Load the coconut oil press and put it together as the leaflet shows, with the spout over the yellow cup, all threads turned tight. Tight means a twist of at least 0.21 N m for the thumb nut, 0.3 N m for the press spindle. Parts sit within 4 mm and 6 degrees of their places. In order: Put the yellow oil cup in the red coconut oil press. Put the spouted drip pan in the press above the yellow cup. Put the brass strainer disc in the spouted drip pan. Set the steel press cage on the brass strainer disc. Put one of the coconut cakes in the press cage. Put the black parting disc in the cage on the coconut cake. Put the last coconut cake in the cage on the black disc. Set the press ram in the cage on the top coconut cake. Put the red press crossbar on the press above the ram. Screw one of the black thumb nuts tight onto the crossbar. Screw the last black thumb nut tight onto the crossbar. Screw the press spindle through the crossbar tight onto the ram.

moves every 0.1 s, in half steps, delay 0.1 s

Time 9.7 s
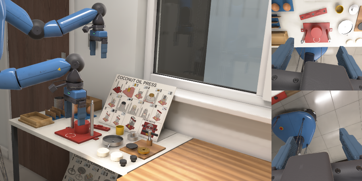C515 R447618575500600500563500422094e370573560 L457570692500600500563500422094e385537669

hold
B502500506
B509501521
B516502538
B521502549
B522502553
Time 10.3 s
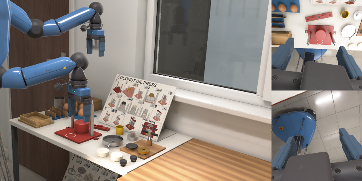C515 R452618590500600500570500429094e377573568 L450570708500600501571500429094e381537678

B521502549
B515502536
B507501518
hold
hold
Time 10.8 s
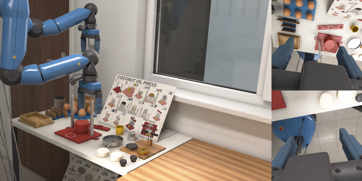C515 R457618610500600499578500437094e384573578 L441571727500600499578500437094e376537688

hold
hold
hold
hold
hold
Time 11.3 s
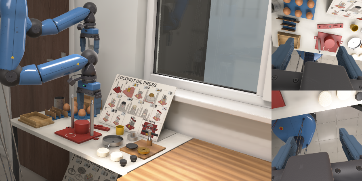C515 R457618609500600500578500437094e384573578 L441571726500600500578500437094e376537687

hold
hold
R505500510
R514504528500500500468
R526508555
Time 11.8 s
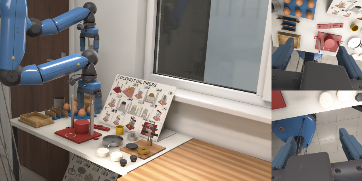C515 R458618611500600500578500437094e387573578 L441570725500600500578500437094e376537687

R535512579
R544514597
R549516605
R550516609
R551516612
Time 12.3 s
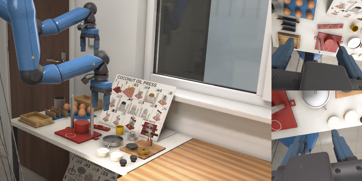C515 R470622638500600499578500437062e406573590 L441570726500600500578500437094e376537687

R551516612
R552514610
R549514605
R544514595
R535510577
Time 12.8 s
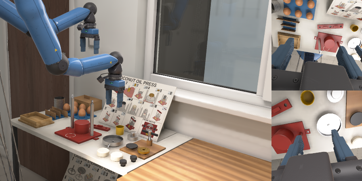C515 R483627667500600499578500437062e426564612 L441570726500600500578500437094e376537687

R528506560
R519504538
R511502523
R505500510
hold
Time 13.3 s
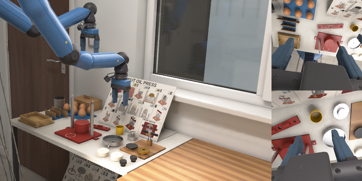C515 R488628677500600500578500437062e433557621 L441570726500600500578500437094e376537687

hold
R500504500 L498502499
R500514500e498516499 L498514499e500516500
R500528500e499534497 L500530500e500532500
R500542500e498544499 L500542500e500542500
R500552500e500542500 L502550501e498544499
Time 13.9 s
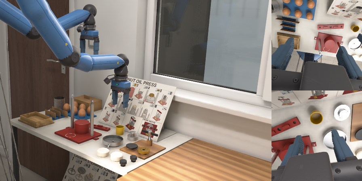C515 R488633677500600500578500437062e433563620 L441575726500600500578500437094e375543687

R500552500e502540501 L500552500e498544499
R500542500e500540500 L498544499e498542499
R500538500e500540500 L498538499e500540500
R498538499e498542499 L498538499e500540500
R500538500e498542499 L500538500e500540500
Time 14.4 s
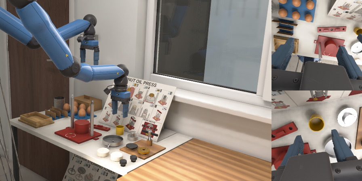C515 R488646677500600500578500437062e433574621 L441588726500600500578500437094e375555687

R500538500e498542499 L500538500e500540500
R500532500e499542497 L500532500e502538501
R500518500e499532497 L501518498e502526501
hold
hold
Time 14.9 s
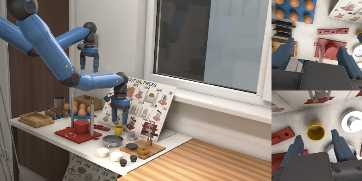C515 R488654677500600500578500437062e433583620 L441596726500600500578500437094e376563687

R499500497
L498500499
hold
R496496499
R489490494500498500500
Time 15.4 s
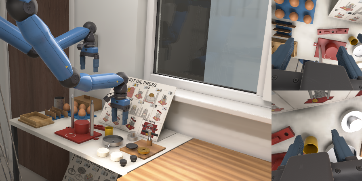C515 R488654677500600500578500437062e433583620 L441596726500600500578500437094e376563687

R475486487500494500500
R458486480500486500500
R453496478500480500500
R454516480500480500500
R464530488500484500500
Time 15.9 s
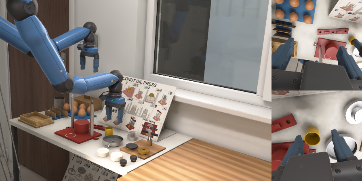C515 R479652673500600500585500447062e424590613 L441596726500600500578500437094e376563687

R479532493
R492532497
R498532499500498500500
R498528499
R498522499
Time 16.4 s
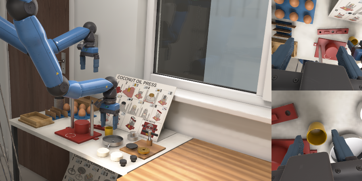C515 R475661671500600500588500452062e422591612 L441596726500600500578500437094e376563687

R500514500500502500478
R500506500
hold
R500500500
hold
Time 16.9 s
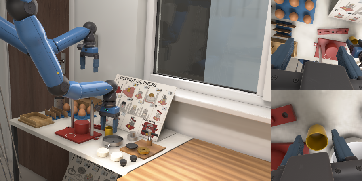C515 R475664671500600500587500451060e423591613 L441596726500600500578500437094e376563687

hold
hold
hold
hold
R500484500500500500505
R499466496
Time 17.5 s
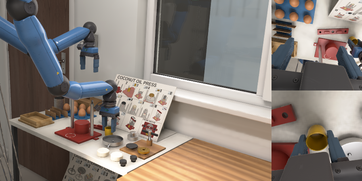C515 R475662671500600500587500451044e422591612 L441596726500600500578500437094e376563687

R497444482
R494430462
R483430431
R470440406499502502500
R451448399
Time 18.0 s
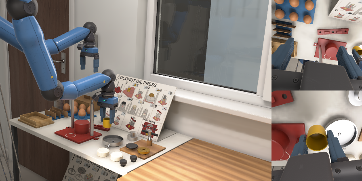C515 R471645657500600501587500451044e415596601 L441596726500600500578500437094e376563687

R432456408498504499500
R416470436498504499500
R405484468
R398506504499502502500
R397528531499504502500
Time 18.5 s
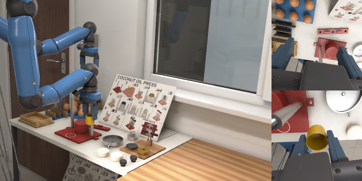C515 R448639644501600500586499448044e398600585 L441596726500600500578500437094e376563687

R406544549499504502500
R418552555
R437552551
R455546540
R473534525
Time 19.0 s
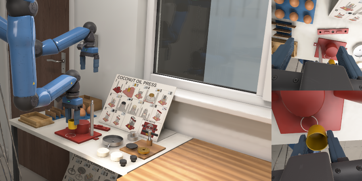C515 R428652657500600500585499447044e397600584 L441596726500600500578500437094e376563687

R485524512
R494512504
hold
hold
R500506500
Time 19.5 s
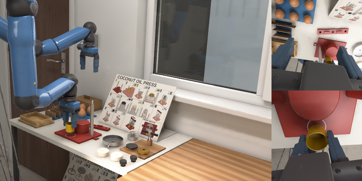C515 R427655658500600500585500447044e397600584 L441596726500600500578500437094e376563687

R500512500
R500514500
R500514500
R502512501
R501510498
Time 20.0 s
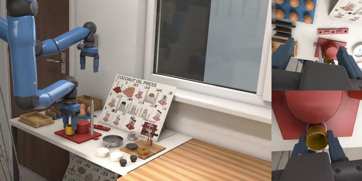C515 R427659658500600500585500447044e397600584 L441596726500600500578500437094e376563687

R500508500
R500506500500500500516
hold
hold
hold
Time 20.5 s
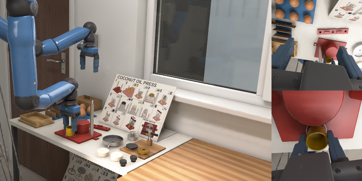C515 R427660658500600500585500447045e397600584 L441596726500600500578500437094e376563687

hold
hold
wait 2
R500488500
R500476500
R503470497
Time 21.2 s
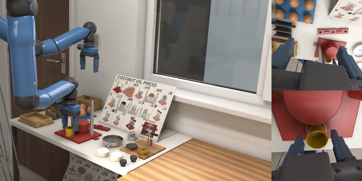C515 R427658658500600500585500447060e397600584 L441596726500600500578500437094e376563687

R509468491500502500495
R524462479500506500500
R543454466500510500500
R567452457500518500495
R585456453500524500495
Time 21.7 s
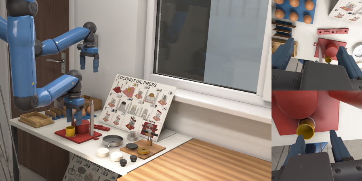C515 R437646651500600501580501440052e396600583 L441596726500600500578500437094e376563687

R599470457498530499495 L500500500
R609488465498534499495
R611512476498532499495
R608532487498528499495
R596546498499522497495
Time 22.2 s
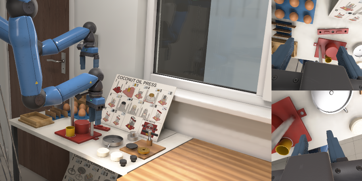C515 R463645643499600500562501421040e403599589 L441596726500600500578500437094e376563687

R581552504499514497495
R563548508501506498495
R546540509501502498495
R527528507
R515518505
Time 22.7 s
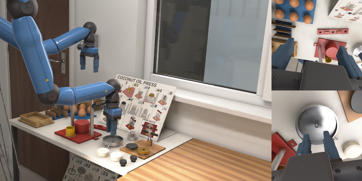C515 R481658644499600500554500416030e416596598 L441596726500600500578500437094e376563687

R508508503
R502502501
hold
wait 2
R500508500
R500518500
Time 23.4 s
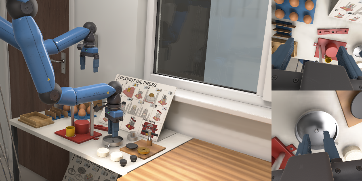C515 R482659645500600500554500416030e417596598 L441596726500600500578500437094e376563687

R500522500
R500522500
R500522500
R500518500
R500512500
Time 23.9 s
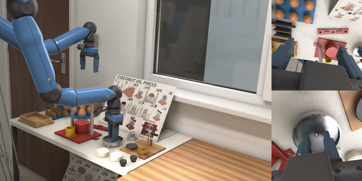C515 R482665645500600500554500416030e418596599 L441596726500600500578500437094e376563687

R499508502500500500470
hold
R500502500
hold
hold
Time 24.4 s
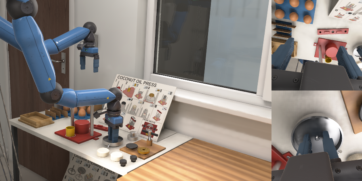C515 R482667645500600500554500416013e418596599 L441596726500600500578500437094e376563687

hold
hold
hold
R500486500
R499470502
R497448514
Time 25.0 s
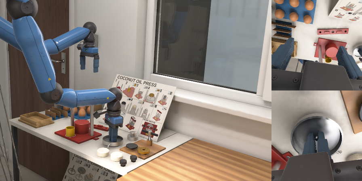C515 R482665645500600500554500416009e418596599 L441596726500600500578500437094e376563687

R496430530
R495430559500506500500
R490444585500512500500
R482460606500516500500
R475470614500518500500
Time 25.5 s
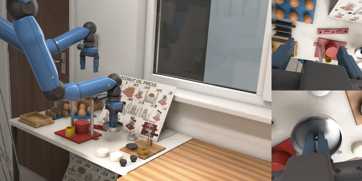C515 R480649660500600500549500413009e422592608 L441596726500600500578500437094e376563687

R461472611502520501500
R447474601502522501500
R434476579500522500500
R425480555500520500500
R419490521502518501500
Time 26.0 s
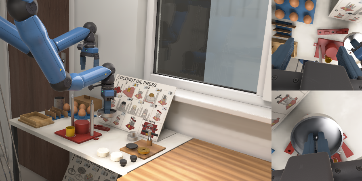C515 R466643687500600499530499405009e421587621 L441596726500600500578500437094e376563687

R416502487502516501500
R417512458500514500500
R424516443500514500500
R441518444499512502500
R456516454499506502500
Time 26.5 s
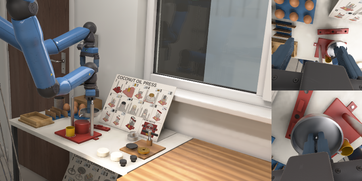C515 R445645680501600500516500401009e408596607 L441596726500600500578500437094e376563687

R472510470500502500500
R485506482
R492502491
hold
hold
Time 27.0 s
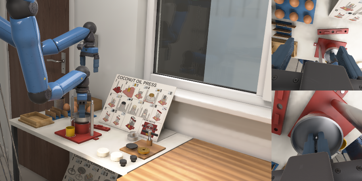C515 R439648674500600500514500401009e405597602 L441596726500600500578500437094e376563687

hold
R501504498
R501508498
R500510500
R500510500
R500510500
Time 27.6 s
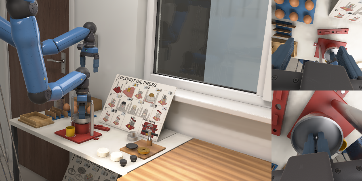C515 R439650674500600500514500401009e405597602 L441596726500600500578500437094e376563687

R500508500
R499508497
R499506497
R500504500
R500502500500502500517
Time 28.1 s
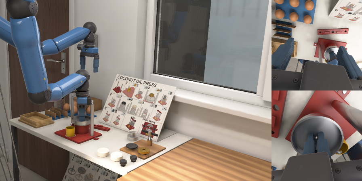C515 R439652673500600500514500401009e405597601 L441596726500600500578500437094e376563687

hold
hold
hold
hold
R500500500
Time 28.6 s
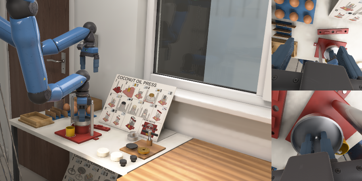C515 R439653674500600500513500401026e405597601 L441596726500600500578500437094e376563687

hold
hold
R500488500
R499472497
R499456489
R498446474500500500540
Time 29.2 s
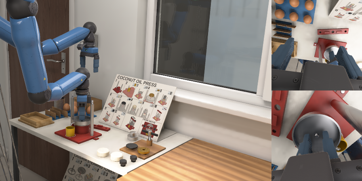C515 R439647673500600500513500401026e405597601 L441596726500600500578500437094e376563687

R503448442500502500540
R508458412499504502540
R520470395499504502540
R537480390500504500537
R561488400498506499500
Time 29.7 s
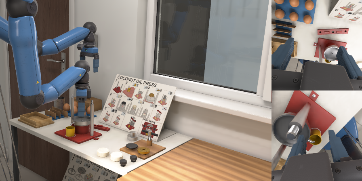C515 R444636650500600501510501401065e399600587 L441596726500600500578500437094e376563687

R581494415498506499500
R597504431498506499500
R608512443498506499500
R613520451498508499500
R615526458498508499500
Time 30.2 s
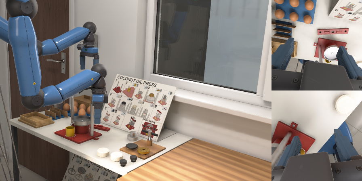C515 R470638631499600501504501400073e406599589 L441596726500600500578500437094e375563687

R615530460498506499500
R614532462499506497500
R611536465499506497500
R610540467499504497500
R603542469499504497500
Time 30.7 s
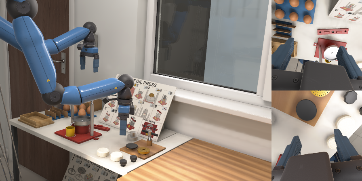C515 R501648622499600500498500400073e426594594 L441596726500600500578500437094e376563687

R592540472499504497500
R573536478
R554532484501502498500
R533524490
R516516495
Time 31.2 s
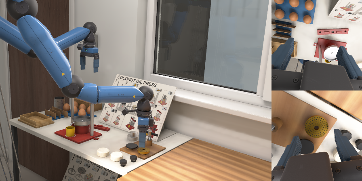C515 R518657616499600500496500400073e443586595 L441596726500600500578500437094e376563687

R507508498
hold
R500500500
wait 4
R499498502
hold
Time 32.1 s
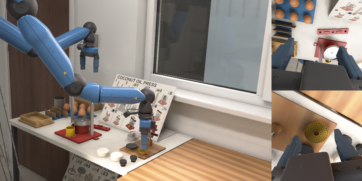C515 R519659616500600500496500400073e443585596 L441596726500600500578500437094e376563687

hold
hold
R500508500
R500514500
R500518500
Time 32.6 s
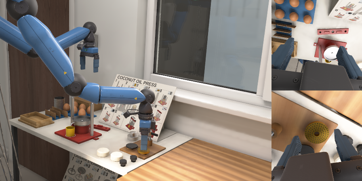C515 R519660616500600500496500400073e444585596 L441596726500600500578500437094e376563687

R500518500
R500516500
R500512500
R500508500
R500506500500500500460
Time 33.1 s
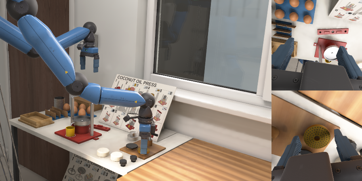C515 R519664616500600500496500400073e445584596 L441596726500600500578500437094e376563687

R500504500500500500460
R500502500500500500460
hold
R498500499500500500460
R498500499500500500490
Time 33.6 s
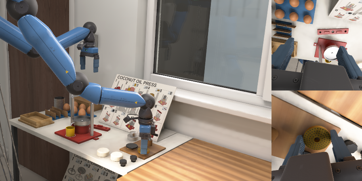C515 R519665616500600500496500400058e445584596 L441596726500600500578500437094e376563687

R498500499500500500490
R500500500500500500490
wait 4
R498486499
R494470504
R482452523
R462440544
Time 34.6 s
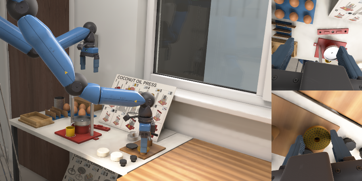C515 R519661617500600500496500400058e442586596 L441596726500600500578500437094e376563687

R442442567500498500500
R428450582500496500500
R421458590499492502500
R418464593499490502500
R418470593500490500500
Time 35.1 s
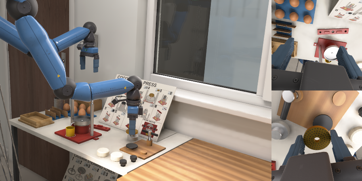C515 R501647638500600500500500400058e429592601 L441596726500600500578500437094e376563687

R418472593502488501500
R416476592501486503500
R412478593501486503500
R409482590500486500500
R408484587500486500500
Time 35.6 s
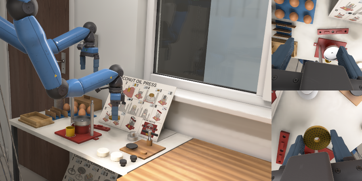C515 R477640663500600500512500401058e420593608 L441596726500600500578500437094e376563687

R402490579502488501500
R398498565502488501500
R399510536499490502500
R407518507499492502500
R425524483
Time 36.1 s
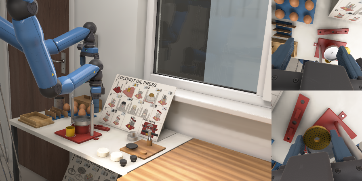C515 R451640679500600499523499403058e411594610 L441596726500600500578500437094e376563687

R446526471502498501500
R467520474502498501500
R482512484
R492506491
hold
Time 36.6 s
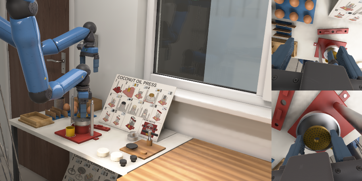C515 R440646674500600500525500403058e405597602 L441596725500600500578500437094e376563687

hold
hold
R500504500
R500508500
R501510498
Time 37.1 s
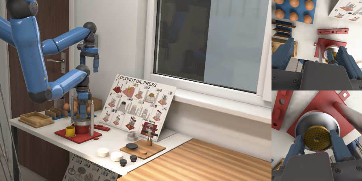C515 R439647674500600500525500403058e405597602 L441596726500600500578500437094e376563687

R501512498
R500512500
R498510499
R498508499
R500508500
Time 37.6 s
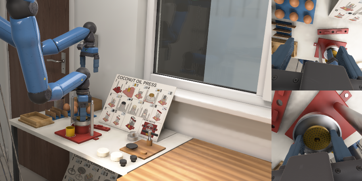C515 R439650674500600500525500403058e405597602 L441596726500600500578500437094e376563687

R500508500
R500506500
R500504500
R500504500500500500511
hold
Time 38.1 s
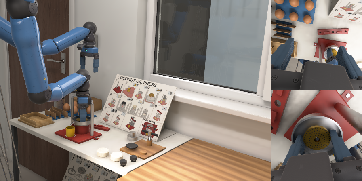C515 R440652674500600500525500403058e405597602 L441596726500600500578500437094e376563687

hold
hold
hold
hold
R498486499 L492506506500498500500
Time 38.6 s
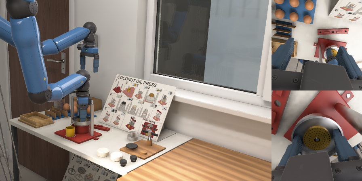C515 R440652674500600500525500403069e405597602 L441596726500600500578500437094e376563687

R500470500 L480516515500496500490
R501448504 L465530528500492500500
R503432516 L451544540500486500500
R509434537 L437556551500478500500
R514448553 L428566558500474500500
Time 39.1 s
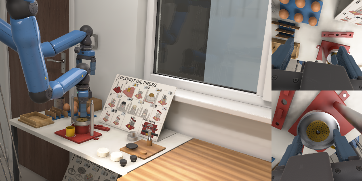C515 R440640676500600501525501403069e407596607 L432604733500600500583500444085e368569690

R514466559 L427568562500470500500
R512480553 L427566562500466500500
R509488537 L427566560500466500500
R505492523 L427568560502466501500
R503496509 L427568560502466501500
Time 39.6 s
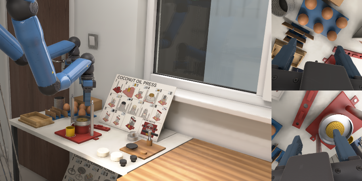C515 R443633689500600500525500403069e412591618 L412623750500600499596500472084e355576695

L429566561500468500500
L435562556500474500500
L441554552502478501500
R500500500 L453544541502484501500
L464534532503490499500
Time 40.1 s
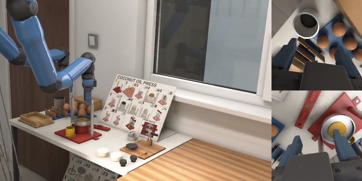C515 R444633690500600500525500403069e412591619 L394640766500600499600500498084e348575701

L476522521503494499500
L485512512
L494504504
L497500501500500500500
hold
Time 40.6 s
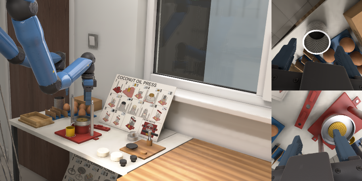C515 R444633690500600500525500403069e412591619 L389645770500600500600500502084e346575703

hold
L501510498
L501522496
L501528496
L501526498
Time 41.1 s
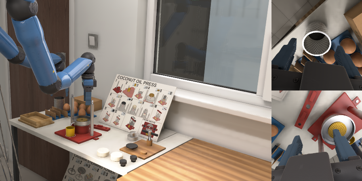C515 R444633690500600500525500403069e412591619 L389648769500600500600500502084e346574704

L500524500
L500520500
L500514500
L500510500500500500460
L500506500500500500460
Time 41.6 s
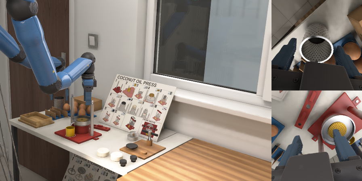C515 R444633690500600500525500403069e412591619 L389654769500600500600500502084e348572705

L500502500500500500460
L500500500500500500460
L500500500500500500460
L500500500500500500490
L500500500500500500490
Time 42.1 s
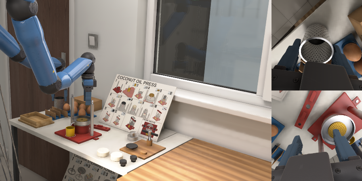C515 R444633690500600500525500403069e412591619 L389655770500600500600500502067e348572706

L500500500500500500490
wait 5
R500496500 L500496500
R500486500e499486502 L500486500e500486500
R500476500e500474500 L500476500e502472501
R498478499e500476500 L500474500e502474501
L499484497
R499498497
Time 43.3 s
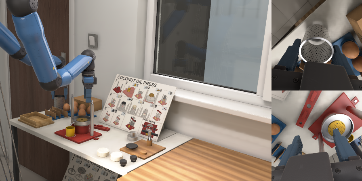C515 R444629690500600500525500403069e412587619 L389651770500600500600500502067e348568705

hold
hold
hold
R504498508
R510498520
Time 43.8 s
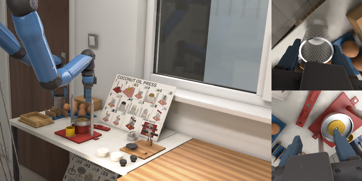C515 R444629691500600500525500403069e412586619 L389651770500600500600500502067e348568705

R516498539
R522498554
R524498554
R521498545
R513498530
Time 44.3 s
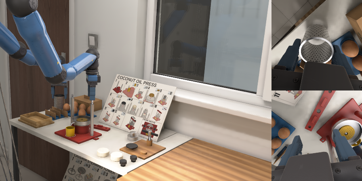C515 R449629703500600500525500403069e418579631 L389651770500600500600500502067e348568705

R507498517
hold
R500498500 L501496498
hold
hold
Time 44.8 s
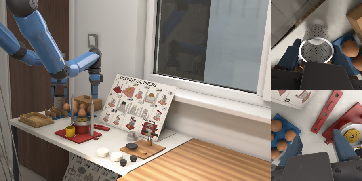C515 R451629706500600500525500403069e418577633 L389651769500600500600500502067e348568705

L499484497
L496466492
L493442477
L492426460
L498428436
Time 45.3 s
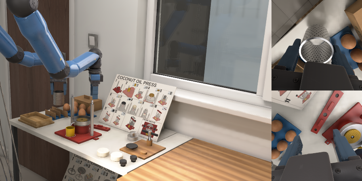C515 R451629706500600500525500403069e418577633 L388640765500600500600500502067e344576698

L505442415
L516460402499500502500
L525474401
L527484414
L524488434
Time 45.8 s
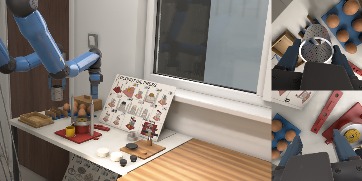C515 R451629706500600500525500403069e418577633 L393629741500600501600500502067e340585682

L517492455
L511494474
L504496489
hold
hold
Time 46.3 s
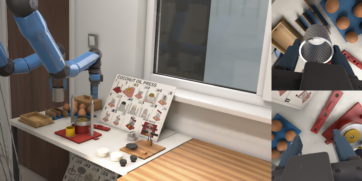C515 R451629706500600500525500403069e418577633 L395628734500600500600500502067e340587679

hold
B499495502
B498486506
L501496496 B496476510
R504498493500500500500 B494467514
B492459517
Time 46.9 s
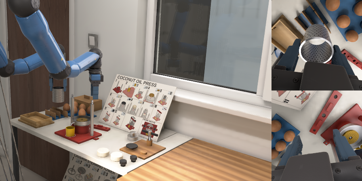C515 R453629704500600500527500404069e424577628 L397629730500600500600500504067e344587671

R504498495 B491453519
B491450521
B491448522
B490448522
B491450521
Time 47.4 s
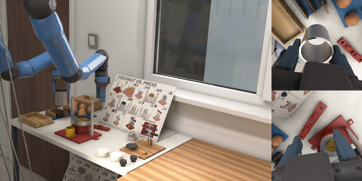C515 R463629691500600500534500406069e440577614 L405628713500600500599500512067e358587650

B492454519
B492460517
B493468514
B496476510
B498486506
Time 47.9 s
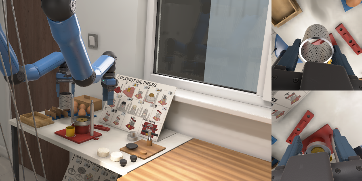C515 R473629681500600500541500409069e453577604 L413628699499600500598501518067e369587635

hold
hold
hold
hold
hold
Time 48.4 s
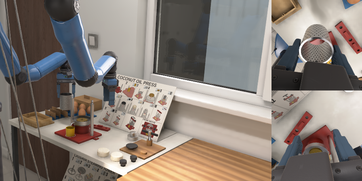C515 R473629681500600500541500409069e454577604 L413629699500600500598500519067e369587635

hold
hold
hold
hold
R502502488 L509494505
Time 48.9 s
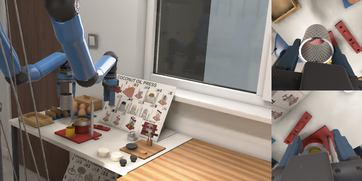C515 R473629681500600500541500409069e454577604 L414629699500600500598500519067e369587635

R508506471500502500505 L525488508500502500500
R518512445500508500500 L549480510500506500500
R525518420500514500500 L569478508501508498500
R529524400500522500500 L582480494501512498500
R530526390500528500500 L588484470500516500500
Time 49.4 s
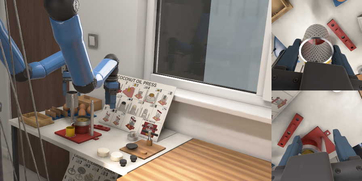C515 R477632667500600500534500406074e453586589 L426625701500600500599500514067e378581640

R528526385500532500500 L582492445500516500500
R526526384500536500500 L566502427501516498500
R522528383500538500500 L537512420501514498500
R518530382498536499500 L511518422500512500500
R513536384498534499500 L492520436500508500500
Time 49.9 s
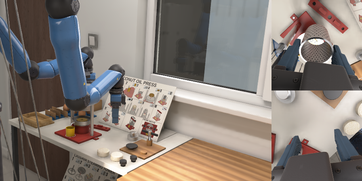C515 R485640635500600501501501400074e447595562 L443627684500600500600500500067e382583632

R511542390498534499500 L480516451500506500500
R510548400498528499500 L481512468
R510552415500520500500 L487506483
R508552433500514500500 L494502494
R508544452498508499500
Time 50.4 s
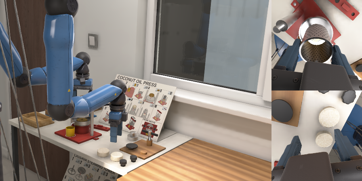C515 R488653608499600501475500403074e437596545 L439630674500600500600500496067e377587626

R506530470
R504516482
R501508492
R499502497
hold
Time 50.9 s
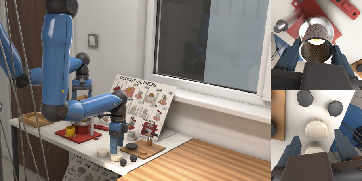C515 R489659602500600500473500404074e435595544 L439631674500600500600500496067e377587626

hold
hold
hold
R501498498
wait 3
L501502498
L499508497
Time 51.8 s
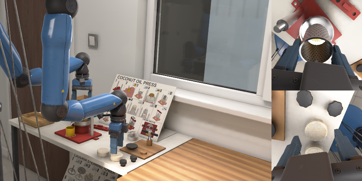C515 R489658602500600500473500404074e434595543 L439631674500600500600500496067e377587626

L499510497
L501510498
L501508498
L498508499
L498508499
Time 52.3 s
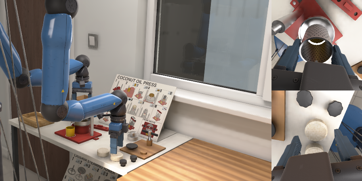C515 R489658602500600500473500404074e434595543 L439634674500600500600500496067e376587625

L500508500
L500506500
L501506498
hold
L500500500
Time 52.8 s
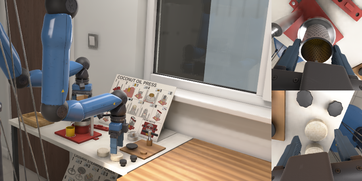C515 R489658602500600500473500404074e434595543 L439637673500600500600500496067e376588625

hold
L498498499
hold
hold
L500500500500500500515
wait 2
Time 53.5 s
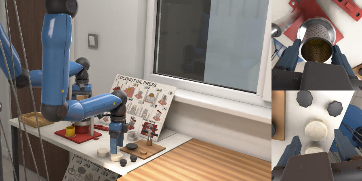C515 R489658602500600500473500404074e434595543 L439637674500600500600500496067e376588625

hold
hold
hold
hold
hold
R500508500 L498486499
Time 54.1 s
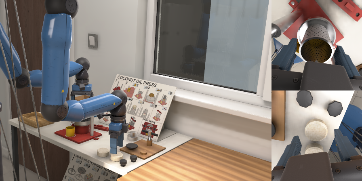C515 R489658602500600500473500404074e434595543 L439637674500600500600500496082e376588625

R502518501 L500474500
R502522501 L503468503
R500522500 L509466511
R500520500 L519456532
R500518500 L529446552
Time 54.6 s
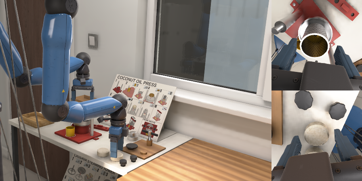C515 R489664602500600500473500404074e435595544 L441628677500600500600500496082e380585628

R500514500 L532438574
R500508500500502500478 L529436590
R500504500 L516440602
R500502500 L499448611
L485452613
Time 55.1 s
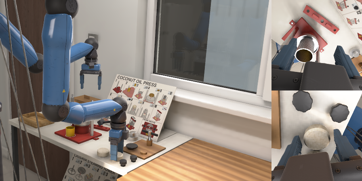C515 R489667602500600500472500404057e435595544 L447612702500600500600500496082e391570647

L478452611
L476454604
L477458594
L481462576
L485470558
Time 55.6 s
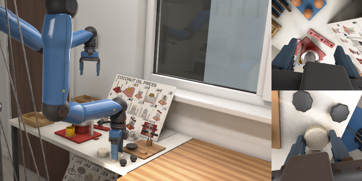C515 R489667602500600500472500404053e435595544 L441600729500600499600500496082e393550666

L489478539
L493486521
L497494509
hold
hold
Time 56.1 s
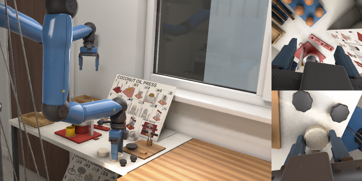C515 R489667602500600500472500404053e435595544 L439597735500600500600500496082e393543670

R500486500500500500496
R497470503
R491448514
R482428530500498500500
R473420554500496500505
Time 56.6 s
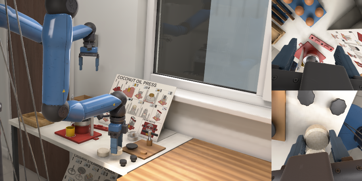C515 R487656605500600500473500404053e436595544 L439597735500600500600500496082e393543670

R466424575500492500500
R466430590500490500500
R469436599501488503500
R475442606501484503500
R480448609500482500500
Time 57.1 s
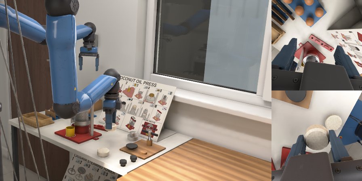C515 R479637630500600500483500401052e445595559 L439597735500600500600500496082e394543670

R484452611500482500500
R485454613502482501500
R480456611502484501500
R473458607502484501500
R458458595500484500500
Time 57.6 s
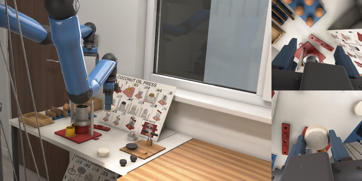C515 R473625660500600500500500400052e451587587 L439597735500600500600500496082e393543670

R440460579500486500500
R416466556502488501500 L498498499
R398474533502490501500
R397492512
R404510502
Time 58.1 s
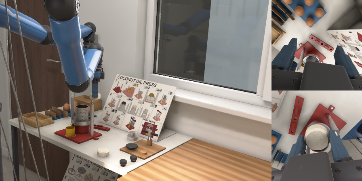C515 R450618674501600500510500400052e444582598 L439597735500600500600500496082e393543670

R430528496
R458538494
R480534496
R494524498
hold
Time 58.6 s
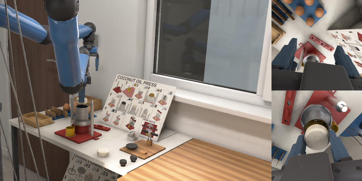C515 R439626673500600500510500400052e440584595 L439597735500600500600500496082e393543670

hold
hold
hold
R500506500
R502512501
R502512501
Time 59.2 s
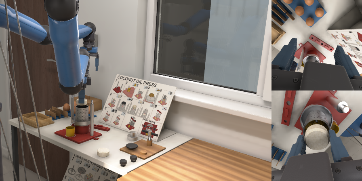C515 R439627674500600500510500400052e440584595 L439597735500600500600500496082e393543670

R501512498
R501512498
R500512500
R500510500
R498510499
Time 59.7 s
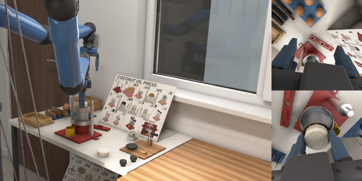C515 R439631674500600500510500400052e440584595 L439597735500600500600500496082e393543670

R500506500
R500504500500500500516
hold
hold
hold
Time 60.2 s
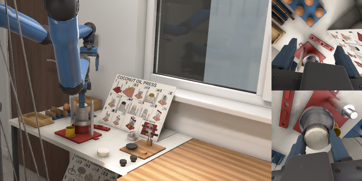C515 R439632674500600500510500400063e440584594 L439597735500600500600500496082e393543670

hold
hold
R504486501
R513472506500500500505
R537462521500498500500
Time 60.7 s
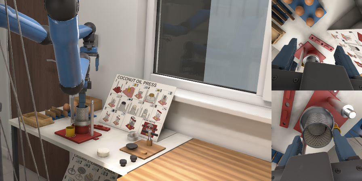C515 R441629674500600500510500400068e440584595 L439597735500600500600500496082e393543670

R564460530500496500500
R582470519500496500500
R590488496500494500500
R594508464500492500500
R593522436500490500500
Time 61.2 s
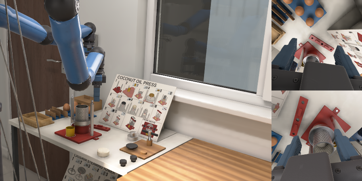C515 R463624675500600500515500401073e449582598 L439597736500600500600500496082e393543670

R586536419500488500500
R578544412500488500500
R574552411501488498500
R572558412499488497500
R570562416498488499500
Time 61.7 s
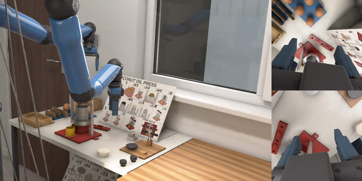C515 R483635654500600501525501403073e453589583 L439597735500600500600500496082e393543670

R569564420500490500500
R565566425501492498500
R560562434499492497500
R550554445498494499500
R537542460500496500500
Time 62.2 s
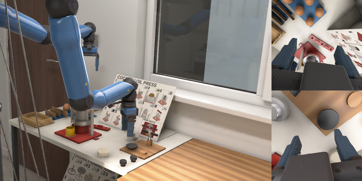C515 R502654632499600500534500406073e454593568 L439597735500600500600500496082e393543670

R523530474501498498500
R513518485
R506508494
hold
R500498500
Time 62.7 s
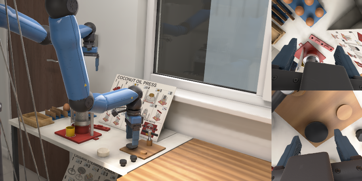C515 R506659628500600500535500406073e455593567 L439597735500600500600500496082e393543670

hold
R500500500
R500506500
R500512500
R501516503
R501516503
R500514500
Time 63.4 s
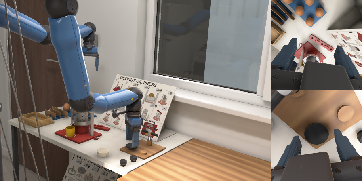C515 R506662629500600500535500406073e455593568 L439597735500600500600500496082e393543670

R498514499
R500510500
R500506500500500500460
R501504498500500500460
R500502500500500500460
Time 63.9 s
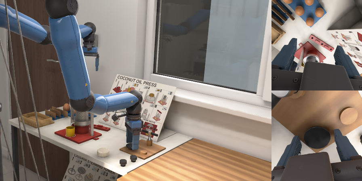C515 R506665629500600500535500406073e455593568 L439597735500600500600500496082e393543670

R498500499500500500460
R498500499500500500460
R500500500500500500490
R500500500500500500490
R500500500500500500490
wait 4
R500486500
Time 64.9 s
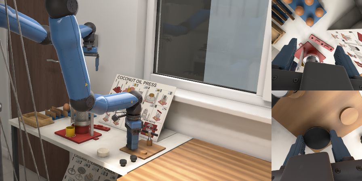C515 R506665629500600500535500406055e456593568 L439597735500600500600500496082e393543670

R495470503
R478454516
R459442535500498500500
R441440556
R428442571500498500500
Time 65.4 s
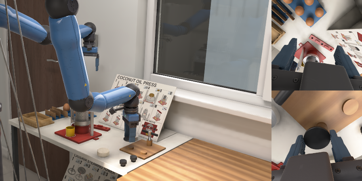C515 R499654634500600500536500407055e453593569 L439597735500600500600500496082e393543670

R423446580499496502500
R423448584499496502500
R427448587499496502500
R428448588502496501500
R428448588502496501500
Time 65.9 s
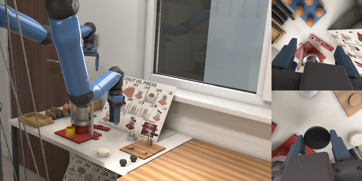C515 R479639657500600499539499408055e452588584 L439597735500600500600500496082e393543670

R426450583499496502500
R420454575499496502500
R416462561502496501500
R412476536
R412490511500498500500
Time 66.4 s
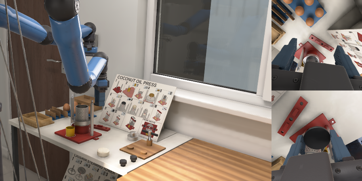C515 R457628677500600500542500409055e446581599 L439597736500600500600500496082e393543670

R423502489
R439508480
R460508480
R479506487
R491504495
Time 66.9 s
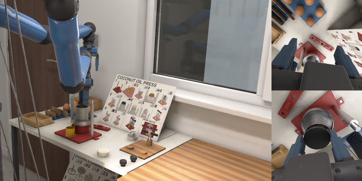C515 R440628674500600500543500410055e440584595 L439597735500600500600500496082e393543670

hold
R500500500
hold
hold
R501502498
R498508499
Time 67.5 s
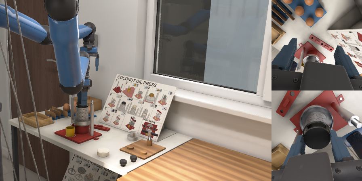C515 R439629674500600500543500410055e440584595 L439597735500600500600500496082e393543670

R498510499
R500510500
R501510498
R501508498
R500504500
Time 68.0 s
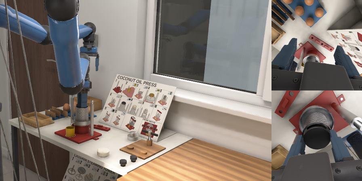C515 R439632674500600500543499410055e440584595 L439597735500600500600500496082e393543670

R500502500
hold
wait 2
R498500499502500501515
hold
hold
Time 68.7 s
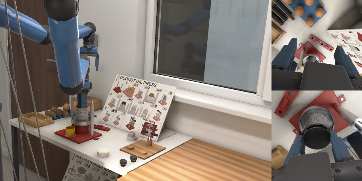C515 R439632674500600500543500410055e440584594 L439597735500600500600500496082e393543670

hold
hold
hold
hold
hold
R501492492
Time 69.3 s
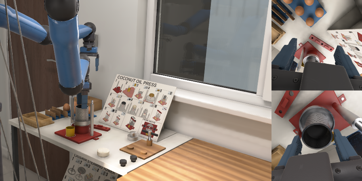C515 R439633674500600500543500410070e440584594 L439597735500600500600500496082e393543670

R500486481500500500503
R499482458
R502480431
R513486410498498499500
R530496398498496499500
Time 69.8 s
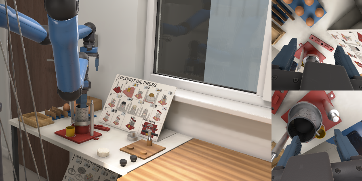C515 R440628659500600500543500410073e440590582 L439597735500600500600500496082e393543670

R550514401500496500500
R566532408500496500500
R574546417498494499500
R574556424498494499500
R568562424498494499500
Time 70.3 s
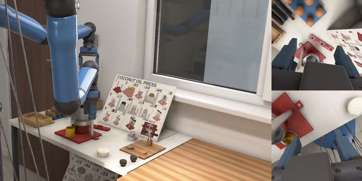C515 R458638635500600500548501412073e442595558 L439597735500600500600500496082e393543670

R560566421
R551564424501496498500
R542560430501496498500
R532550441
R523540455
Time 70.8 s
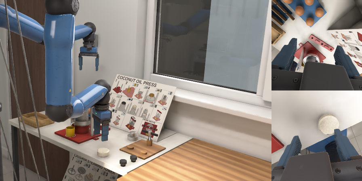C515 R471654615500600500551501414073e437595543 L439597735500600500600500496082e393543670

R516528472
R507518485
R502508494
hold
R501500498
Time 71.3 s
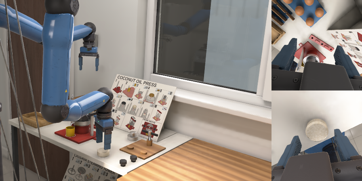C515 R473659611500600500551500414073e436595540 L439597735500600500600500496082e393543670

hold
R500502500
R500508500
R500516500
R502522501
R502522501
R500520500
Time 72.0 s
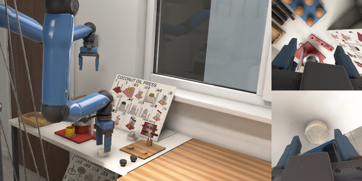C515 R473663611500600500551500414073e436595541 L439597735500600500600500496082e393543670

R500516500
R500512500
R500508500500500500478
R500504500
R500502500
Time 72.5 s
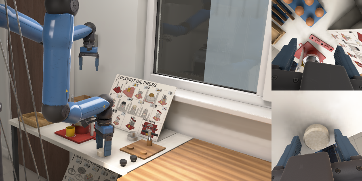C515 R473666611500600500551500414073e436595542 L439597735500600500600500496082e393543670

hold
hold
hold
hold
hold
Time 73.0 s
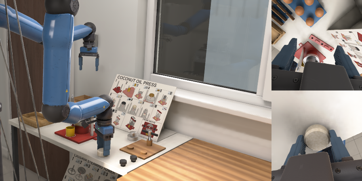C515 R473667611500600500551500414053e436595542 L439597735500600500600500496082e393543670

hold
R500490500500500500496
R497480503
R485468512
R472458522
R454442535500498500505
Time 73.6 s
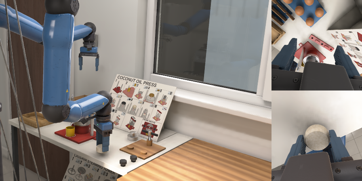C515 R471661613500600500551500414053e436595541 L439597735500600500600500496082e393543670

R442430546
R434426554499500502500
R429428561
R428432569
R433438575
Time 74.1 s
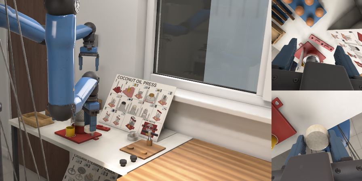C515 R452641629501600500551500414052e441596551 L439597735500600500600500496082e393543670

R442442586
R454446594
R466450602
R477454606
R486460599
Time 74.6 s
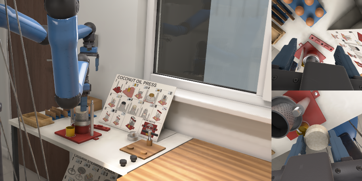C515 R441627656500600499551499414052e441591579 L439597735500600500600500496082e393543670

R489472589
R493490571
R497504552
R501512530
R501516511
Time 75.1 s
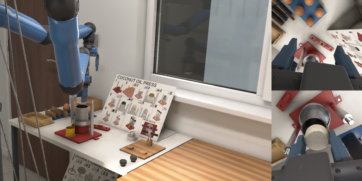C515 R439625673500600499551499414052e440583596 L439597735500600500600500496082e393543670

R499510502
hold
hold
R500504500
R500510500
R500514500
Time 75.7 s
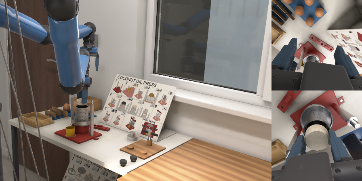C515 R439627674500600500551500414052e440584595 L439597735500600500600500496082e393543670

R501514498
R501514498
R500512500
R498510499
R498508499
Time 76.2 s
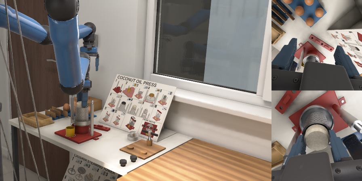C515 R439631674500600500551500414052e440584595 L439597735500600500600500496082e393543670

R500506500
R500504500500500500516
R501502498
hold
hold
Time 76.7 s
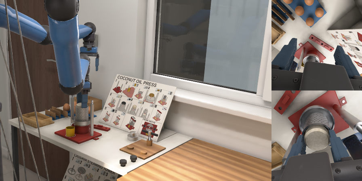C515 R439632674500600500551500414052e440584594 L439597735500600500600500496082e393543670

hold
hold
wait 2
R503490503
R510478508500500500496
R530466518
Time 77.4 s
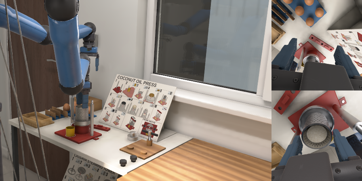C515 R440631674500600500551500414068e440584595 L439597735500600500600500496082e393543670

R551460523
R574472518
R592492508500498500500
R604516493501496498496
R608534481501494498500
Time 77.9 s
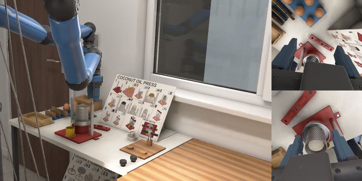C515 R459625678500600500552500415060e449580600 L439597736500600500600500496082e393543670

R606548472500492500496
R603554469500492500500
R597560467501494498496
R592564465501496498500
R585564465
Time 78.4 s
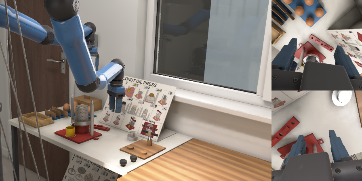C515 R487640670500600500557500418052e459581595 L439597735500600500600500496082e393543670

R576558468501498498500
R561548474
R547536480
R530524487502500501497
R518514491500500500497
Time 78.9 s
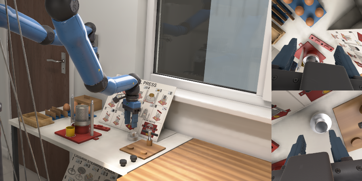C515 R505654663500600500558500419052e466580595 L439597735500600500600500496082e393543670

R508506496
hold
hold
hold
hold
R500510500
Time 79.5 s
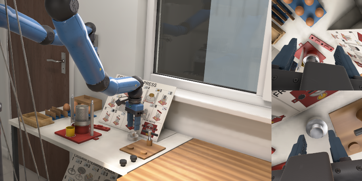C515 R507655662500600500558500419049e467579595 L439597735500600500600500496082e393543670

R500520500
R500524500
R500524500
R498522499
R498520499
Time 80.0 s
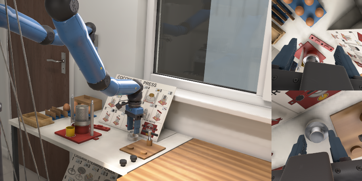C515 R507660662500600499558500419049e468578597 L439597735500600500600500496082e393543670

R500514500
R500508500503500499460
R500504500503500499460
R501502498500500500460
hold
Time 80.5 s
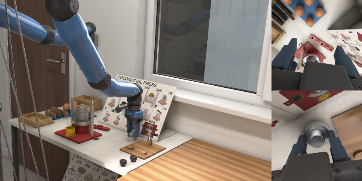C515 R506664662500600500558500419049e468577597 L439597735500600500600500496082e393543670

R500500500500500500460
R500500500500500500469
hold
hold
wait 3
R500488500
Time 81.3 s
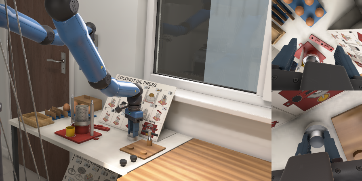C515 R507664662500600500558500419031e469577598 L439597735500600500600500496082e393543670

R496472501
R480448508
R459432516
R437424525
R416426529
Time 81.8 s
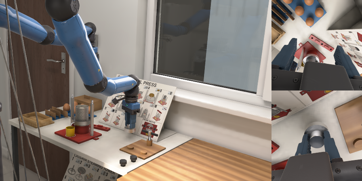C515 R498650666500600500558500419031e463581594 L439597735500600500600500496082e393543670

R407430532
R403432531499498502500
R403430526499494502500
R402432522500492500500
R399436519500492500500
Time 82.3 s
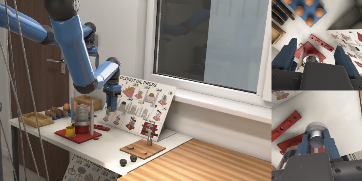C515 R472631673500600500561500421031e452582596 L439597735500600500600500496082e393543670

R394444515499492502500
R394460507499494502500
R401478499500496500500
R420494494
R437504492
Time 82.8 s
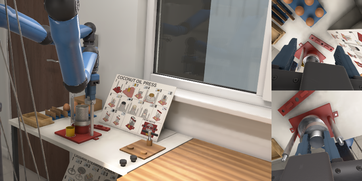C515 R446622675501600500565500424031e442583597 L439597735500600500600500496082e393543670

R458506492
R477506494
R490502499
hold
hold
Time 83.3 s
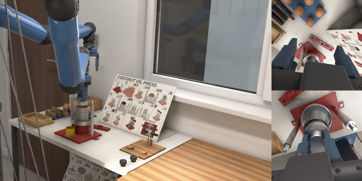C515 R439624674500600500565500424031e440583596 L439597735500600500600500496082e393543670

hold
R498504499
R498510499
R501514498
R501514498
R500512500
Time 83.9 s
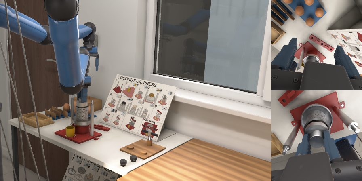C515 R439626673500600500565500424031e440584595 L439597735500600500600500496082e393543670

R500512500
R500510500
R498508499
R498506499
R501504498500500500517
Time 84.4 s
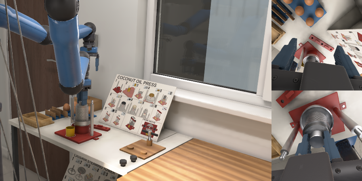C515 R439630674500600500565500424031e440584595 L439597735500600500600500496082e393543670

R501502498
hold
hold
hold
hold
R500484500 L503506491500498500500
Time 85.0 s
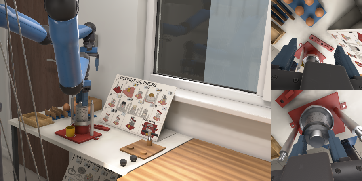C515 R439630674500600500565500424048e440584595 L439597735500600500600500496082e393543670

R499470497 L506516481500492500468
R497462491500496500500 L514532465500478500500
R493464477500490500500 L520548448500462500500
R487484449500482500500 L525562432500444500500
R484510423500474500500 L527570427500428500500
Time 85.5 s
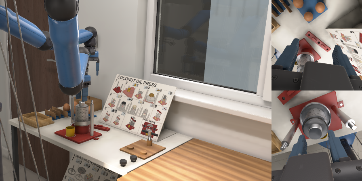C515 R438622670500600501569500428048e439586591 L443606726500600500598500519059e394555662

R484532402500464500500 L529572425500420500500
R489546389498454499500 L529570427500420500500
R501552384498446499500 L525566432500428500500
R515550387500442500500 L523560438501438498500
R537540390500440500500 L519550449501454498500
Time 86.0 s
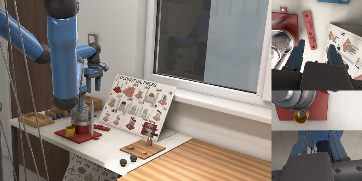C515 R436633641500600501593500462048e440595560 L450625707500600500562500578050e394567649

R558526395498436499500 L515540461500470500500
R580510406498434499500 L509526473498484499500
R595498418498434499500 L505516485498492499500
R603490427498436499500 L502506494500496500500
R607486432498438499500
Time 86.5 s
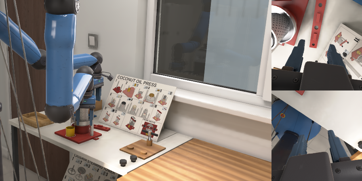C515 R456637615499600500597501523048e437595538 L453634698500600500544500590050e394569645

R608486435499440497500
R609486433499444497500
R603490433499452497500
R596494435499460497500
R578496444499472497500
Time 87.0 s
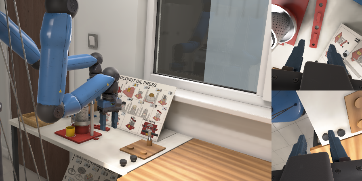C515 R484634596499600501573500568048e431595541 L453634698500600500544500590050e394569645

R559496455499480497500
R542498470
R527500484499496497500
R513500492
hold
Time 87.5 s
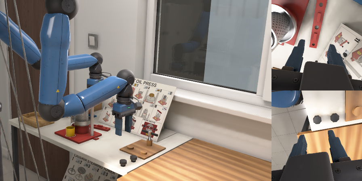C515 R496633587500600501563500578048e432595544 L453634698500600500544500590050e394569645

hold
hold
R500502500 L500504500
R500514500e502514501 L500514500e500516500
R500530500e502532501 L500528500e498534499
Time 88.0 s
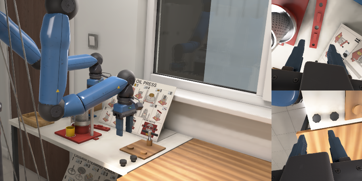C515 R497635587500600500563500577048e432596544 L453635698500600500544500590050e394570645

R500542500e502542501 L500542500e498544499
R500550500e500542500 L500552500e500542500
R500552500e498542499 L500552500e500542500
R500544500e500542500 L500542500e500542500
R500538500e502542501 L500538500e500542500
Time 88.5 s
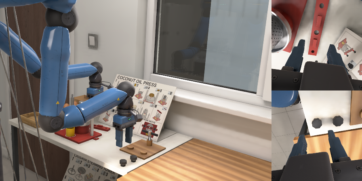C515 R497648587500600500563500577048e432608544 L453648698500600500544500590050e394582645

R500540500e502542501 L500542500e500542500
R500540500e502542501 L500542500e500542500
R500538500e502542501 L500538500e498542499
R500532500e504542501 L500530500e498544499
R500518500e504530501 L500518500e498532499
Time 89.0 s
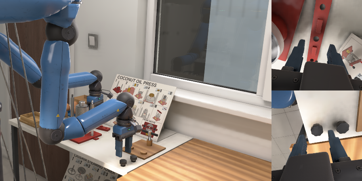C515 R497659587500600500563500577048e432620544 L453659698500600500544500590050e394594645

hold
hold
hold
hold
hold
L499512497
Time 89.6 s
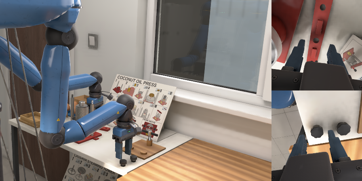C515 R497659587500600500563500577048e432621544 L453660698500600500544500590050e394595645

L499524497
L499528497
L500526500
L500526500
L500522500
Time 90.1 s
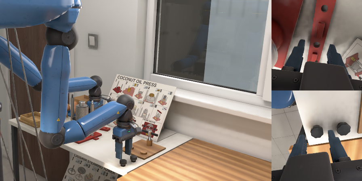C515 R497659587500600500563500577048e432621544 L453666698500600500544500590050e395595646

L500516500
L500510500501500498460
L500506500501500498460
L498504499500500500460
hold
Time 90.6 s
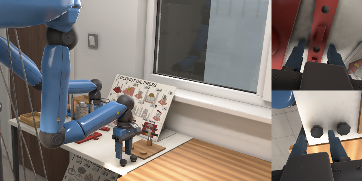C515 R497659587500600500563500577048e432621544 L453670698500600500544500590050e395594646

L500500500500500500460
L500500500500500500468
hold
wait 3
R498498499 L500496500
R498488499e500488500 L500488500e501488498
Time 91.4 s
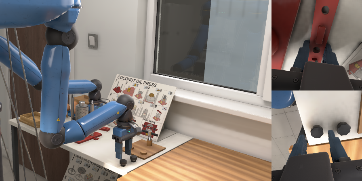C515 R497659587500600500563500577048e432621544 L453670698500600500544500590032e395594646

R500476500e502474501 L500476500e502474501
R500466500e502464501 L502460501e502462501
R499456497e502460501 L501448498e499462497
R499446497e503458503 L501438498e497462497
R501450498e503460503 L499446497e499462497
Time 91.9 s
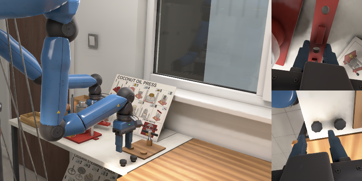C515 R497648587500600500563500577048e433612545 L453659698500600500544500590032e394585646

R500458500e502460501 L500454500e500460500
R498464499e500460500 L500460500e500460500
R498462499e500460500 L500458500e500460500
R499460497e502460501 L500456500e500460500
R501460498e502460501 L500458500e500460500
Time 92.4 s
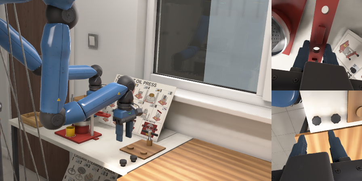C515 R497637587500600500563500577048e433601545 L453648698500600500544500590032e394574646

R500460500e502460501 L498456499e500460500
R498460499e500460500 L499456497e498460499
R498460499e500460500 L501456498e500460500
R499460497e502460501 L500456500e500460500
R501460498e502460501 L500456500e500460500
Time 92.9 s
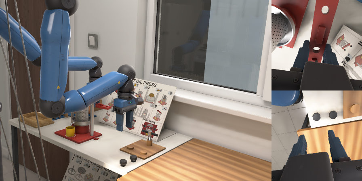C515 R497626587500600500563500577048e433590545 L453637698500600500544500590032e394563646

R500460500e502460501 L500458500e500460500
R498460499e500460500 L501458498e500462500
R499462497e500460500 L499458497e500462500
R499470497e498460499 L498466499e502458501
R500482500e498468499 L498478499e501466503
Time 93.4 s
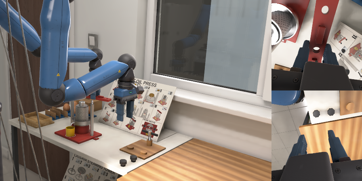C515 R497616587500600500563500577048e432579544 L453627698500600500544500590032e395552646

R500492500 L500488500
hold
hold
hold
hold
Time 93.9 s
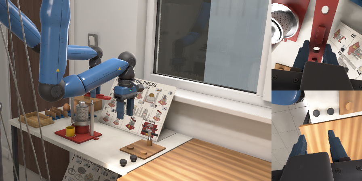C515 R497615587500600500563500577048e432577544 L453626698500600500544500590032e395550646

L495488490
L488480479502504501500
L475468460502512501500
L466458444500518500500
L460458432500524500500
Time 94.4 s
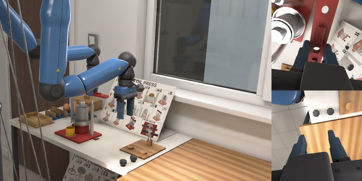C515 R497615587500600500563500577048e432577544 L448620690500600501551499586032e387560638

L457464427499526502500
L463480433497520501500
L473494447498512499500
R500500500 L484502465
L492504478
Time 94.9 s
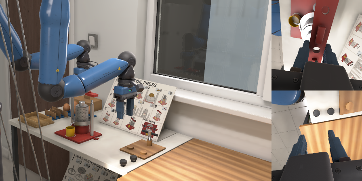C515 R497615587500600500563500577048e432577544 L440616675501600500564499577032e377569626

L497500491499500502500
hold
L501496498
hold
hold
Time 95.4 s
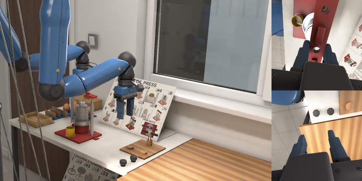C515 R497615587500600500563500577048e432577544 L440617673500600500564500577032e377569625

hold
hold
L498494499
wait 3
L501502498
L500510500
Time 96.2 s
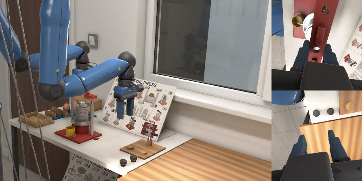C515 R497615587500600500563500577048e432577544 L439617673500600500564500577032e377569625

L498512499
L498512499
L498512499
L498512499
L498510499
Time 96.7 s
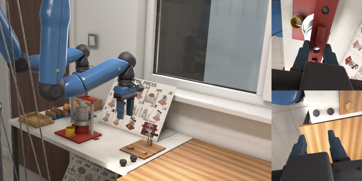C515 R497615587500600500563500577048e432577544 L439622673500600500564500577032e376570625

L501510498
L501508498
L500506500
L498502499
hold
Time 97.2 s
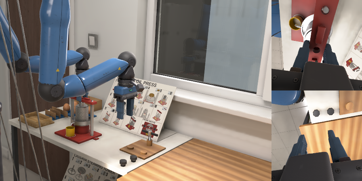C515 R497615587500600500563500577048e432577544 L439625673500600500564500577032e376570625

L500498500
hold
hold
L501500498500500500516
hold
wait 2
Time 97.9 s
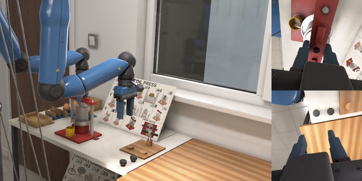C515 R497615587500600500563500577048e432577544 L439625673500600500564500577047e376570625

L498500499
hold
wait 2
R500512500 L500488500
R500528500 L500474500
R498552499 L498468499
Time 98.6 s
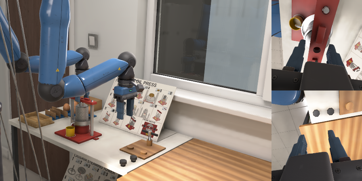C515 R497617587500600500563500577048e432577544 L439623673500600500564500577048e376570625

R499574497 L489470501502502501540
R499594497 L467468504501512503540
R498606499500500500500 L445468507503524503540
R498604499 L421476509507540504540
R500592500 L404488508508556507540
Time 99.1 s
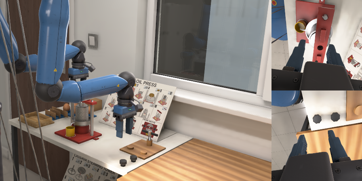C515 R496641587499600500563501577048e430577543 L430614674499600503573499568059e369572622

R500574500 L399512506512570508528
R500558500 L397534506516580510500
R500538500 L401550505517584506500
R500522500 L408556505516582503500
L414552505515572501500
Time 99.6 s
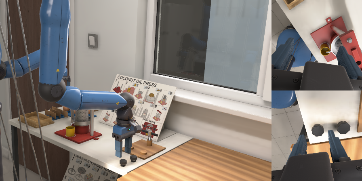C515 R497658587500600500563500577048e433577545 L403622676501599516600499503094e349578605

R500502500 L422548506513562500500
L437540506511546499500
L452530505507530498500
L467520504504518499500
L480512502502508501500
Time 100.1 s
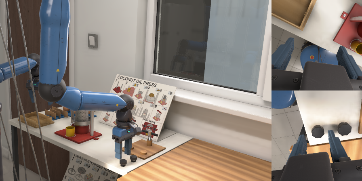C515 R496659587500600500563500577048e433577545 L385633678511597523591499458094e342577593

L491504501502502501500
L496502499
L498500499500500500500
hold
hold
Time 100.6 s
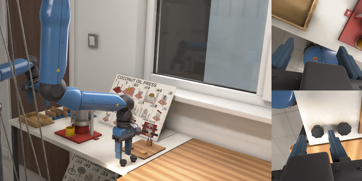C515 R497659587500600500563500577048e433577545 L383634678512597524590500456094e341577592

hold
hold
L502500501
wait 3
R502508501
R501516503
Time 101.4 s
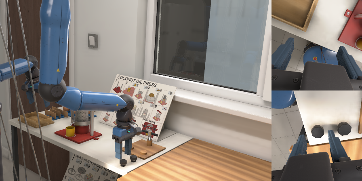C515 R497659587500600500563500577048e433577545 L383634678511597523590500456094e342577593

R501520503
R500522500
R500520500
R500516500
R500512500
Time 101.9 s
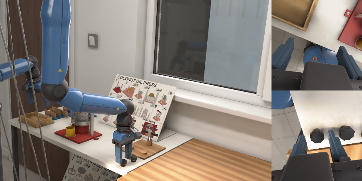C515 R497665587500600500563500577048e435577546 L383634678511597523590500456094e342577593

R500508500500500500477
R500504500
R500502500
hold
hold
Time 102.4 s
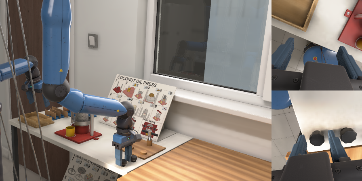C515 R497667587500600500563500577038e435577546 L383634678511597523590500456094e341577593

hold
hold
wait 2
R499490502
R497478503500498500500
R486466516500492500500
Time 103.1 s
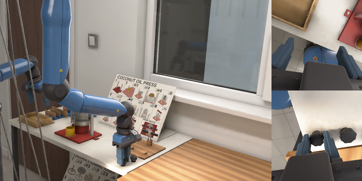C515 R497665587500600500563500577030e435577546 L383634678511597523590500456094e342577593

R475454532500484500500
R461438548500474500500
R452426562500464500500
R445422570499454502500
R441422575501446503500
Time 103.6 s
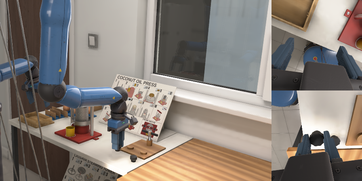C515 R487649600501600500543500590030e434577542 L383634678511597524590500456094e342577593

R442424578501442503500
R439428581499438502500
R436434584499436502500
R435438586501434503500
R435444588501432503500
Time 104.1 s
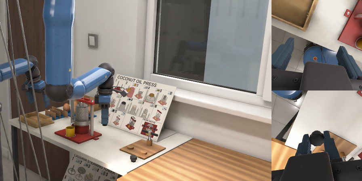C515 R470629622501600500486500599030e440578550 L384634678511597524590500456094e342577593

R432450591499432502500
R430456595499432502500
R430462597499432502500
R429468599502434501500
R428474600502438501500
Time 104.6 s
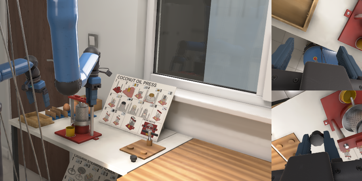C515 R451617647500600499429501571030e442575572 L383634678511597524590500456094e341577593

R428480600501440503500
R431484599499446502500
R436488597502454501500
R441490588502462501500
R452494573502470501500
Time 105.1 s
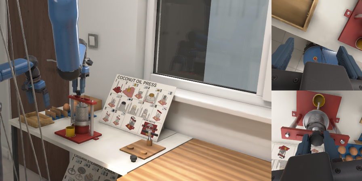C515 R432613674500600499404500527030e437564597 L383634678511597524590500456094e341577593

R464496558502480501500
R475498538502488501500
R486498523502494501500
R494500511
R499500502500498500500
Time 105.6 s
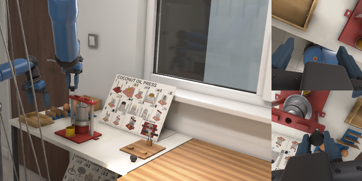C515 R425612686500600500401500513030e434558606 L383634678511597523590500456094e341577593

hold
hold
R500504500
R500510500
R502512501
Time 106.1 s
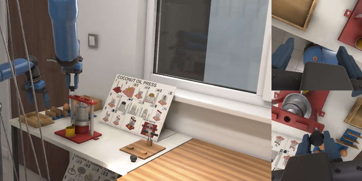C515 R425613686500600500401500512030e434558606 L383634678511597523590500456094e342577593

R503512499
R501510498
R500510500
R500510500
R500508500
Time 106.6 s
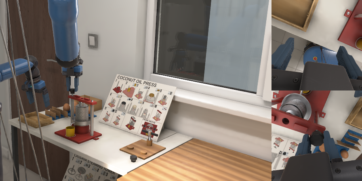C515 R425616686500600500401500513030e434558606 L383634678511597523590500456094e342577593

R501506498
R500504500500508500500
R500504500500550500500
R501504498500594500500
R500502500500614500500
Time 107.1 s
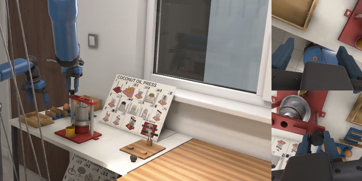C515 R425617686500600500404500529030e434558606 L383634678511597524590500456094e341577593

R500502500499618502500
R500502500499618502500
R502502501500618500500
R500502500500618500500
R500502500500618500500
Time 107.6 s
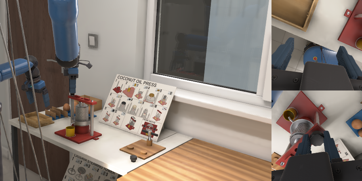C515 R425617685500600500493500600030e434558606 L383634678511597524590500456094e341577593

R500502500500618500500
R500502500500616500500
R500502500500616500500
R500502500500618500500
R500502500500618500500
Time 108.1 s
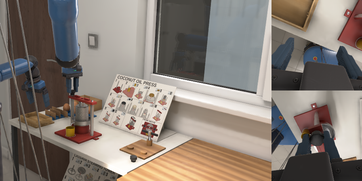C515 R425617685500600500587500549030e434558606 L383634678511597524590500456094e342577593

R500502500500618500500
R500502500500618500500
R500502500500616500500
R500502500500616500500
R500502500500618500500
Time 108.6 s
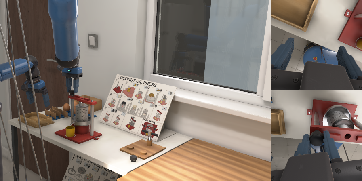C515 R425617685500600500582500443030e434558606 L383634678511597524590500456094e342577593

R500502500500618500500
R500502500500616500500
R500502500500616500500
R500502500500618500500
R500502500500618500500
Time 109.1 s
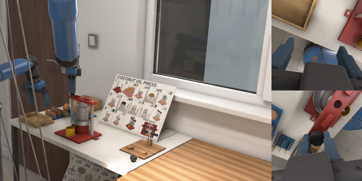C515 R425618685500600500484500401030e434558606 L383634678511597524590500456094e342577593

R500502500500616500500
R500502500500616500500
R500502500500608500500
R500502500500568500500
R500502500500524500500
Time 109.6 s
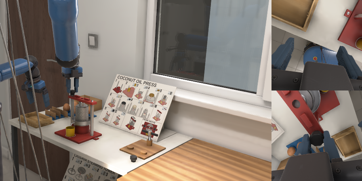C515 R425618686500600500407500464030e434558606 L383634678511597524590500456094e342577593

hold
hold
R500502500500500500510
R500502500500500500509
hold
hold
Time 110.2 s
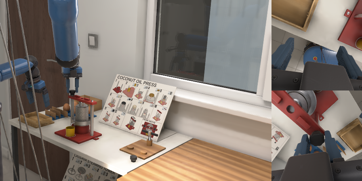C515 R425618685500600500405500469040e434558606 L383634678511597523590500456094e341577593

R500500500500472500500
R500498500500424500500
R500496500500392500500
R500498500500384500500
R500500500500384500500
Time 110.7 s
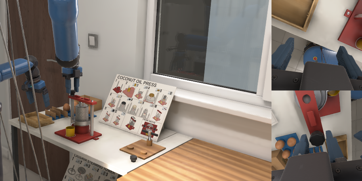C515 R425618686500600500449500414039e434558606 L383634678511597524590500456094e342577593

R500500500499384502500
R500498500499384502500
R500498500500382500500
R500500500500382500500
R500500500500384500500
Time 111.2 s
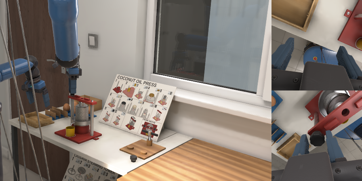C515 R425618686500600500555500417039e434558606 L383634678511597523590500456094e342577593

R500500500500384500500
R501500498500382500500
R501500498500382500500
R500498500500384500500
R500498500500384500500
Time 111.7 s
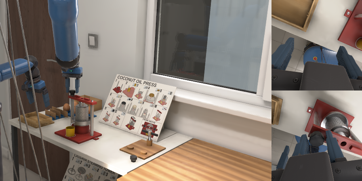C515 R425618686500600500599500513039e434558606 L383634678511597523590500456094e342577593

R500500500500382500500
R500500500500384500500
R500500500500384500500
R500500500500382500500
R500500500500382500500
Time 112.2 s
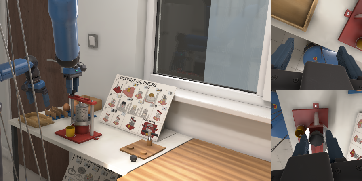C515 R425618686500600500531500595039e434558606 L383634678511597523590500456094e342577593

R500498500500384500500
R498498499500384500500
R498500499500384500500
R501500498500382500500
R501498498500382500500
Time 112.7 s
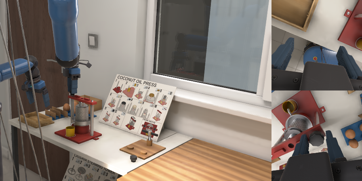C515 R425618686500600500428500569039e434558606 L383634678511597523590500456094e342577593

R500500500500384500500
R500500500500408500486
R500500500502452501500
R500500500502510501500
R500500500500570500500
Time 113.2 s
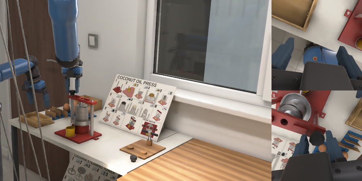C515 R425618686500600500402500518034e434558606 L383634678511597523590500456094e342577593

R500498500500606500500
R500498500500616500500
R500498500500618500500
R500498500500618500500
R500498500500616500500
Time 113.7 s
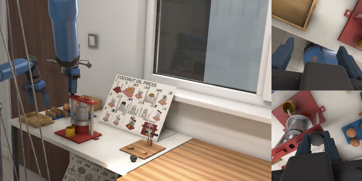C515 R425618686500600500469500595030e434558606 L383634678511597523590500456094e342577593

R500498500500616500500
R500498500500618500500
R500498500500618500500
R499498502500618500500
R499498502500618500500
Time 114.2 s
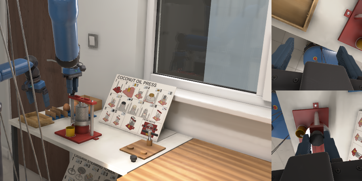C515 R425618685500600500572500570030e434558606 L383634678511597524590500456094e341577593

R499498502500618500500
R499498502500618500500
R499498502502616501500
R499498502502616501500
R501498503500616500500
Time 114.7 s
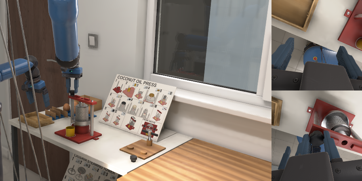C515 R425618685500600500594500466030e434558606 L383634678511597523590500456094e341577593

R501498503500618500500
R501498503500618500500
R501498503501618498500
R502498501501618498500
R502498501500618500500
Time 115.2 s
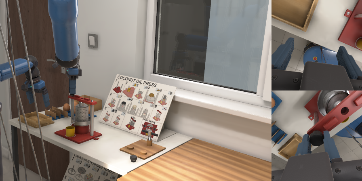C515 R425618685500600500510500400030e434558606 L383634678511597523590500456094e341577593

R502498501500616500500
R502498501501616498500
R502498501500618500500
R502498501500618500500
R502498501500592500510
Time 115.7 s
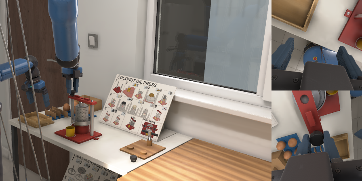C515 R425618686500600500414500448030e434558606 L383634678511597523590500456094e342577593

R500498500500548500509
R500498500500518500500
hold
R501500498
hold
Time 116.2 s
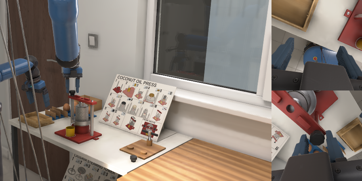C515 R425618686499600500405500469039e434558606 L384634678511597523590500456094e342577593

hold
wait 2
R500500500500450500500
R500500500500400500500
R500500500500384500500
R500500500500382500500
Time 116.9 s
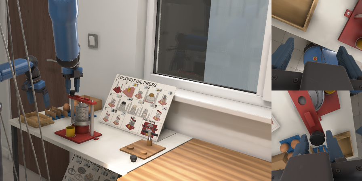C515 R425618686499600500439500421039e434558606 L383634678511597523590500456094e342577593

R500500500500382500500
R500498500500384500500
R501498498500384500500
R501500498500382500500
R500500500500384500500
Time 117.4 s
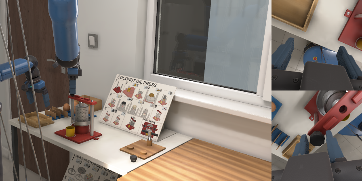C515 R425618686500600500545500411039e434558606 L383634678511597523590500456094e342577593

R500500500500384500500
R498500499500382500500
R498500499500382500500
R500498500500384500500
R500498500500384500500
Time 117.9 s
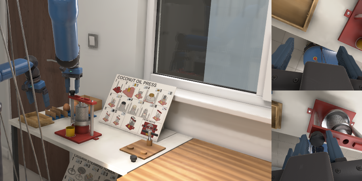C515 R425618686500600500600500502039e434558606 L383634678511597523590500456094e342577593

R500500500500382500500
R500500500500382500500
R501500498500384500500
R501498498500384500500
R500498500500382500500
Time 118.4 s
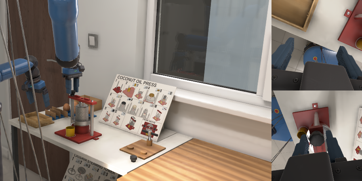C515 R425618685500600500552500586039e434558606 L383634678511597523590500456094e342577593

R500500500500382500500
R500500500500384500500
R500500500500384500500
R500500500500384500500
R500500500500384500500
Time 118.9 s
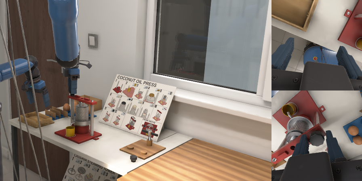C515 R425618686500600500437500577039e434558606 L383634678511597523590500456094e342577593

R500498500500382500500
R500498500500390500486
R500500500500428500500
R500500500500478500500
R500498500500542500500
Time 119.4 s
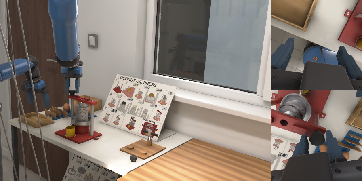C515 R425618686500600500401500513035e434558606 L383634678511597523590500456094e342577593

R500498500500592500500
R500498500500614500500
R500498500502618501500
R500498500500618500494
R500498500500616500500
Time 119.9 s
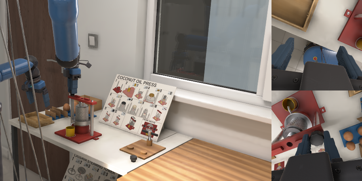C515 R425618686500600500458500591030e434558606 L383634678511597523590500456094e342577593

R500498500500616500500
R500498500500618500500
R500498500500618500500
R499498502500618500500
R499498502500618500500
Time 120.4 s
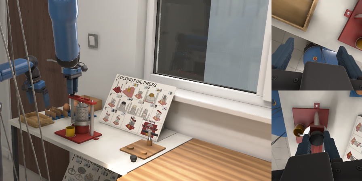C515 R425618685500600500564500577030e434558606 L383634678511597524590500456094e341577593

R499498502500616500500
R499498502500616500500
R499498502500618500500
R499498502500618500500
R501498503500618500500
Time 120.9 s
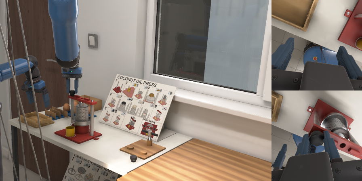C515 R425618685500600500597500476030e434558606 L383634678511597524590500456094e341577593

R501498503500616500500
R501498503500616500500
R501498503501618498500
R501498503501618498500
R502498501500618500500
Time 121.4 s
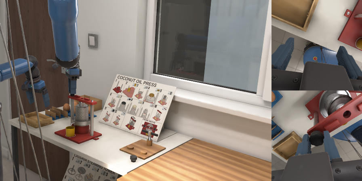C515 R425618685500600500521500402030e434558606 L383634678511597524590500456094e341577593

R502498501500618500500
R502498501500618500500
R502498501500616500500
R502498501498616499500
R502498501498610499510
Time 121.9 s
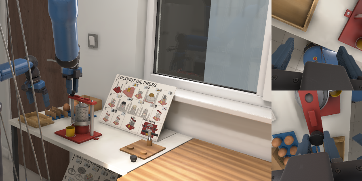C515 R425618686500600500421500439030e434558606 L383634678511597523590500456094e342577593

R502498501500572500509
R501498498500530500500
R501498498500508500500
hold
R501500498
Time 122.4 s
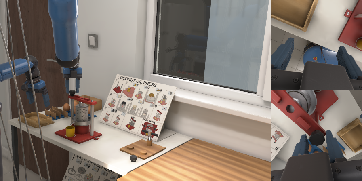C515 R425618686500600500405500468039e434558606 L384634678511597523590500456094e342577593

hold
hold
hold
R500500500500450500500
R500500500500400500500
R500500500500386500500
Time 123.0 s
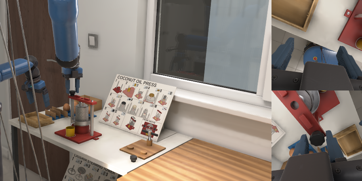C515 R425618686500600500423500436039e434558606 L383634678511597523590500456094e342577593

R500500500500384500500
R500498500500382500500
R500498500500382500500
R500500500500384500500
R500500500500384500500
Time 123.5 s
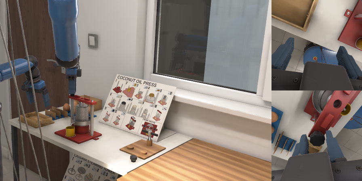C515 R425618686500600500524500403039e434558606 L383634678511597523590500456094e341577593

R500500500500384500500
R499498497500384500500
R499498497500382500500
R500500500500382500500
R500500500500384500500
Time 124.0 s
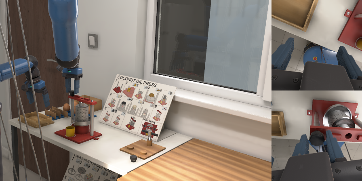C515 R425618685500600500595500469039e434558606 L383634678511597523590500456094e342577593

R500500500500384500500
R500500500500384500500
R500500500500382500500
R500498500500382500500
R500498500500384500500
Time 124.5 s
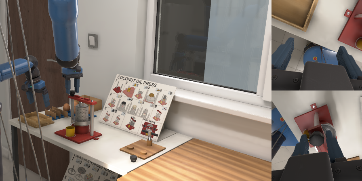C515 R425618686500600500561500579039e434558606 L383634678511597523590500456094e342577593

R500500500500384500500
R501500498500382500500
R500500500500382500500
R500500500502382501500
R500498500502384501500
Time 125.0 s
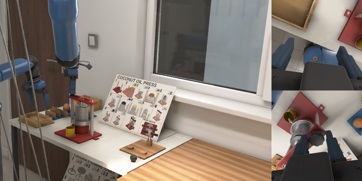C515 R425618686500600500455500589039e434558606 L383634678511597523590500456094e342577593

R501498498500384500500
R500500500500384500500
R500500500500390500486
R500500500500428500500
R500500500500478500500
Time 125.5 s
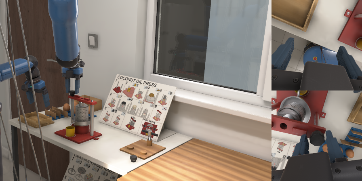C515 R425618686500600500401500513039e434558606 L383634678511597523590500456094e342577593

R500500500500542500500
R500498500500594500500
R500498500500614500500
R500498500500616500495
R500498500501616498500
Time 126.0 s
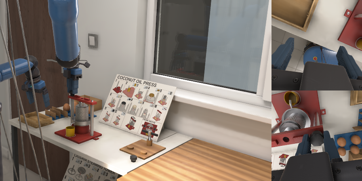C515 R425619686499600500439500579030e434558606 L384634678511597523590500456094e342577593

R500498500501618498500
R500498500500618500500
R500498500500616500500
R500498500500616500500
R499498502500618500500
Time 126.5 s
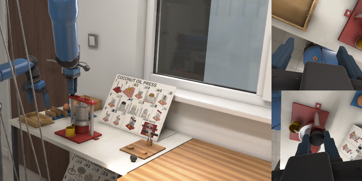C515 R425619685500600500544500590030e434558606 L383634678511597523590500456094e341577593

R499498502500618500500
R499498502500618500500
R499498502500618500500
R499498502500618500500
R499498502500616500500
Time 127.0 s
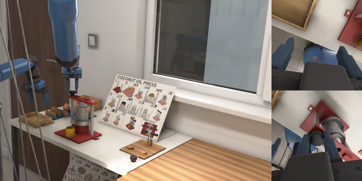C515 R425619685500600500600500498030e434558606 L383634678511597524590500456094e341577593

R501498503500616500500
R501498503500618500500
R501498503500618500500
R501498503501616498500
R502498501501616498500
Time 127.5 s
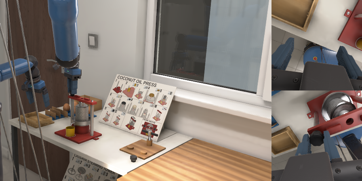C515 R425619685500600500542500409030e434558606 L383634678511597524590500456094e341577593

R502498501501618498500
R502498501500618500500
R502498501500618500500
R502498501500616500500
R502498501500616500500
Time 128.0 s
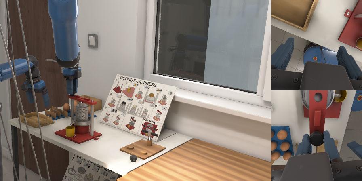C515 R425619686499600500437500423030e434558606 L383634678511597523590500456094e342577593

R502498501500610500510
R502498501500572500509
R500498500500530500500
hold
R501500498
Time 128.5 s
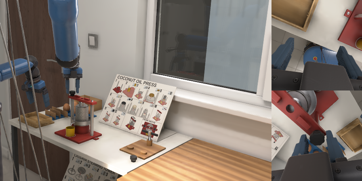C515 R425619686500600500405500468039e434558606 L383634678511597523590500456094e342577593

hold
hold
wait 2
R500500500500456500500
R500500500500412500500
R500500500500396500500
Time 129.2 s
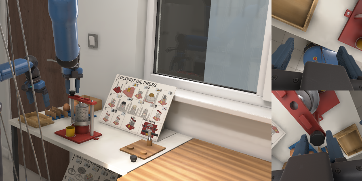C515 R425619686500600500421500439039e434558606 L383634678511597523590500456094e342577593

R501500498500394500500
R500498500500396500500
R500498500500396500500
R498500499500394500500
R498500499500396500500
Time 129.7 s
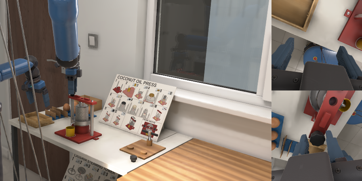C515 R425619686500600500509500400039e434558606 L383634678511597523590500456094e342577593

R500500500500396500500
R500498500500396500500
R501498498500394500500
R500500500500394500500
R500500500500396500500
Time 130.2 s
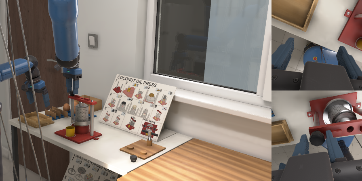C515 R425619686500600500589500455039e434558606 L383634678511597523590500456094e342577593

R500498500500396500500
R500500500500396500500
R500500500500402500483
R500500500500436500500
R501500498500480500500
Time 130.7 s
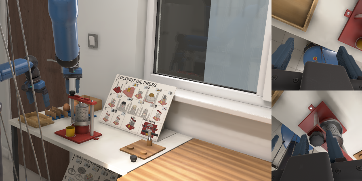C515 R425619686500600500592500539039e434558606 L383634678511597523590500456094e342577593

R501500498500534500500
R500498500500580500500
R500498500500600500500
R500498500500602500500
R500498500500600500500
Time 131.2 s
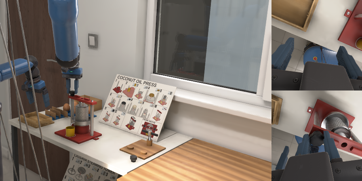C515 R425619685500600500596500473030e434558606 L383634678511597523590500456094e341577593

R500498500500600500500
R500498500500602500500
R500498500500602500500
R500498500500600500500
R500498500500600500500
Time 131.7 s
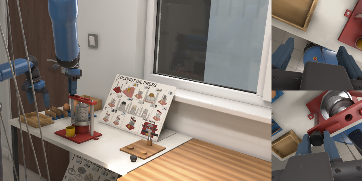C515 R425619685500600500532500405030e434558606 L383634678511597523590500456094e342577593

R500498500500602500500
R500498500500602500500
R500498500500600500500
R500498500500594500500
R500498500500560500500
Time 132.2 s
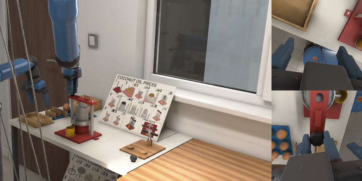C515 R425619685500600500443500418031e434558606 L383634678511597523590500456094e342577593

hold
hold
R500500500500504500500
hold
hold
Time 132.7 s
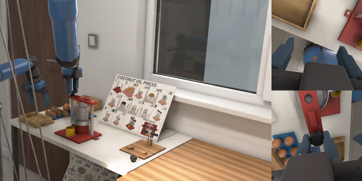C515 R425619685500600500436500423030e434558606 L383634678511597523590500456094e342577593

R500500500500532500500
R500500500500560500500
R502500501500570500500
R502500501500566500500
R500500500500542500500
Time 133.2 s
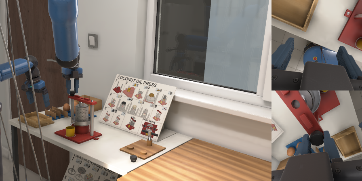C515 R425619686500600500408500460030e434558606 L383634678511597524590500456094e341577593

hold
hold
R500502500498504499514
hold
R500502500500502500500
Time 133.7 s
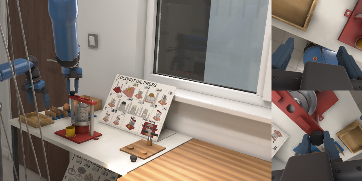C515 R425619686500600500406500466030e434558607 L383634678511597524590500456094e342577593

hold
hold
hold
hold
hold
R500486500
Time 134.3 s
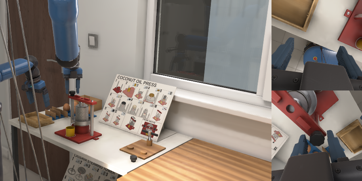C515 R425619686500600500406500466044e434558606 L383634678511597523590500456094e342577593

R503474499
R510472489500494500500
R523478474500486500504
R546484452500474500500
R565492431500460500500
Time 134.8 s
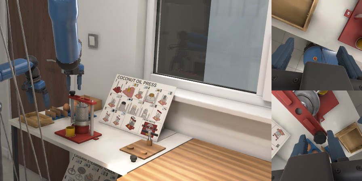C515 R428613682500600500409500459044e435560603 L383634678512597523590500456094e342577593

R577500416500448500500
R583508410500436500500
R585514408498428499500
R585518408498422499500
R585522410499416497500
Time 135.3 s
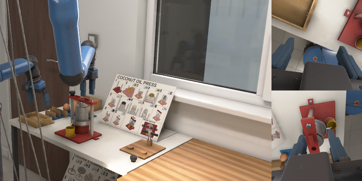C515 R453615656499600500452500412048e444573578 L384634678512597523590500456094e342577593

R584526412499414497500
R584532414498414499500
R580538417500414500500
R578544418500414500500
R577548420499414497500
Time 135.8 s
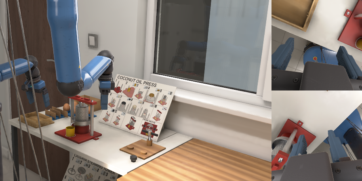C515 R475624632499600500531501405048e445577559 L383634678512597523590500456094e342577593

R576556424499414497500
R574564424501416498500
R572572425501420498500
R570576429499426497500
R565578433499434497500
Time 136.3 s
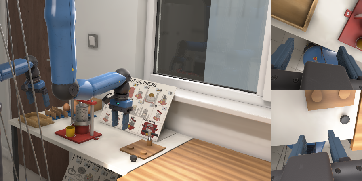C515 R495642612499600500589501454048e442578552 L383634678512597523590500456094e341577593

R558574439499444497500
R548562451499458497500
R539552460500470500500
R528536473500482500500
R516522484499490497500
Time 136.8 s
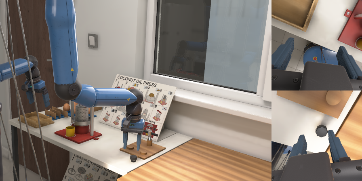C515 R507658600499600500599501488048e446577554 L383634678511597523590500456094e341577593

R507510492
hold
hold
R500510500
R502518501
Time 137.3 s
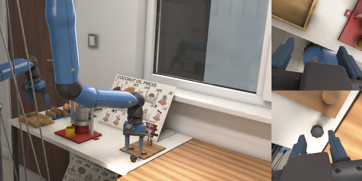C515 R508660599500600500600500490048e446577554 L383634678511597523590500456094e342577593

R502520501
R502520501
R500520500
R500516500
R500512500
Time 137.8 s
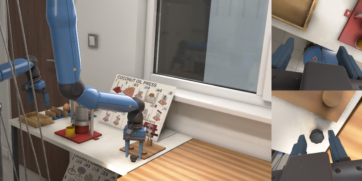C515 R508666599500600500600500490048e448577555 L383634678511597523590500456094e342577593

R500508500502500501477
hold
R500502500
hold
hold
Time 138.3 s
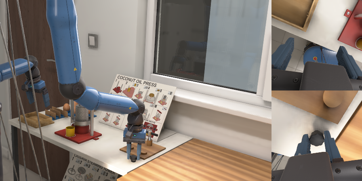C515 R508667599500600500600500490030e448577555 L383634678511597523590500456094e342577593

hold
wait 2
R500486500500496500500
R497468503500490500500
R484442516500472500500
R471422530500450500500
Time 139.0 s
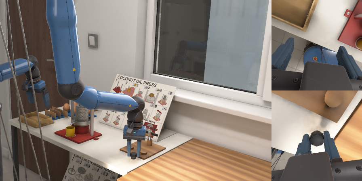C515 R507660600500600501600500501030e446577554 L384634678511597523590500456094e342577593

R456416544500430500500
R445420558500414500500
R441428563499408502500
R442438561499406502500
R446444560500406500500
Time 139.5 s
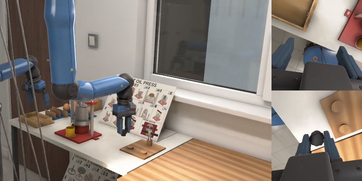C515 R492639615500600500570500572030e443578552 L383634678511597523590500456094e342577593

R447446558500406500500
R449446559499406502500
R450448561499406502500
R449454565499406502500
R447458569501406503500
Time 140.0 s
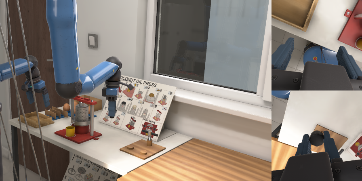C515 R478625632501600500487500599030e445577560 L383634678511597524590500456094e342577593

R444462574501406503500
R439466576500408500500
R435468580500414500500
R436470578502422501500
R444474566502440501500
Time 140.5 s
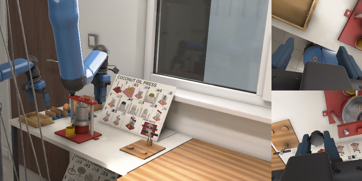C515 R461615653500600500417500556030e446574576 L383634678511597524590500456094e342577593

R455480552499458502500
R470486534499474502500
R483492520502486501500
R492496510
hold
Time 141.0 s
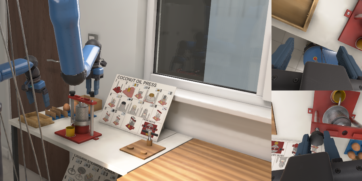C515 R454612662500600500406500535030e445571584 L383634678511597523590500456094e342577593

hold
hold
R501504498
R501510498
R501514498
R500512500
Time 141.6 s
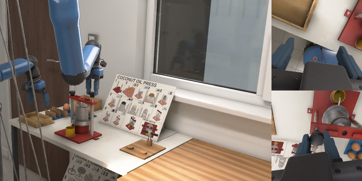C515 R454614662500600500407500536030e445571584 L383634678511597523590500456094e342577593

R500512500
R500512500
R500510500
R500508500
hold
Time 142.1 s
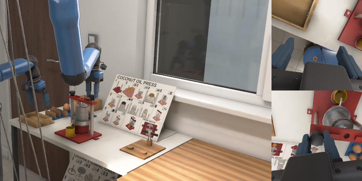C515 R454617662500600500407500536030e445571583 L383634678511597523590500456094e342577593

R500502500500508500500
R501502498500550500500
R501502498500594500500
R501502498498612499500
R501502498498616499500
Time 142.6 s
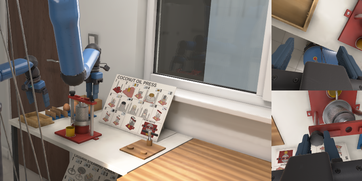C515 R454617662500600500434500575030e444571583 L383634678511597523590500456094e342577593

R501502498500618500500
R501502498500618500500
R501502498499618502500
R501502498500618500500
R501502498498618499500
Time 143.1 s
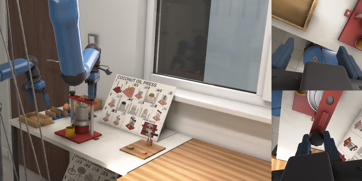C515 R454617662500600500538500592030e444571583 L383634678511597523590500456094e342577593

R501502498500618500500
R501502498500618500500
R501502498499618502500
R501502498500618500500
R498502499499616502500
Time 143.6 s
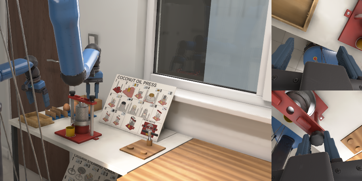C515 R454618662500600501600500505030e444571583 L383634678511597523590500456094e341577593

R500502500499616502500
R500502500499618502500
R500502500500618500500
R500502500500618500500
R500502500500618500500
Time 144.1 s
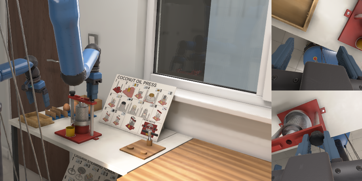C515 R454618662500600500548500412030e444571583 L383634678511597524590500456094e342577593

R500502500500616500500
R500502500500616500500
R500502500500618500500
R500502500500618500500
R500502500500618500500
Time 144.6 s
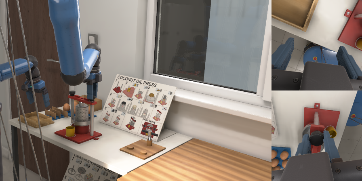C515 R454618662500600500442500418030e444571584 L383634678511597524590500456094e342577593

R500502500500618500500
R500502500500610500500
R500502500500566500500
R500502500500522500500
hold
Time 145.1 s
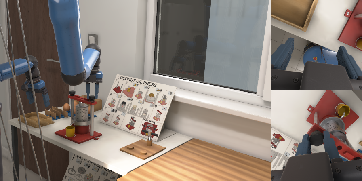C515 R454618662500600500400500490030e444571584 L383634678511597524590500456094e342577593

hold
R500502500500500500510
R500502500500500500509
hold
hold
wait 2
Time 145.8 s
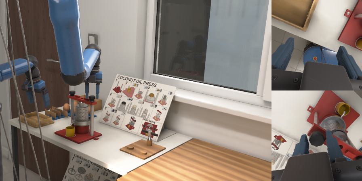C515 R454618662500600500400500491039e445571583 L383634678511597523590500456094e342577593

R501500498500490500500
R501498498500450500500
R501496498500406500500
R500498500500386500500
R500500500500384500500
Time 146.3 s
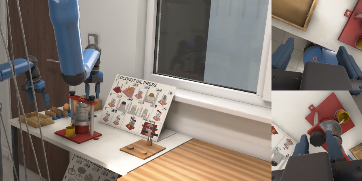C515 R454618662500600500416500445039e444571583 L383634678511597524590500456094e342577593

R500500500500384500500
R498500499500382500500
R498500499500382500500
R500498500500384500500
R500498500499384502500
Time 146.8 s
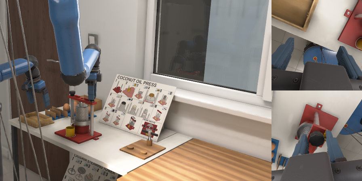C515 R454618662500600500512500401039e444571583 L383634678511597523590500456094e342577593

R500500500499382502500
R500500500500382500500
R500500500500384500500
R500500500500384500500
R501498498500382500500
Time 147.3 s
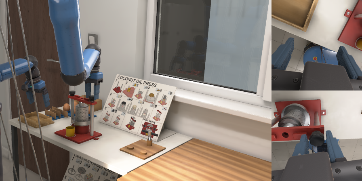C515 R454618662500600500595500468039e444571583 L383634678511597523590500456094e342577593

R501498498500382500500
R500500500500384500500
R500500500500384500500
R500500500500384500500
R500500500500382500500
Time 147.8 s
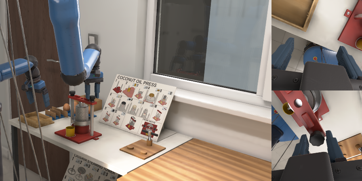C515 R454618662500600500570500571039e445571583 L383634678511597523590500456094e342577593

R500500500500382500500
R500498500500384500500
R500498500500384500500
R500500500502382501500
R500500500502382501500
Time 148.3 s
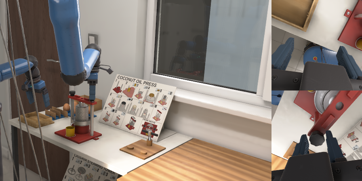C515 R454618662500600500466500594039e445571583 L383634678511597523590500456094e342577593

R501500498500384500500
R500500500500390500486
R500500500500428500500
R500498500500478500500
R498498499500542500500
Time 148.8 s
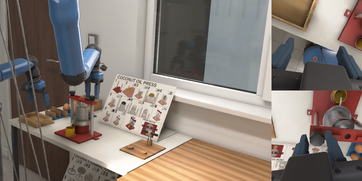C515 R454618662500600500406500534039e445571583 L383634678511597523590500456094e342577593

R498500499500594500500
R500500500500614500500
R501500498500616500500
R501500498500618500495
R500500500500618500500
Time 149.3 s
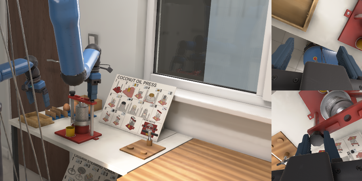C515 R454618662500600500469500595030e444571583 L383634678511597523590500456094e341577593

R500500500500616500500
R501500498500616500500
R501500498500618500500
R501500498498618499500
R501500498500618500500
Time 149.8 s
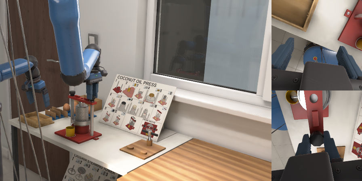C515 R454618662500600500573500569030e444571583 L383634678511597523590500456094e342577593

R501500498500616500500
R501500498499616502500
R501500498500618500500
R501500498500618500500
R501500498499616502500
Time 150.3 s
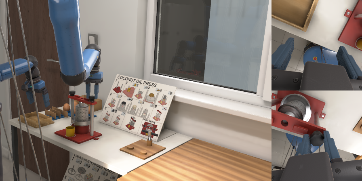C515 R454618662500600500594500465030e444571583 L383634678511597523590500456094e342577593

R501500498499618502500
R501500498500618500500
R501500498500616500500
R501500498500616500500
R501500498500618500500
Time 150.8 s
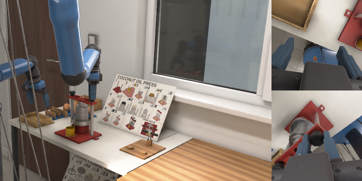C515 R454618662500600500509500400030e444571583 L383634678511597523590500456094e342577593

R500500500500618500500
R500500500500618500500
R501500498500616500500
R501500498500616500500
R501500498500610500510
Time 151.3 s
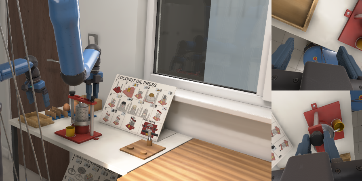C515 R454618662500600500414500448030e444571583 L383634678511597523590500456094e342577592

R500500500500572500509
R500500500500530500500
R500500500500508500500
hold
hold
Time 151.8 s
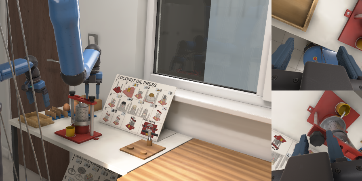C515 R454618662500600500400500491039e444571583 L384634678511597524590500456094e342577593

hold
hold
R501498498500450500500
R501498498500400500500
R500500500500384500500
R500500500500384500500
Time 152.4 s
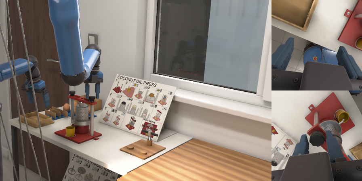C515 R454618662500600500416500445039e444571583 L383634678511597523590500456094e342577593

R500500500500384500500
R500500500500382500500
R500500500500384500500
R500500500500384500500
R500500500500382500500
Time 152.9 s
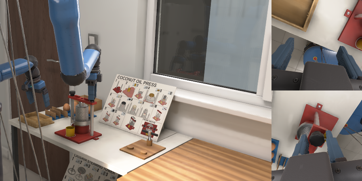C515 R454618662500600500512500401039e444571583 L383634678511597523590500456094e342577593

R500498500500382500500
R498498499500384500500
R499500497500384500500
R501500498500382500500
R502500501500384500500
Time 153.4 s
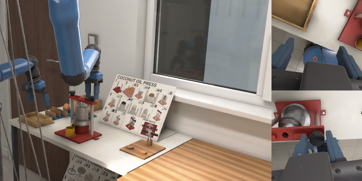C515 R454618661500600500595500468039e444571583 L383634678511597523590500456094e342577593

R499498502500382500500
R500498500500382500500
R500500500500384500500
R500500500500384500500
R500500500500382500500
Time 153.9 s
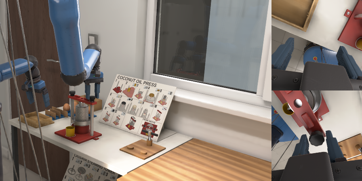C515 R454618662500600500570500571039e445571583 L383634678511597523590500456094e342577593

R501500498500384500500
R501500498500384500500
R500500500500384500500
R500500500500382500500
R498498499500382500500
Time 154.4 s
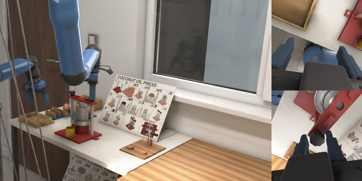C515 R454618662500600500466500594039e445571583 L383634678511597523590500456094e342577593

R498498499502384501500
R500500500502392501486
R501500498500428500500
R500500500500478500500
R500500500500542500500
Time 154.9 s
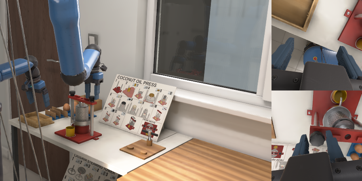C515 R454618661500600500406500535038e444571583 L383634678511597523590500456094e342577593

R500500500500592500500
R500500500500614500500
R500500500500618500500
R500500500500618500494
R502500501500616500500
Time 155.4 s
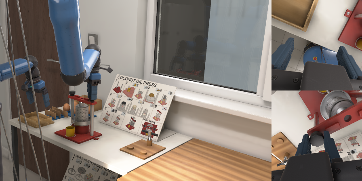C515 R454618662500600500470500595030e444571583 L383634678511597523590500456094e341577593

R503500499498616499500
R501500498498618499500
R501500498500618500500
R501500498500616500500
R501500498498618499500
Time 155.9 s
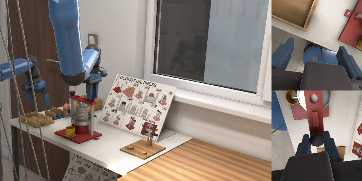C515 R454618662500600501572500569030e444571583 L383634678511597523590500456094e342577593

R501500498498618499500
R501500498500616500500
R501500498500616500500
R501500498500618500500
R501500498500618500500
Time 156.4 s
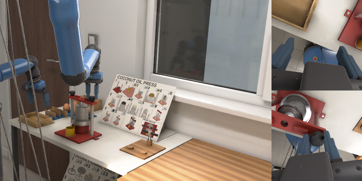C515 R454618662500600500594500465030e444571583 L383634678511597523590500456094e342577593

R501500498500616500500
R501500498500616500500
R499500497500618500500
R499500497500618500500
R499500497500618500500
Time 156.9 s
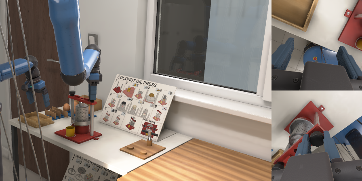C515 R454618662500600500509500400030e444571583 L383634678511597523590500456094e342577593

R500500500500616500500
R500500500500616500500
R500500500500618500500
R500500500500618500500
R500500500500610500510
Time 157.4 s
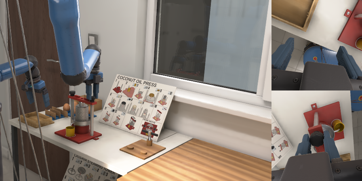C515 R454618662500600500420500439030e445571583 L383634678511597524590500456094e342577592

R500500500500572500509
R500500500500530500500
hold
hold
R500498500
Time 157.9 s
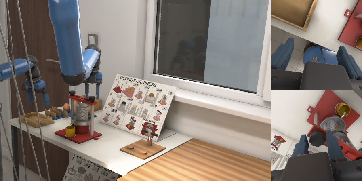C515 R454618662500600500400500491040e445571583 L383634678511597523590500456094e342577593

hold
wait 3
R500500500500450500500
R500500500500402500500
R500500500500386500500
R500500500500384500500
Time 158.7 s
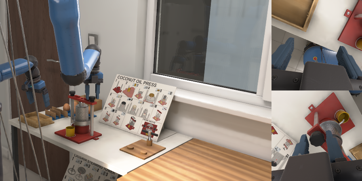C515 R454618662500600500416500446039e444571583 L383634678511597523590500456094e342577593

R500498500500382500500
R500498500500382500500
R500500500500384500500
R499500497500384500500
R499500497499382502500
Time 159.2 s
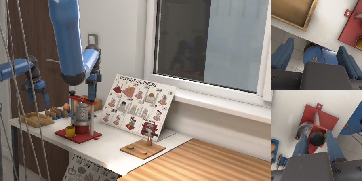C515 R454618662500600500512500401039e444571583 L383634678511597523590500456094e342577593

R500500500499382502500
R502500501500384500500
R500500500500384500500
R500498500500384500500
R500498500500384500500
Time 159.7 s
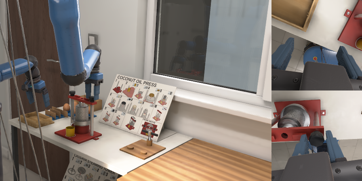C515 R454619662500600500595500468039e444571583 L383634678511597523590500456094e342577593

R500500500500382500500
R500500500500382500500
R500500500500382500500
R500500500500384500500
R500500500500384500500
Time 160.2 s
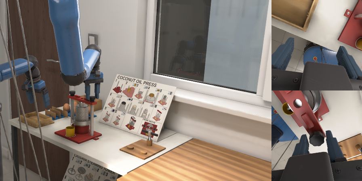C515 R454618662500600500570500572039e445571583 L383634678511597523590500456094e342577593

R500498500500382500500
R498498499500382500500
R498500499500384500500
R501500498500384500500
R501500498500382500500
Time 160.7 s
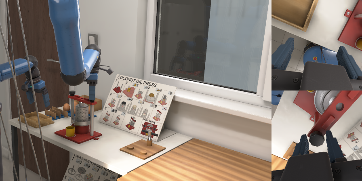C515 R454618662500600500466500594039e444571583 L383634678511597523590500456094e342577593

R500500500500382500500
R500500500500392500486
R500498500500430500500
R500498500500478500500
R500500500502542501500
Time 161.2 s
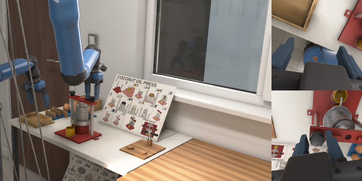C515 R454618662500600500406500535031e444571583 L383634678511597523590500456094e342577593

R500500500502594501500
R500500500500612500500
R500500500499616502495
R500500500499618502500
R500500500500618500500
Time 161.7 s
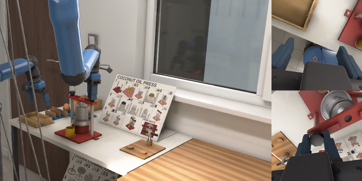C515 R454618662500600500469500595030e444571583 L383634678511597523590500456094e342577593

R501500498500618500500
R501500498500616500500
R501500498500616500500
R501500498500616500500
R501500498500618500500
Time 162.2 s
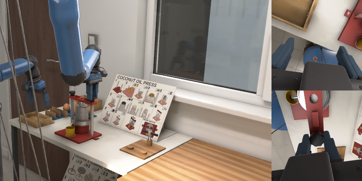C515 R454619662500600500572500569030e444571583 L383634678511597523590500456094e342577593

R501500498500618500500
R501500498498618499500
R501500498498616499500
R501500498500616500500
R501500498500616500500
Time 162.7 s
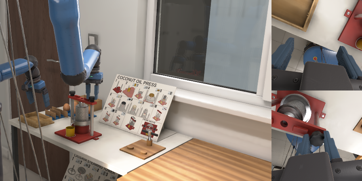C515 R454619662500600500594500465030e444571583 L383634678511597523590500456094e342577593

R501500498500618500500
R501500498500618500500
R501500498500616500500
R501500498500618500500
R500500500500618500500
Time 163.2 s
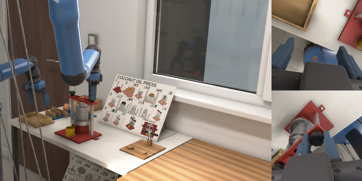C515 R454619662500600500509500400030e444571583 L383634678511597523590500456094e342577593

R500500500500618500500
R500500500500616500500
R500500500500616500500
R500500500500618500500
R500500500500610500510
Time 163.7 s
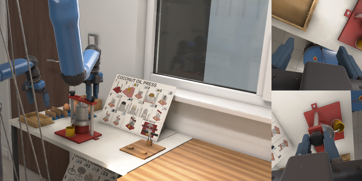C515 R454619662500600500414500448030e444571583 L383634678511597523590500456094e342577592

R500500500500572500509
R500500500500530500500
R500500500500508500500
hold
R500498500500500500500
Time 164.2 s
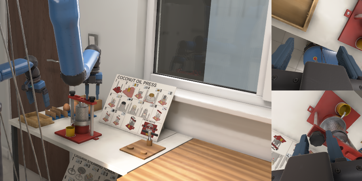C515 R454619662500600500400500491039e444571583 L383634678511597523590500456094e342577593

hold
hold
hold
R500500500500450500500
R500500500500402500500
R500500500500386500500
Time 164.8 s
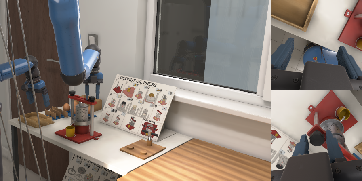C515 R454619662500600500410500456039e444571583 L383634678511597523590500456094e342577593

R500500500500384500500
R501500498500384500500
R501500498500384500500
R500500500500384500500
R500498500500384500500
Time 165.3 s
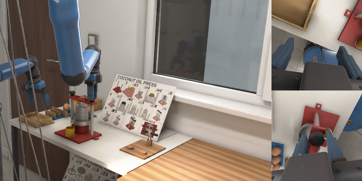C515 R454619662500600500500500400039e444571583 L383634678511597523590500456094e342577593

R500498500500384500500
R500500500500386500500
R500500500500384500500
R500500500500384500500
R500500500500386500500
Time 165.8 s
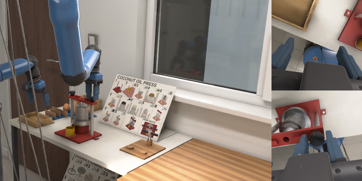C515 R454619662500600500589500455039e444571583 L383634678511597523590500456094e342577593

R500500500500392500483
R500498500500428500500
R498498499500478500500
R498500499500540500500
R501500498498590499500
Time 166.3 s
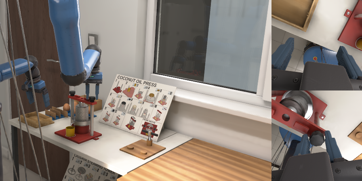C515 R454619662499600500600501494030e445571583 L383634678511597523590500456094e342577593

R501500498498610499500
R501500498500612500500
R501500498500614500500
R501500498498614499500
R500500500498614499500
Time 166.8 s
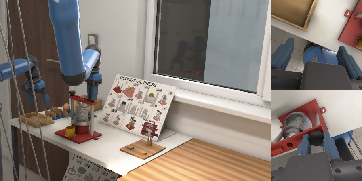C515 R454619662500600500542500409030e445571583 L383634678511597523590500456094e342577593

R500500500498612499500
R500500500498612499500
R501500498498614499500
R501500498498614499500
R501500498498606499500
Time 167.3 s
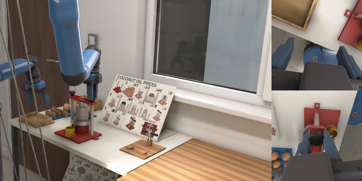C515 R454619662500600500440500420030e444571583 L383634678511597523590500456094e341577593

R500500500500566500500
R500500500500526500500
hold
hold
R500502500500530500500
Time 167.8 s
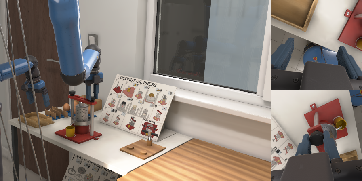C515 R454619662500600500420500440030e444571583 L383634678511597523590500456094e342577593

R500502500500560500500
R501502498500570500500
R501502498500568500500
R501502498500544500500
hold
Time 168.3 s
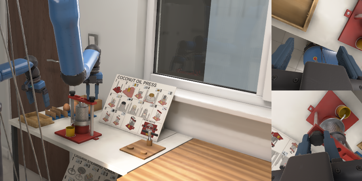C515 R454619662500600500401500487030e444571583 L383634678511597523590500456094e342577593

hold
R500502500500502500514
hold
hold
hold
R500498500500502500500
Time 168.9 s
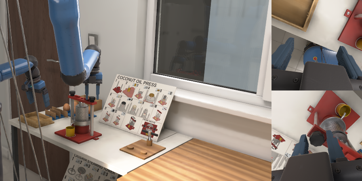C515 R454619662500600500401500488044e444571583 L383634678511597523590500456094e342577593

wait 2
R500500500
hold
R500498500
R500488500
R503478499
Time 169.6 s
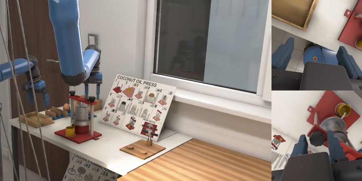C515 R454618662500600500401500489044e444571583 L383634678511597523590500456094e342577593

R510470495
R524468491
R547472484500496500500
R570480479500492500500
R589502475500482500500
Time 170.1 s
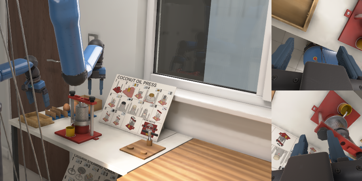C515 R462611659500600500401500487044e448571582 L383634678512597523590500456094e342577593

R598528472498470499500
R603546469498460499500
R602554471500454500500
R601560470500452500500
R600560472501450498500
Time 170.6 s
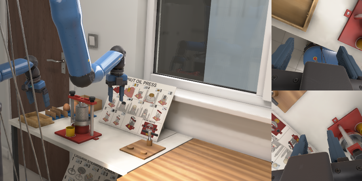C515 R489621651499600500411499455044e456571580 L383634678512597523590500456094e342577592

R600562472501452498500
R600562472501458498500
R593556474501468498500
R584552475501478498500
R570542481501488498500
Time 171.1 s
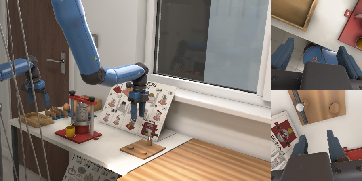C515 R516638643499600500434499425044e468567582 L383634678511597523590500456094e342577592

R553532486
R537522491
R521512494
R509504497
R502500501
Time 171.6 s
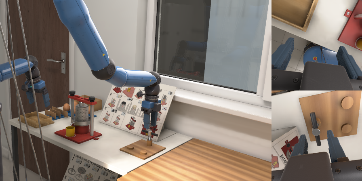C515 R527645640500600500437500423044e474564585 L384634678511597523590500456094e341577593

hold
hold
R500512500
R500524500
R499528502
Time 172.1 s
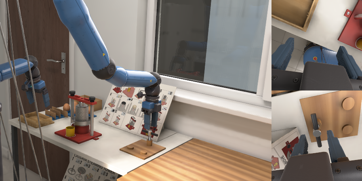C515 R527647640500600500437500423044e475563586 L383634678511597523590500456094e342577593

R497528501
R500526500
R500522500
R498516499
R500510500500502500460
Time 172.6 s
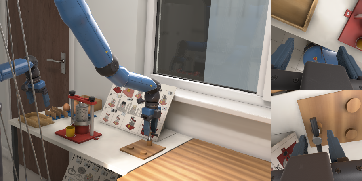C515 R527654641500600500437500423044e477560589 L383634678511597523590500456094e342577593

R500506500500502500460
R500502500502500501460
R499502497500498500465
R501500498500500500500
hold
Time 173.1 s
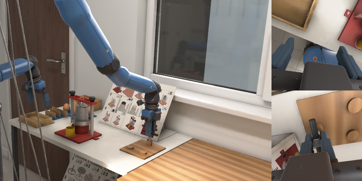C515 R527655641500600500436500423019e478560589 L383634678511597523590500456094e341577593

hold
hold
hold
R498486499
R498472499
R500462500
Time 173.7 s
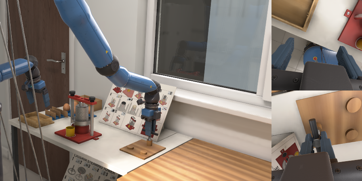C515 R527652640500600500436500423019e476562587 L384634678511597523590500456094e342577593

R497456501
R489454509
R473456518500496500500
R452446530500478500500
R436434540499456502500
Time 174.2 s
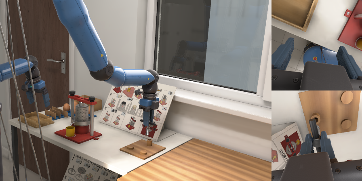C515 R521639644500600500442501419019e470566584 L384634678511597523590500456094e342577593

R425428547499438502500
R418430549500424500500
R417434546500414500500
R418440542499412502500
R422446539499410502500
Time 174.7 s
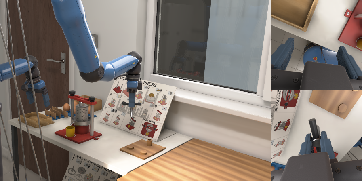C515 R501622656500600500502500400019e462567586 L383634678511597523590500456094e342577593

R422452537500410500500
R422456537500412500500
R418458536500412500500
R416460535500412500500
R413464534500412500500
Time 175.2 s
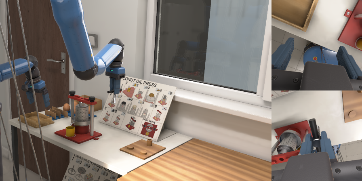C515 R477609667500600500582500443019e453566592 L383634678511597523590500456094e342577593

R407466532499412502500
R399472530499412502500
R399480525500420500500
R402492516500432500500
R418502504500450500500
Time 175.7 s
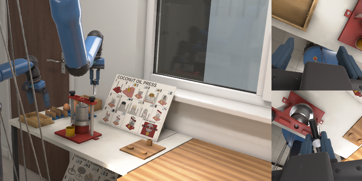C515 R450603674500600500599500517019e444564597 L383634678511597523590500456094e342577593

R438510496500466500500
R460512493499480502500
R477510492499490502500
hold
R498500499
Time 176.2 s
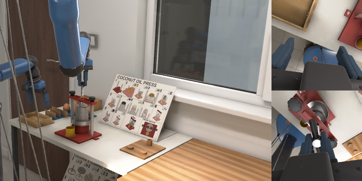C515 R439605673500600500594500535019e440565596 L383634678511597523590500456094e342577593

hold
hold
R500502500
R500506500
R500510500
R500510500
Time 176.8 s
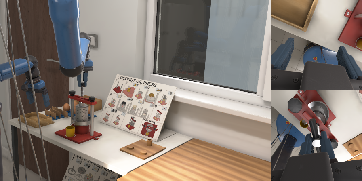C515 R439607673500600500594500535019e440565596 L383634678511597523590500456094e342577593

R500508500
R500506500
R500506500
R501506498
R501504498
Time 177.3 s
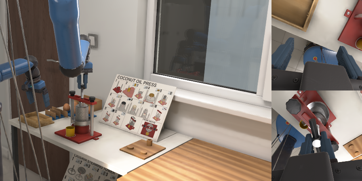C515 R439609673500600500594500535019e440566595 L383634678511597523590500456094e342577593

R500502500502508501500
R500502500501548498500
R498502499500592500500
R498502499500612500500
R497502501500616500500
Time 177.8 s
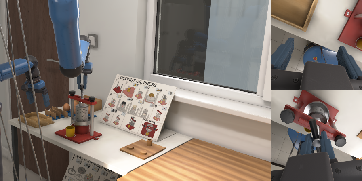C515 R439609673500600500597500477019e440566595 L384634678511597523590500456094e342577593

R497502501500616500500
R497502501500616500500
R497502501500616500500
R497502503500616500500
R497502503500616500500
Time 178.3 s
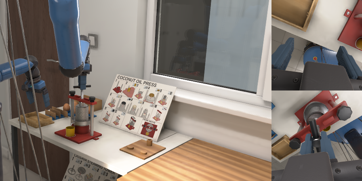C515 R439609674500600500523500403019e440566595 L384634678511597524590500456094e342577593

R499502504500616500500
R499502504500616500500
R499502504500616500500
R499502504500616500500
R499502504500608500500
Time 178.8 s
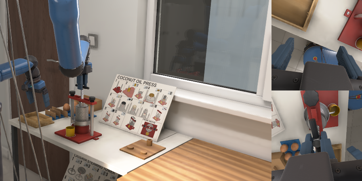C515 R439609674500600500423500436019e440565595 L383634678511597524590500456094e342577592

R499502504500566500500
R499502504500522500500
hold
hold
R499502504500500500540
R499502504500500500540
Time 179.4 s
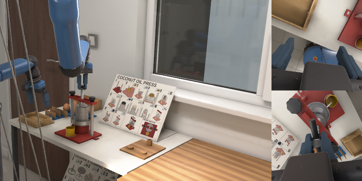C515 R439609674500600500408500462019e440565595 L383634678511597524590500456094e341577593

R499502504500500500540
R499500502500498500540
R500500500500498500540
R501500498500500500536
hold
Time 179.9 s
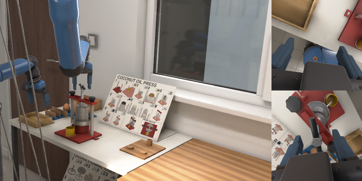C515 R439610674500600500408500462080e440565596 L383634678511597523590500456094e341577593

R500498500
R501498503
R509498516
R520498530
R525498538
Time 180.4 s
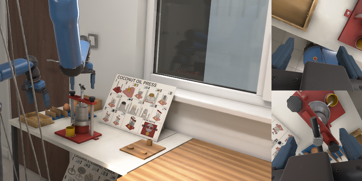C515 R441610676500600500408500462094e441563599 L383634678511597524590500456094e341577593

R528498541500498500500
R537498542500488500500
R544500540502478501500
R547498524503476499500
R545498504501474498500
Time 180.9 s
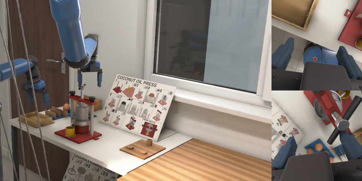C515 R450610687500600500412500452094e445557608 L383634678512597524590500456094e341577592

R534500486500472500500
R524502472500472500500
R508502463500472500500
R491500459500474500500
R472500463500474500500
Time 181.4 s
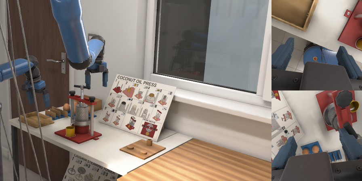C515 R456610683500600500426500433094e447560604 L384634678511597523590500456094e342577593

R457500471500472500500
R444502484498470499500
R439502499498472499500
R439500518499472502500
R446498537499472502500
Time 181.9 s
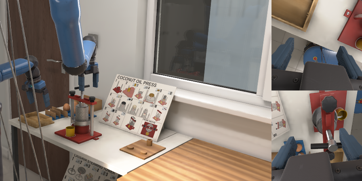C515 R444610678501600500448500414094e441563600 L384634678511597524590500456094e342577593

R459500547500474500500
R475500555502474501500
R497500554502472501500
R513498549502472501500
R528498535502474501500
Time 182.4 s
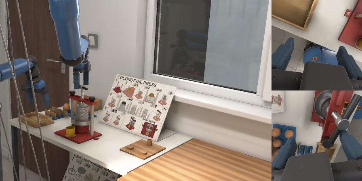C515 R437610690500600500473500404094e439553612 L383634678512597524590500456094e341577592

R537500516500474500500
R539500496500472500500
R534500480500470500500
R521500463500470500500
R506500449500472500500
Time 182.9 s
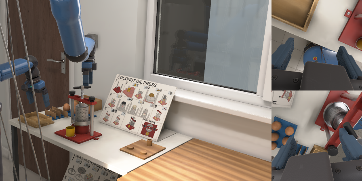C515 R445610691500600500500500400094e443555610 L383634678511597523590500456094e341577593

R486502447500472500500
R469502447498470499500
R451502458498470499500
R439502473500472500500
R435502493500472500500
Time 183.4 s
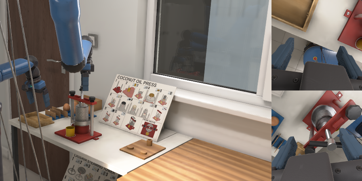C515 R438611679500600500527500404094e439563599 L384634678511597523590500456094e342577593

R437500513500472500500
R448500529499472502500
R466500539499472502500
R487498546500472500500
R504498544500472500500
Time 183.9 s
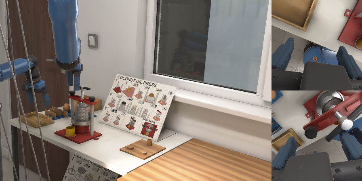C515 R425611685500600500553500415094e434557607 L383634678511596524590500456094e341577592

R523500533502472501500
R536500518502472501500
R544500496500472500500
R542500476500470500500
R533500458500470500500
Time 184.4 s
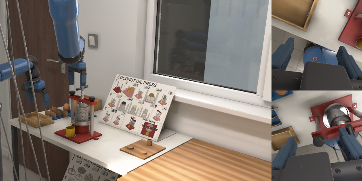C515 R432611689500600500574500432094e438556608 L383634678512597523590500456094e341577593

R520502446501472498500
R502502437501472498500
R484502435498470499500
R464502444498470499500
R451502458500472500500
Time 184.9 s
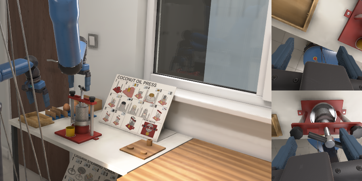C515 R434611676500600501588500453094e438565597 L384634678511597523590500456094e342577593

R446502478500472500500
R444500496498472499500
R452498518499472502500
R464498532499472502500
R485500537500472500500
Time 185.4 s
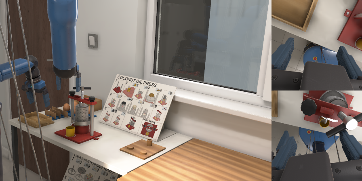C515 R421612673500600500598500482094e433565596 L384634678511597524590500456094e342577593

R506500538500472500500
R525500532500470500500
R540500520502470501500
R551500500502472501500
R551500486500474500500
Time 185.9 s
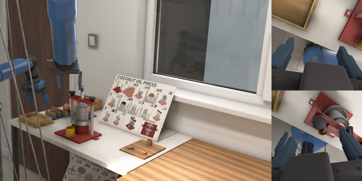C515 R425612680499600500600501509093e435562600 L383634678512597523590500456094e341577593

R534500488501484498500
R513500494
hold
hold
R516500476500488500500
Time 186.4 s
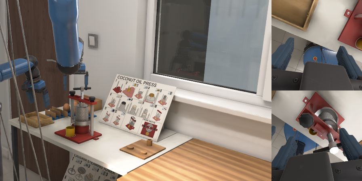C515 R431612678500600500598500519094e437563599 L383634678511597523590500456094e342577593

R529502453500476500500
R523502438498472499500
R508502433498474499500
R486502441498474499500
R470500452498472499500
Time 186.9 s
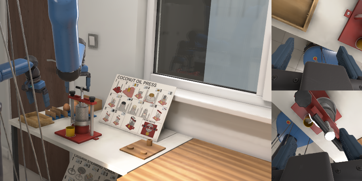C515 R434612665500600500591500541094e438570585 L384634678511597523590500456094e342577593

R460500470500472500500
R454500485500474500500
R459500503498474499500
R466500520500472500500
R482500534499472502500
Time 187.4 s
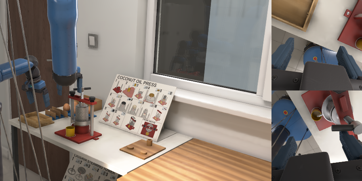C515 R424612660501600500578500563094e435571584 L384634678511597524590500456094e342577593

R499500540499472502500
R518498542502472501500
R533500534502472501500
R547500522502472501500
R556498510500472500500
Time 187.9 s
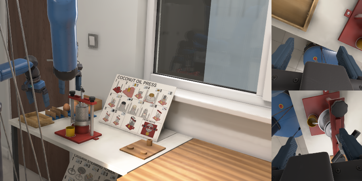C515 R426613669500600500561500579093e436568591 L383634678511597524590500456094e341577592

R559500494501474498500
R558500477501476498500
R549502461501476498500
R536502455501476498500
R519500468500486500500
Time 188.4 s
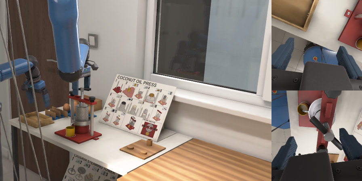C515 R440613666500600500538500593094e441570587 L383634678512597523590500456094e341577593

R505498491500496500460
R495500515498500499460
R489502534498502499460
R485500544
R487500546
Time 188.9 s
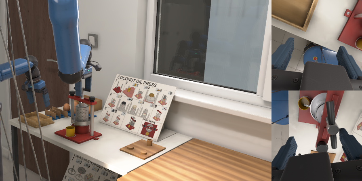C515 R442613666500600499532501595088e441569590 L383634678511597524590500456094e342577592

R488500536502500501460
R492498523502500501467
R496498511
hold
hold
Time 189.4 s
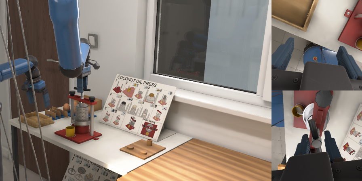C515 R439613674500600500532500595034e440566595 L383634678511597524590500456094e342577593

R500498500500500500466
hold
hold
hold
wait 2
R502500501501540498500
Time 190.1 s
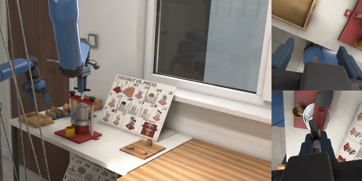C515 R439613674500600500532501595019e440566595 L383634678511597524590500456094e341577593

R502500501501578498500
R502500501500588500500
R500500500500586500500
R500500500500580500500
R500500500500574500500
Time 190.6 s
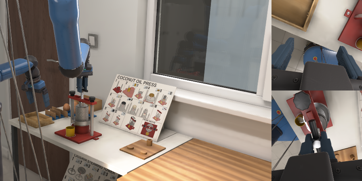C515 R439613674500600500585500552019e440566595 L383634678511597523590500456094e342577593

R500500500500564500500
R500500500500552500500
R500500500500532500500
R500500500500514500500
hold
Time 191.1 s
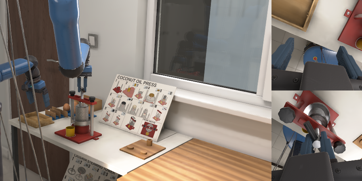C515 R439613674500600500599500511019e440566595 L383634678511597523590500456094e342577593

hold
R500500500500504500525
hold
hold
hold
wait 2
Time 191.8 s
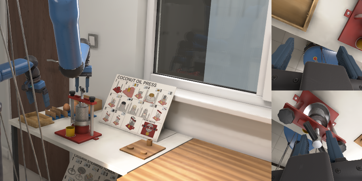C515 R439613674500600500600500510044e440566595 L383634678511597523590500456094e342577593

hold
hold
R500486500
R501474498
R501466496
R505464491
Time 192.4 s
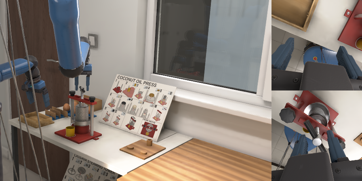C515 R439610674500600500600500509044e440566595 L383634678511597523590500456094e342577593

R514472471
R526488448500500500540
R534512425500500500540
R537534409498500499540
R539548403498500499540
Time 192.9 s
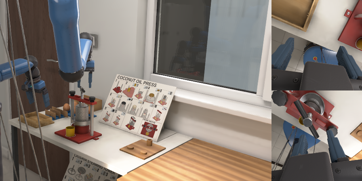C515 R446607660500600501600500509045e442572581 L383634678512597523590500456094e342577593

R538552405500500500540
R537548413500500500527
R536542424
R534530437
R529520451
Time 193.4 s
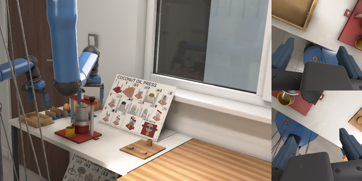C515 R456620636500600500600500509094e442577558 L383634678512597523590500456094e342577593

R523512470
R515506482
R507500492
hold
hold
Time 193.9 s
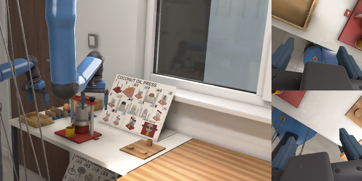C515 R460622630500600500600500509094e441578554 L383634678511597523590500456094e342577593

hold
hold
hold
hold
hold
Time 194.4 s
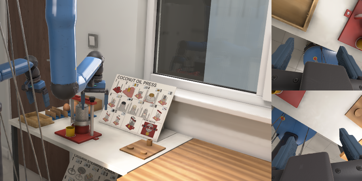C515 R460622630500600500600500509094e441578554 L383634678511597523590500456094e342577593

hold
hold
hold
hold
hold
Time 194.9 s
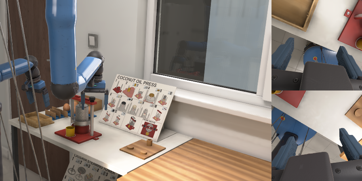C515 R460622630500600500600500509094e441578554 L383634678511597523590500456094e342577593

done
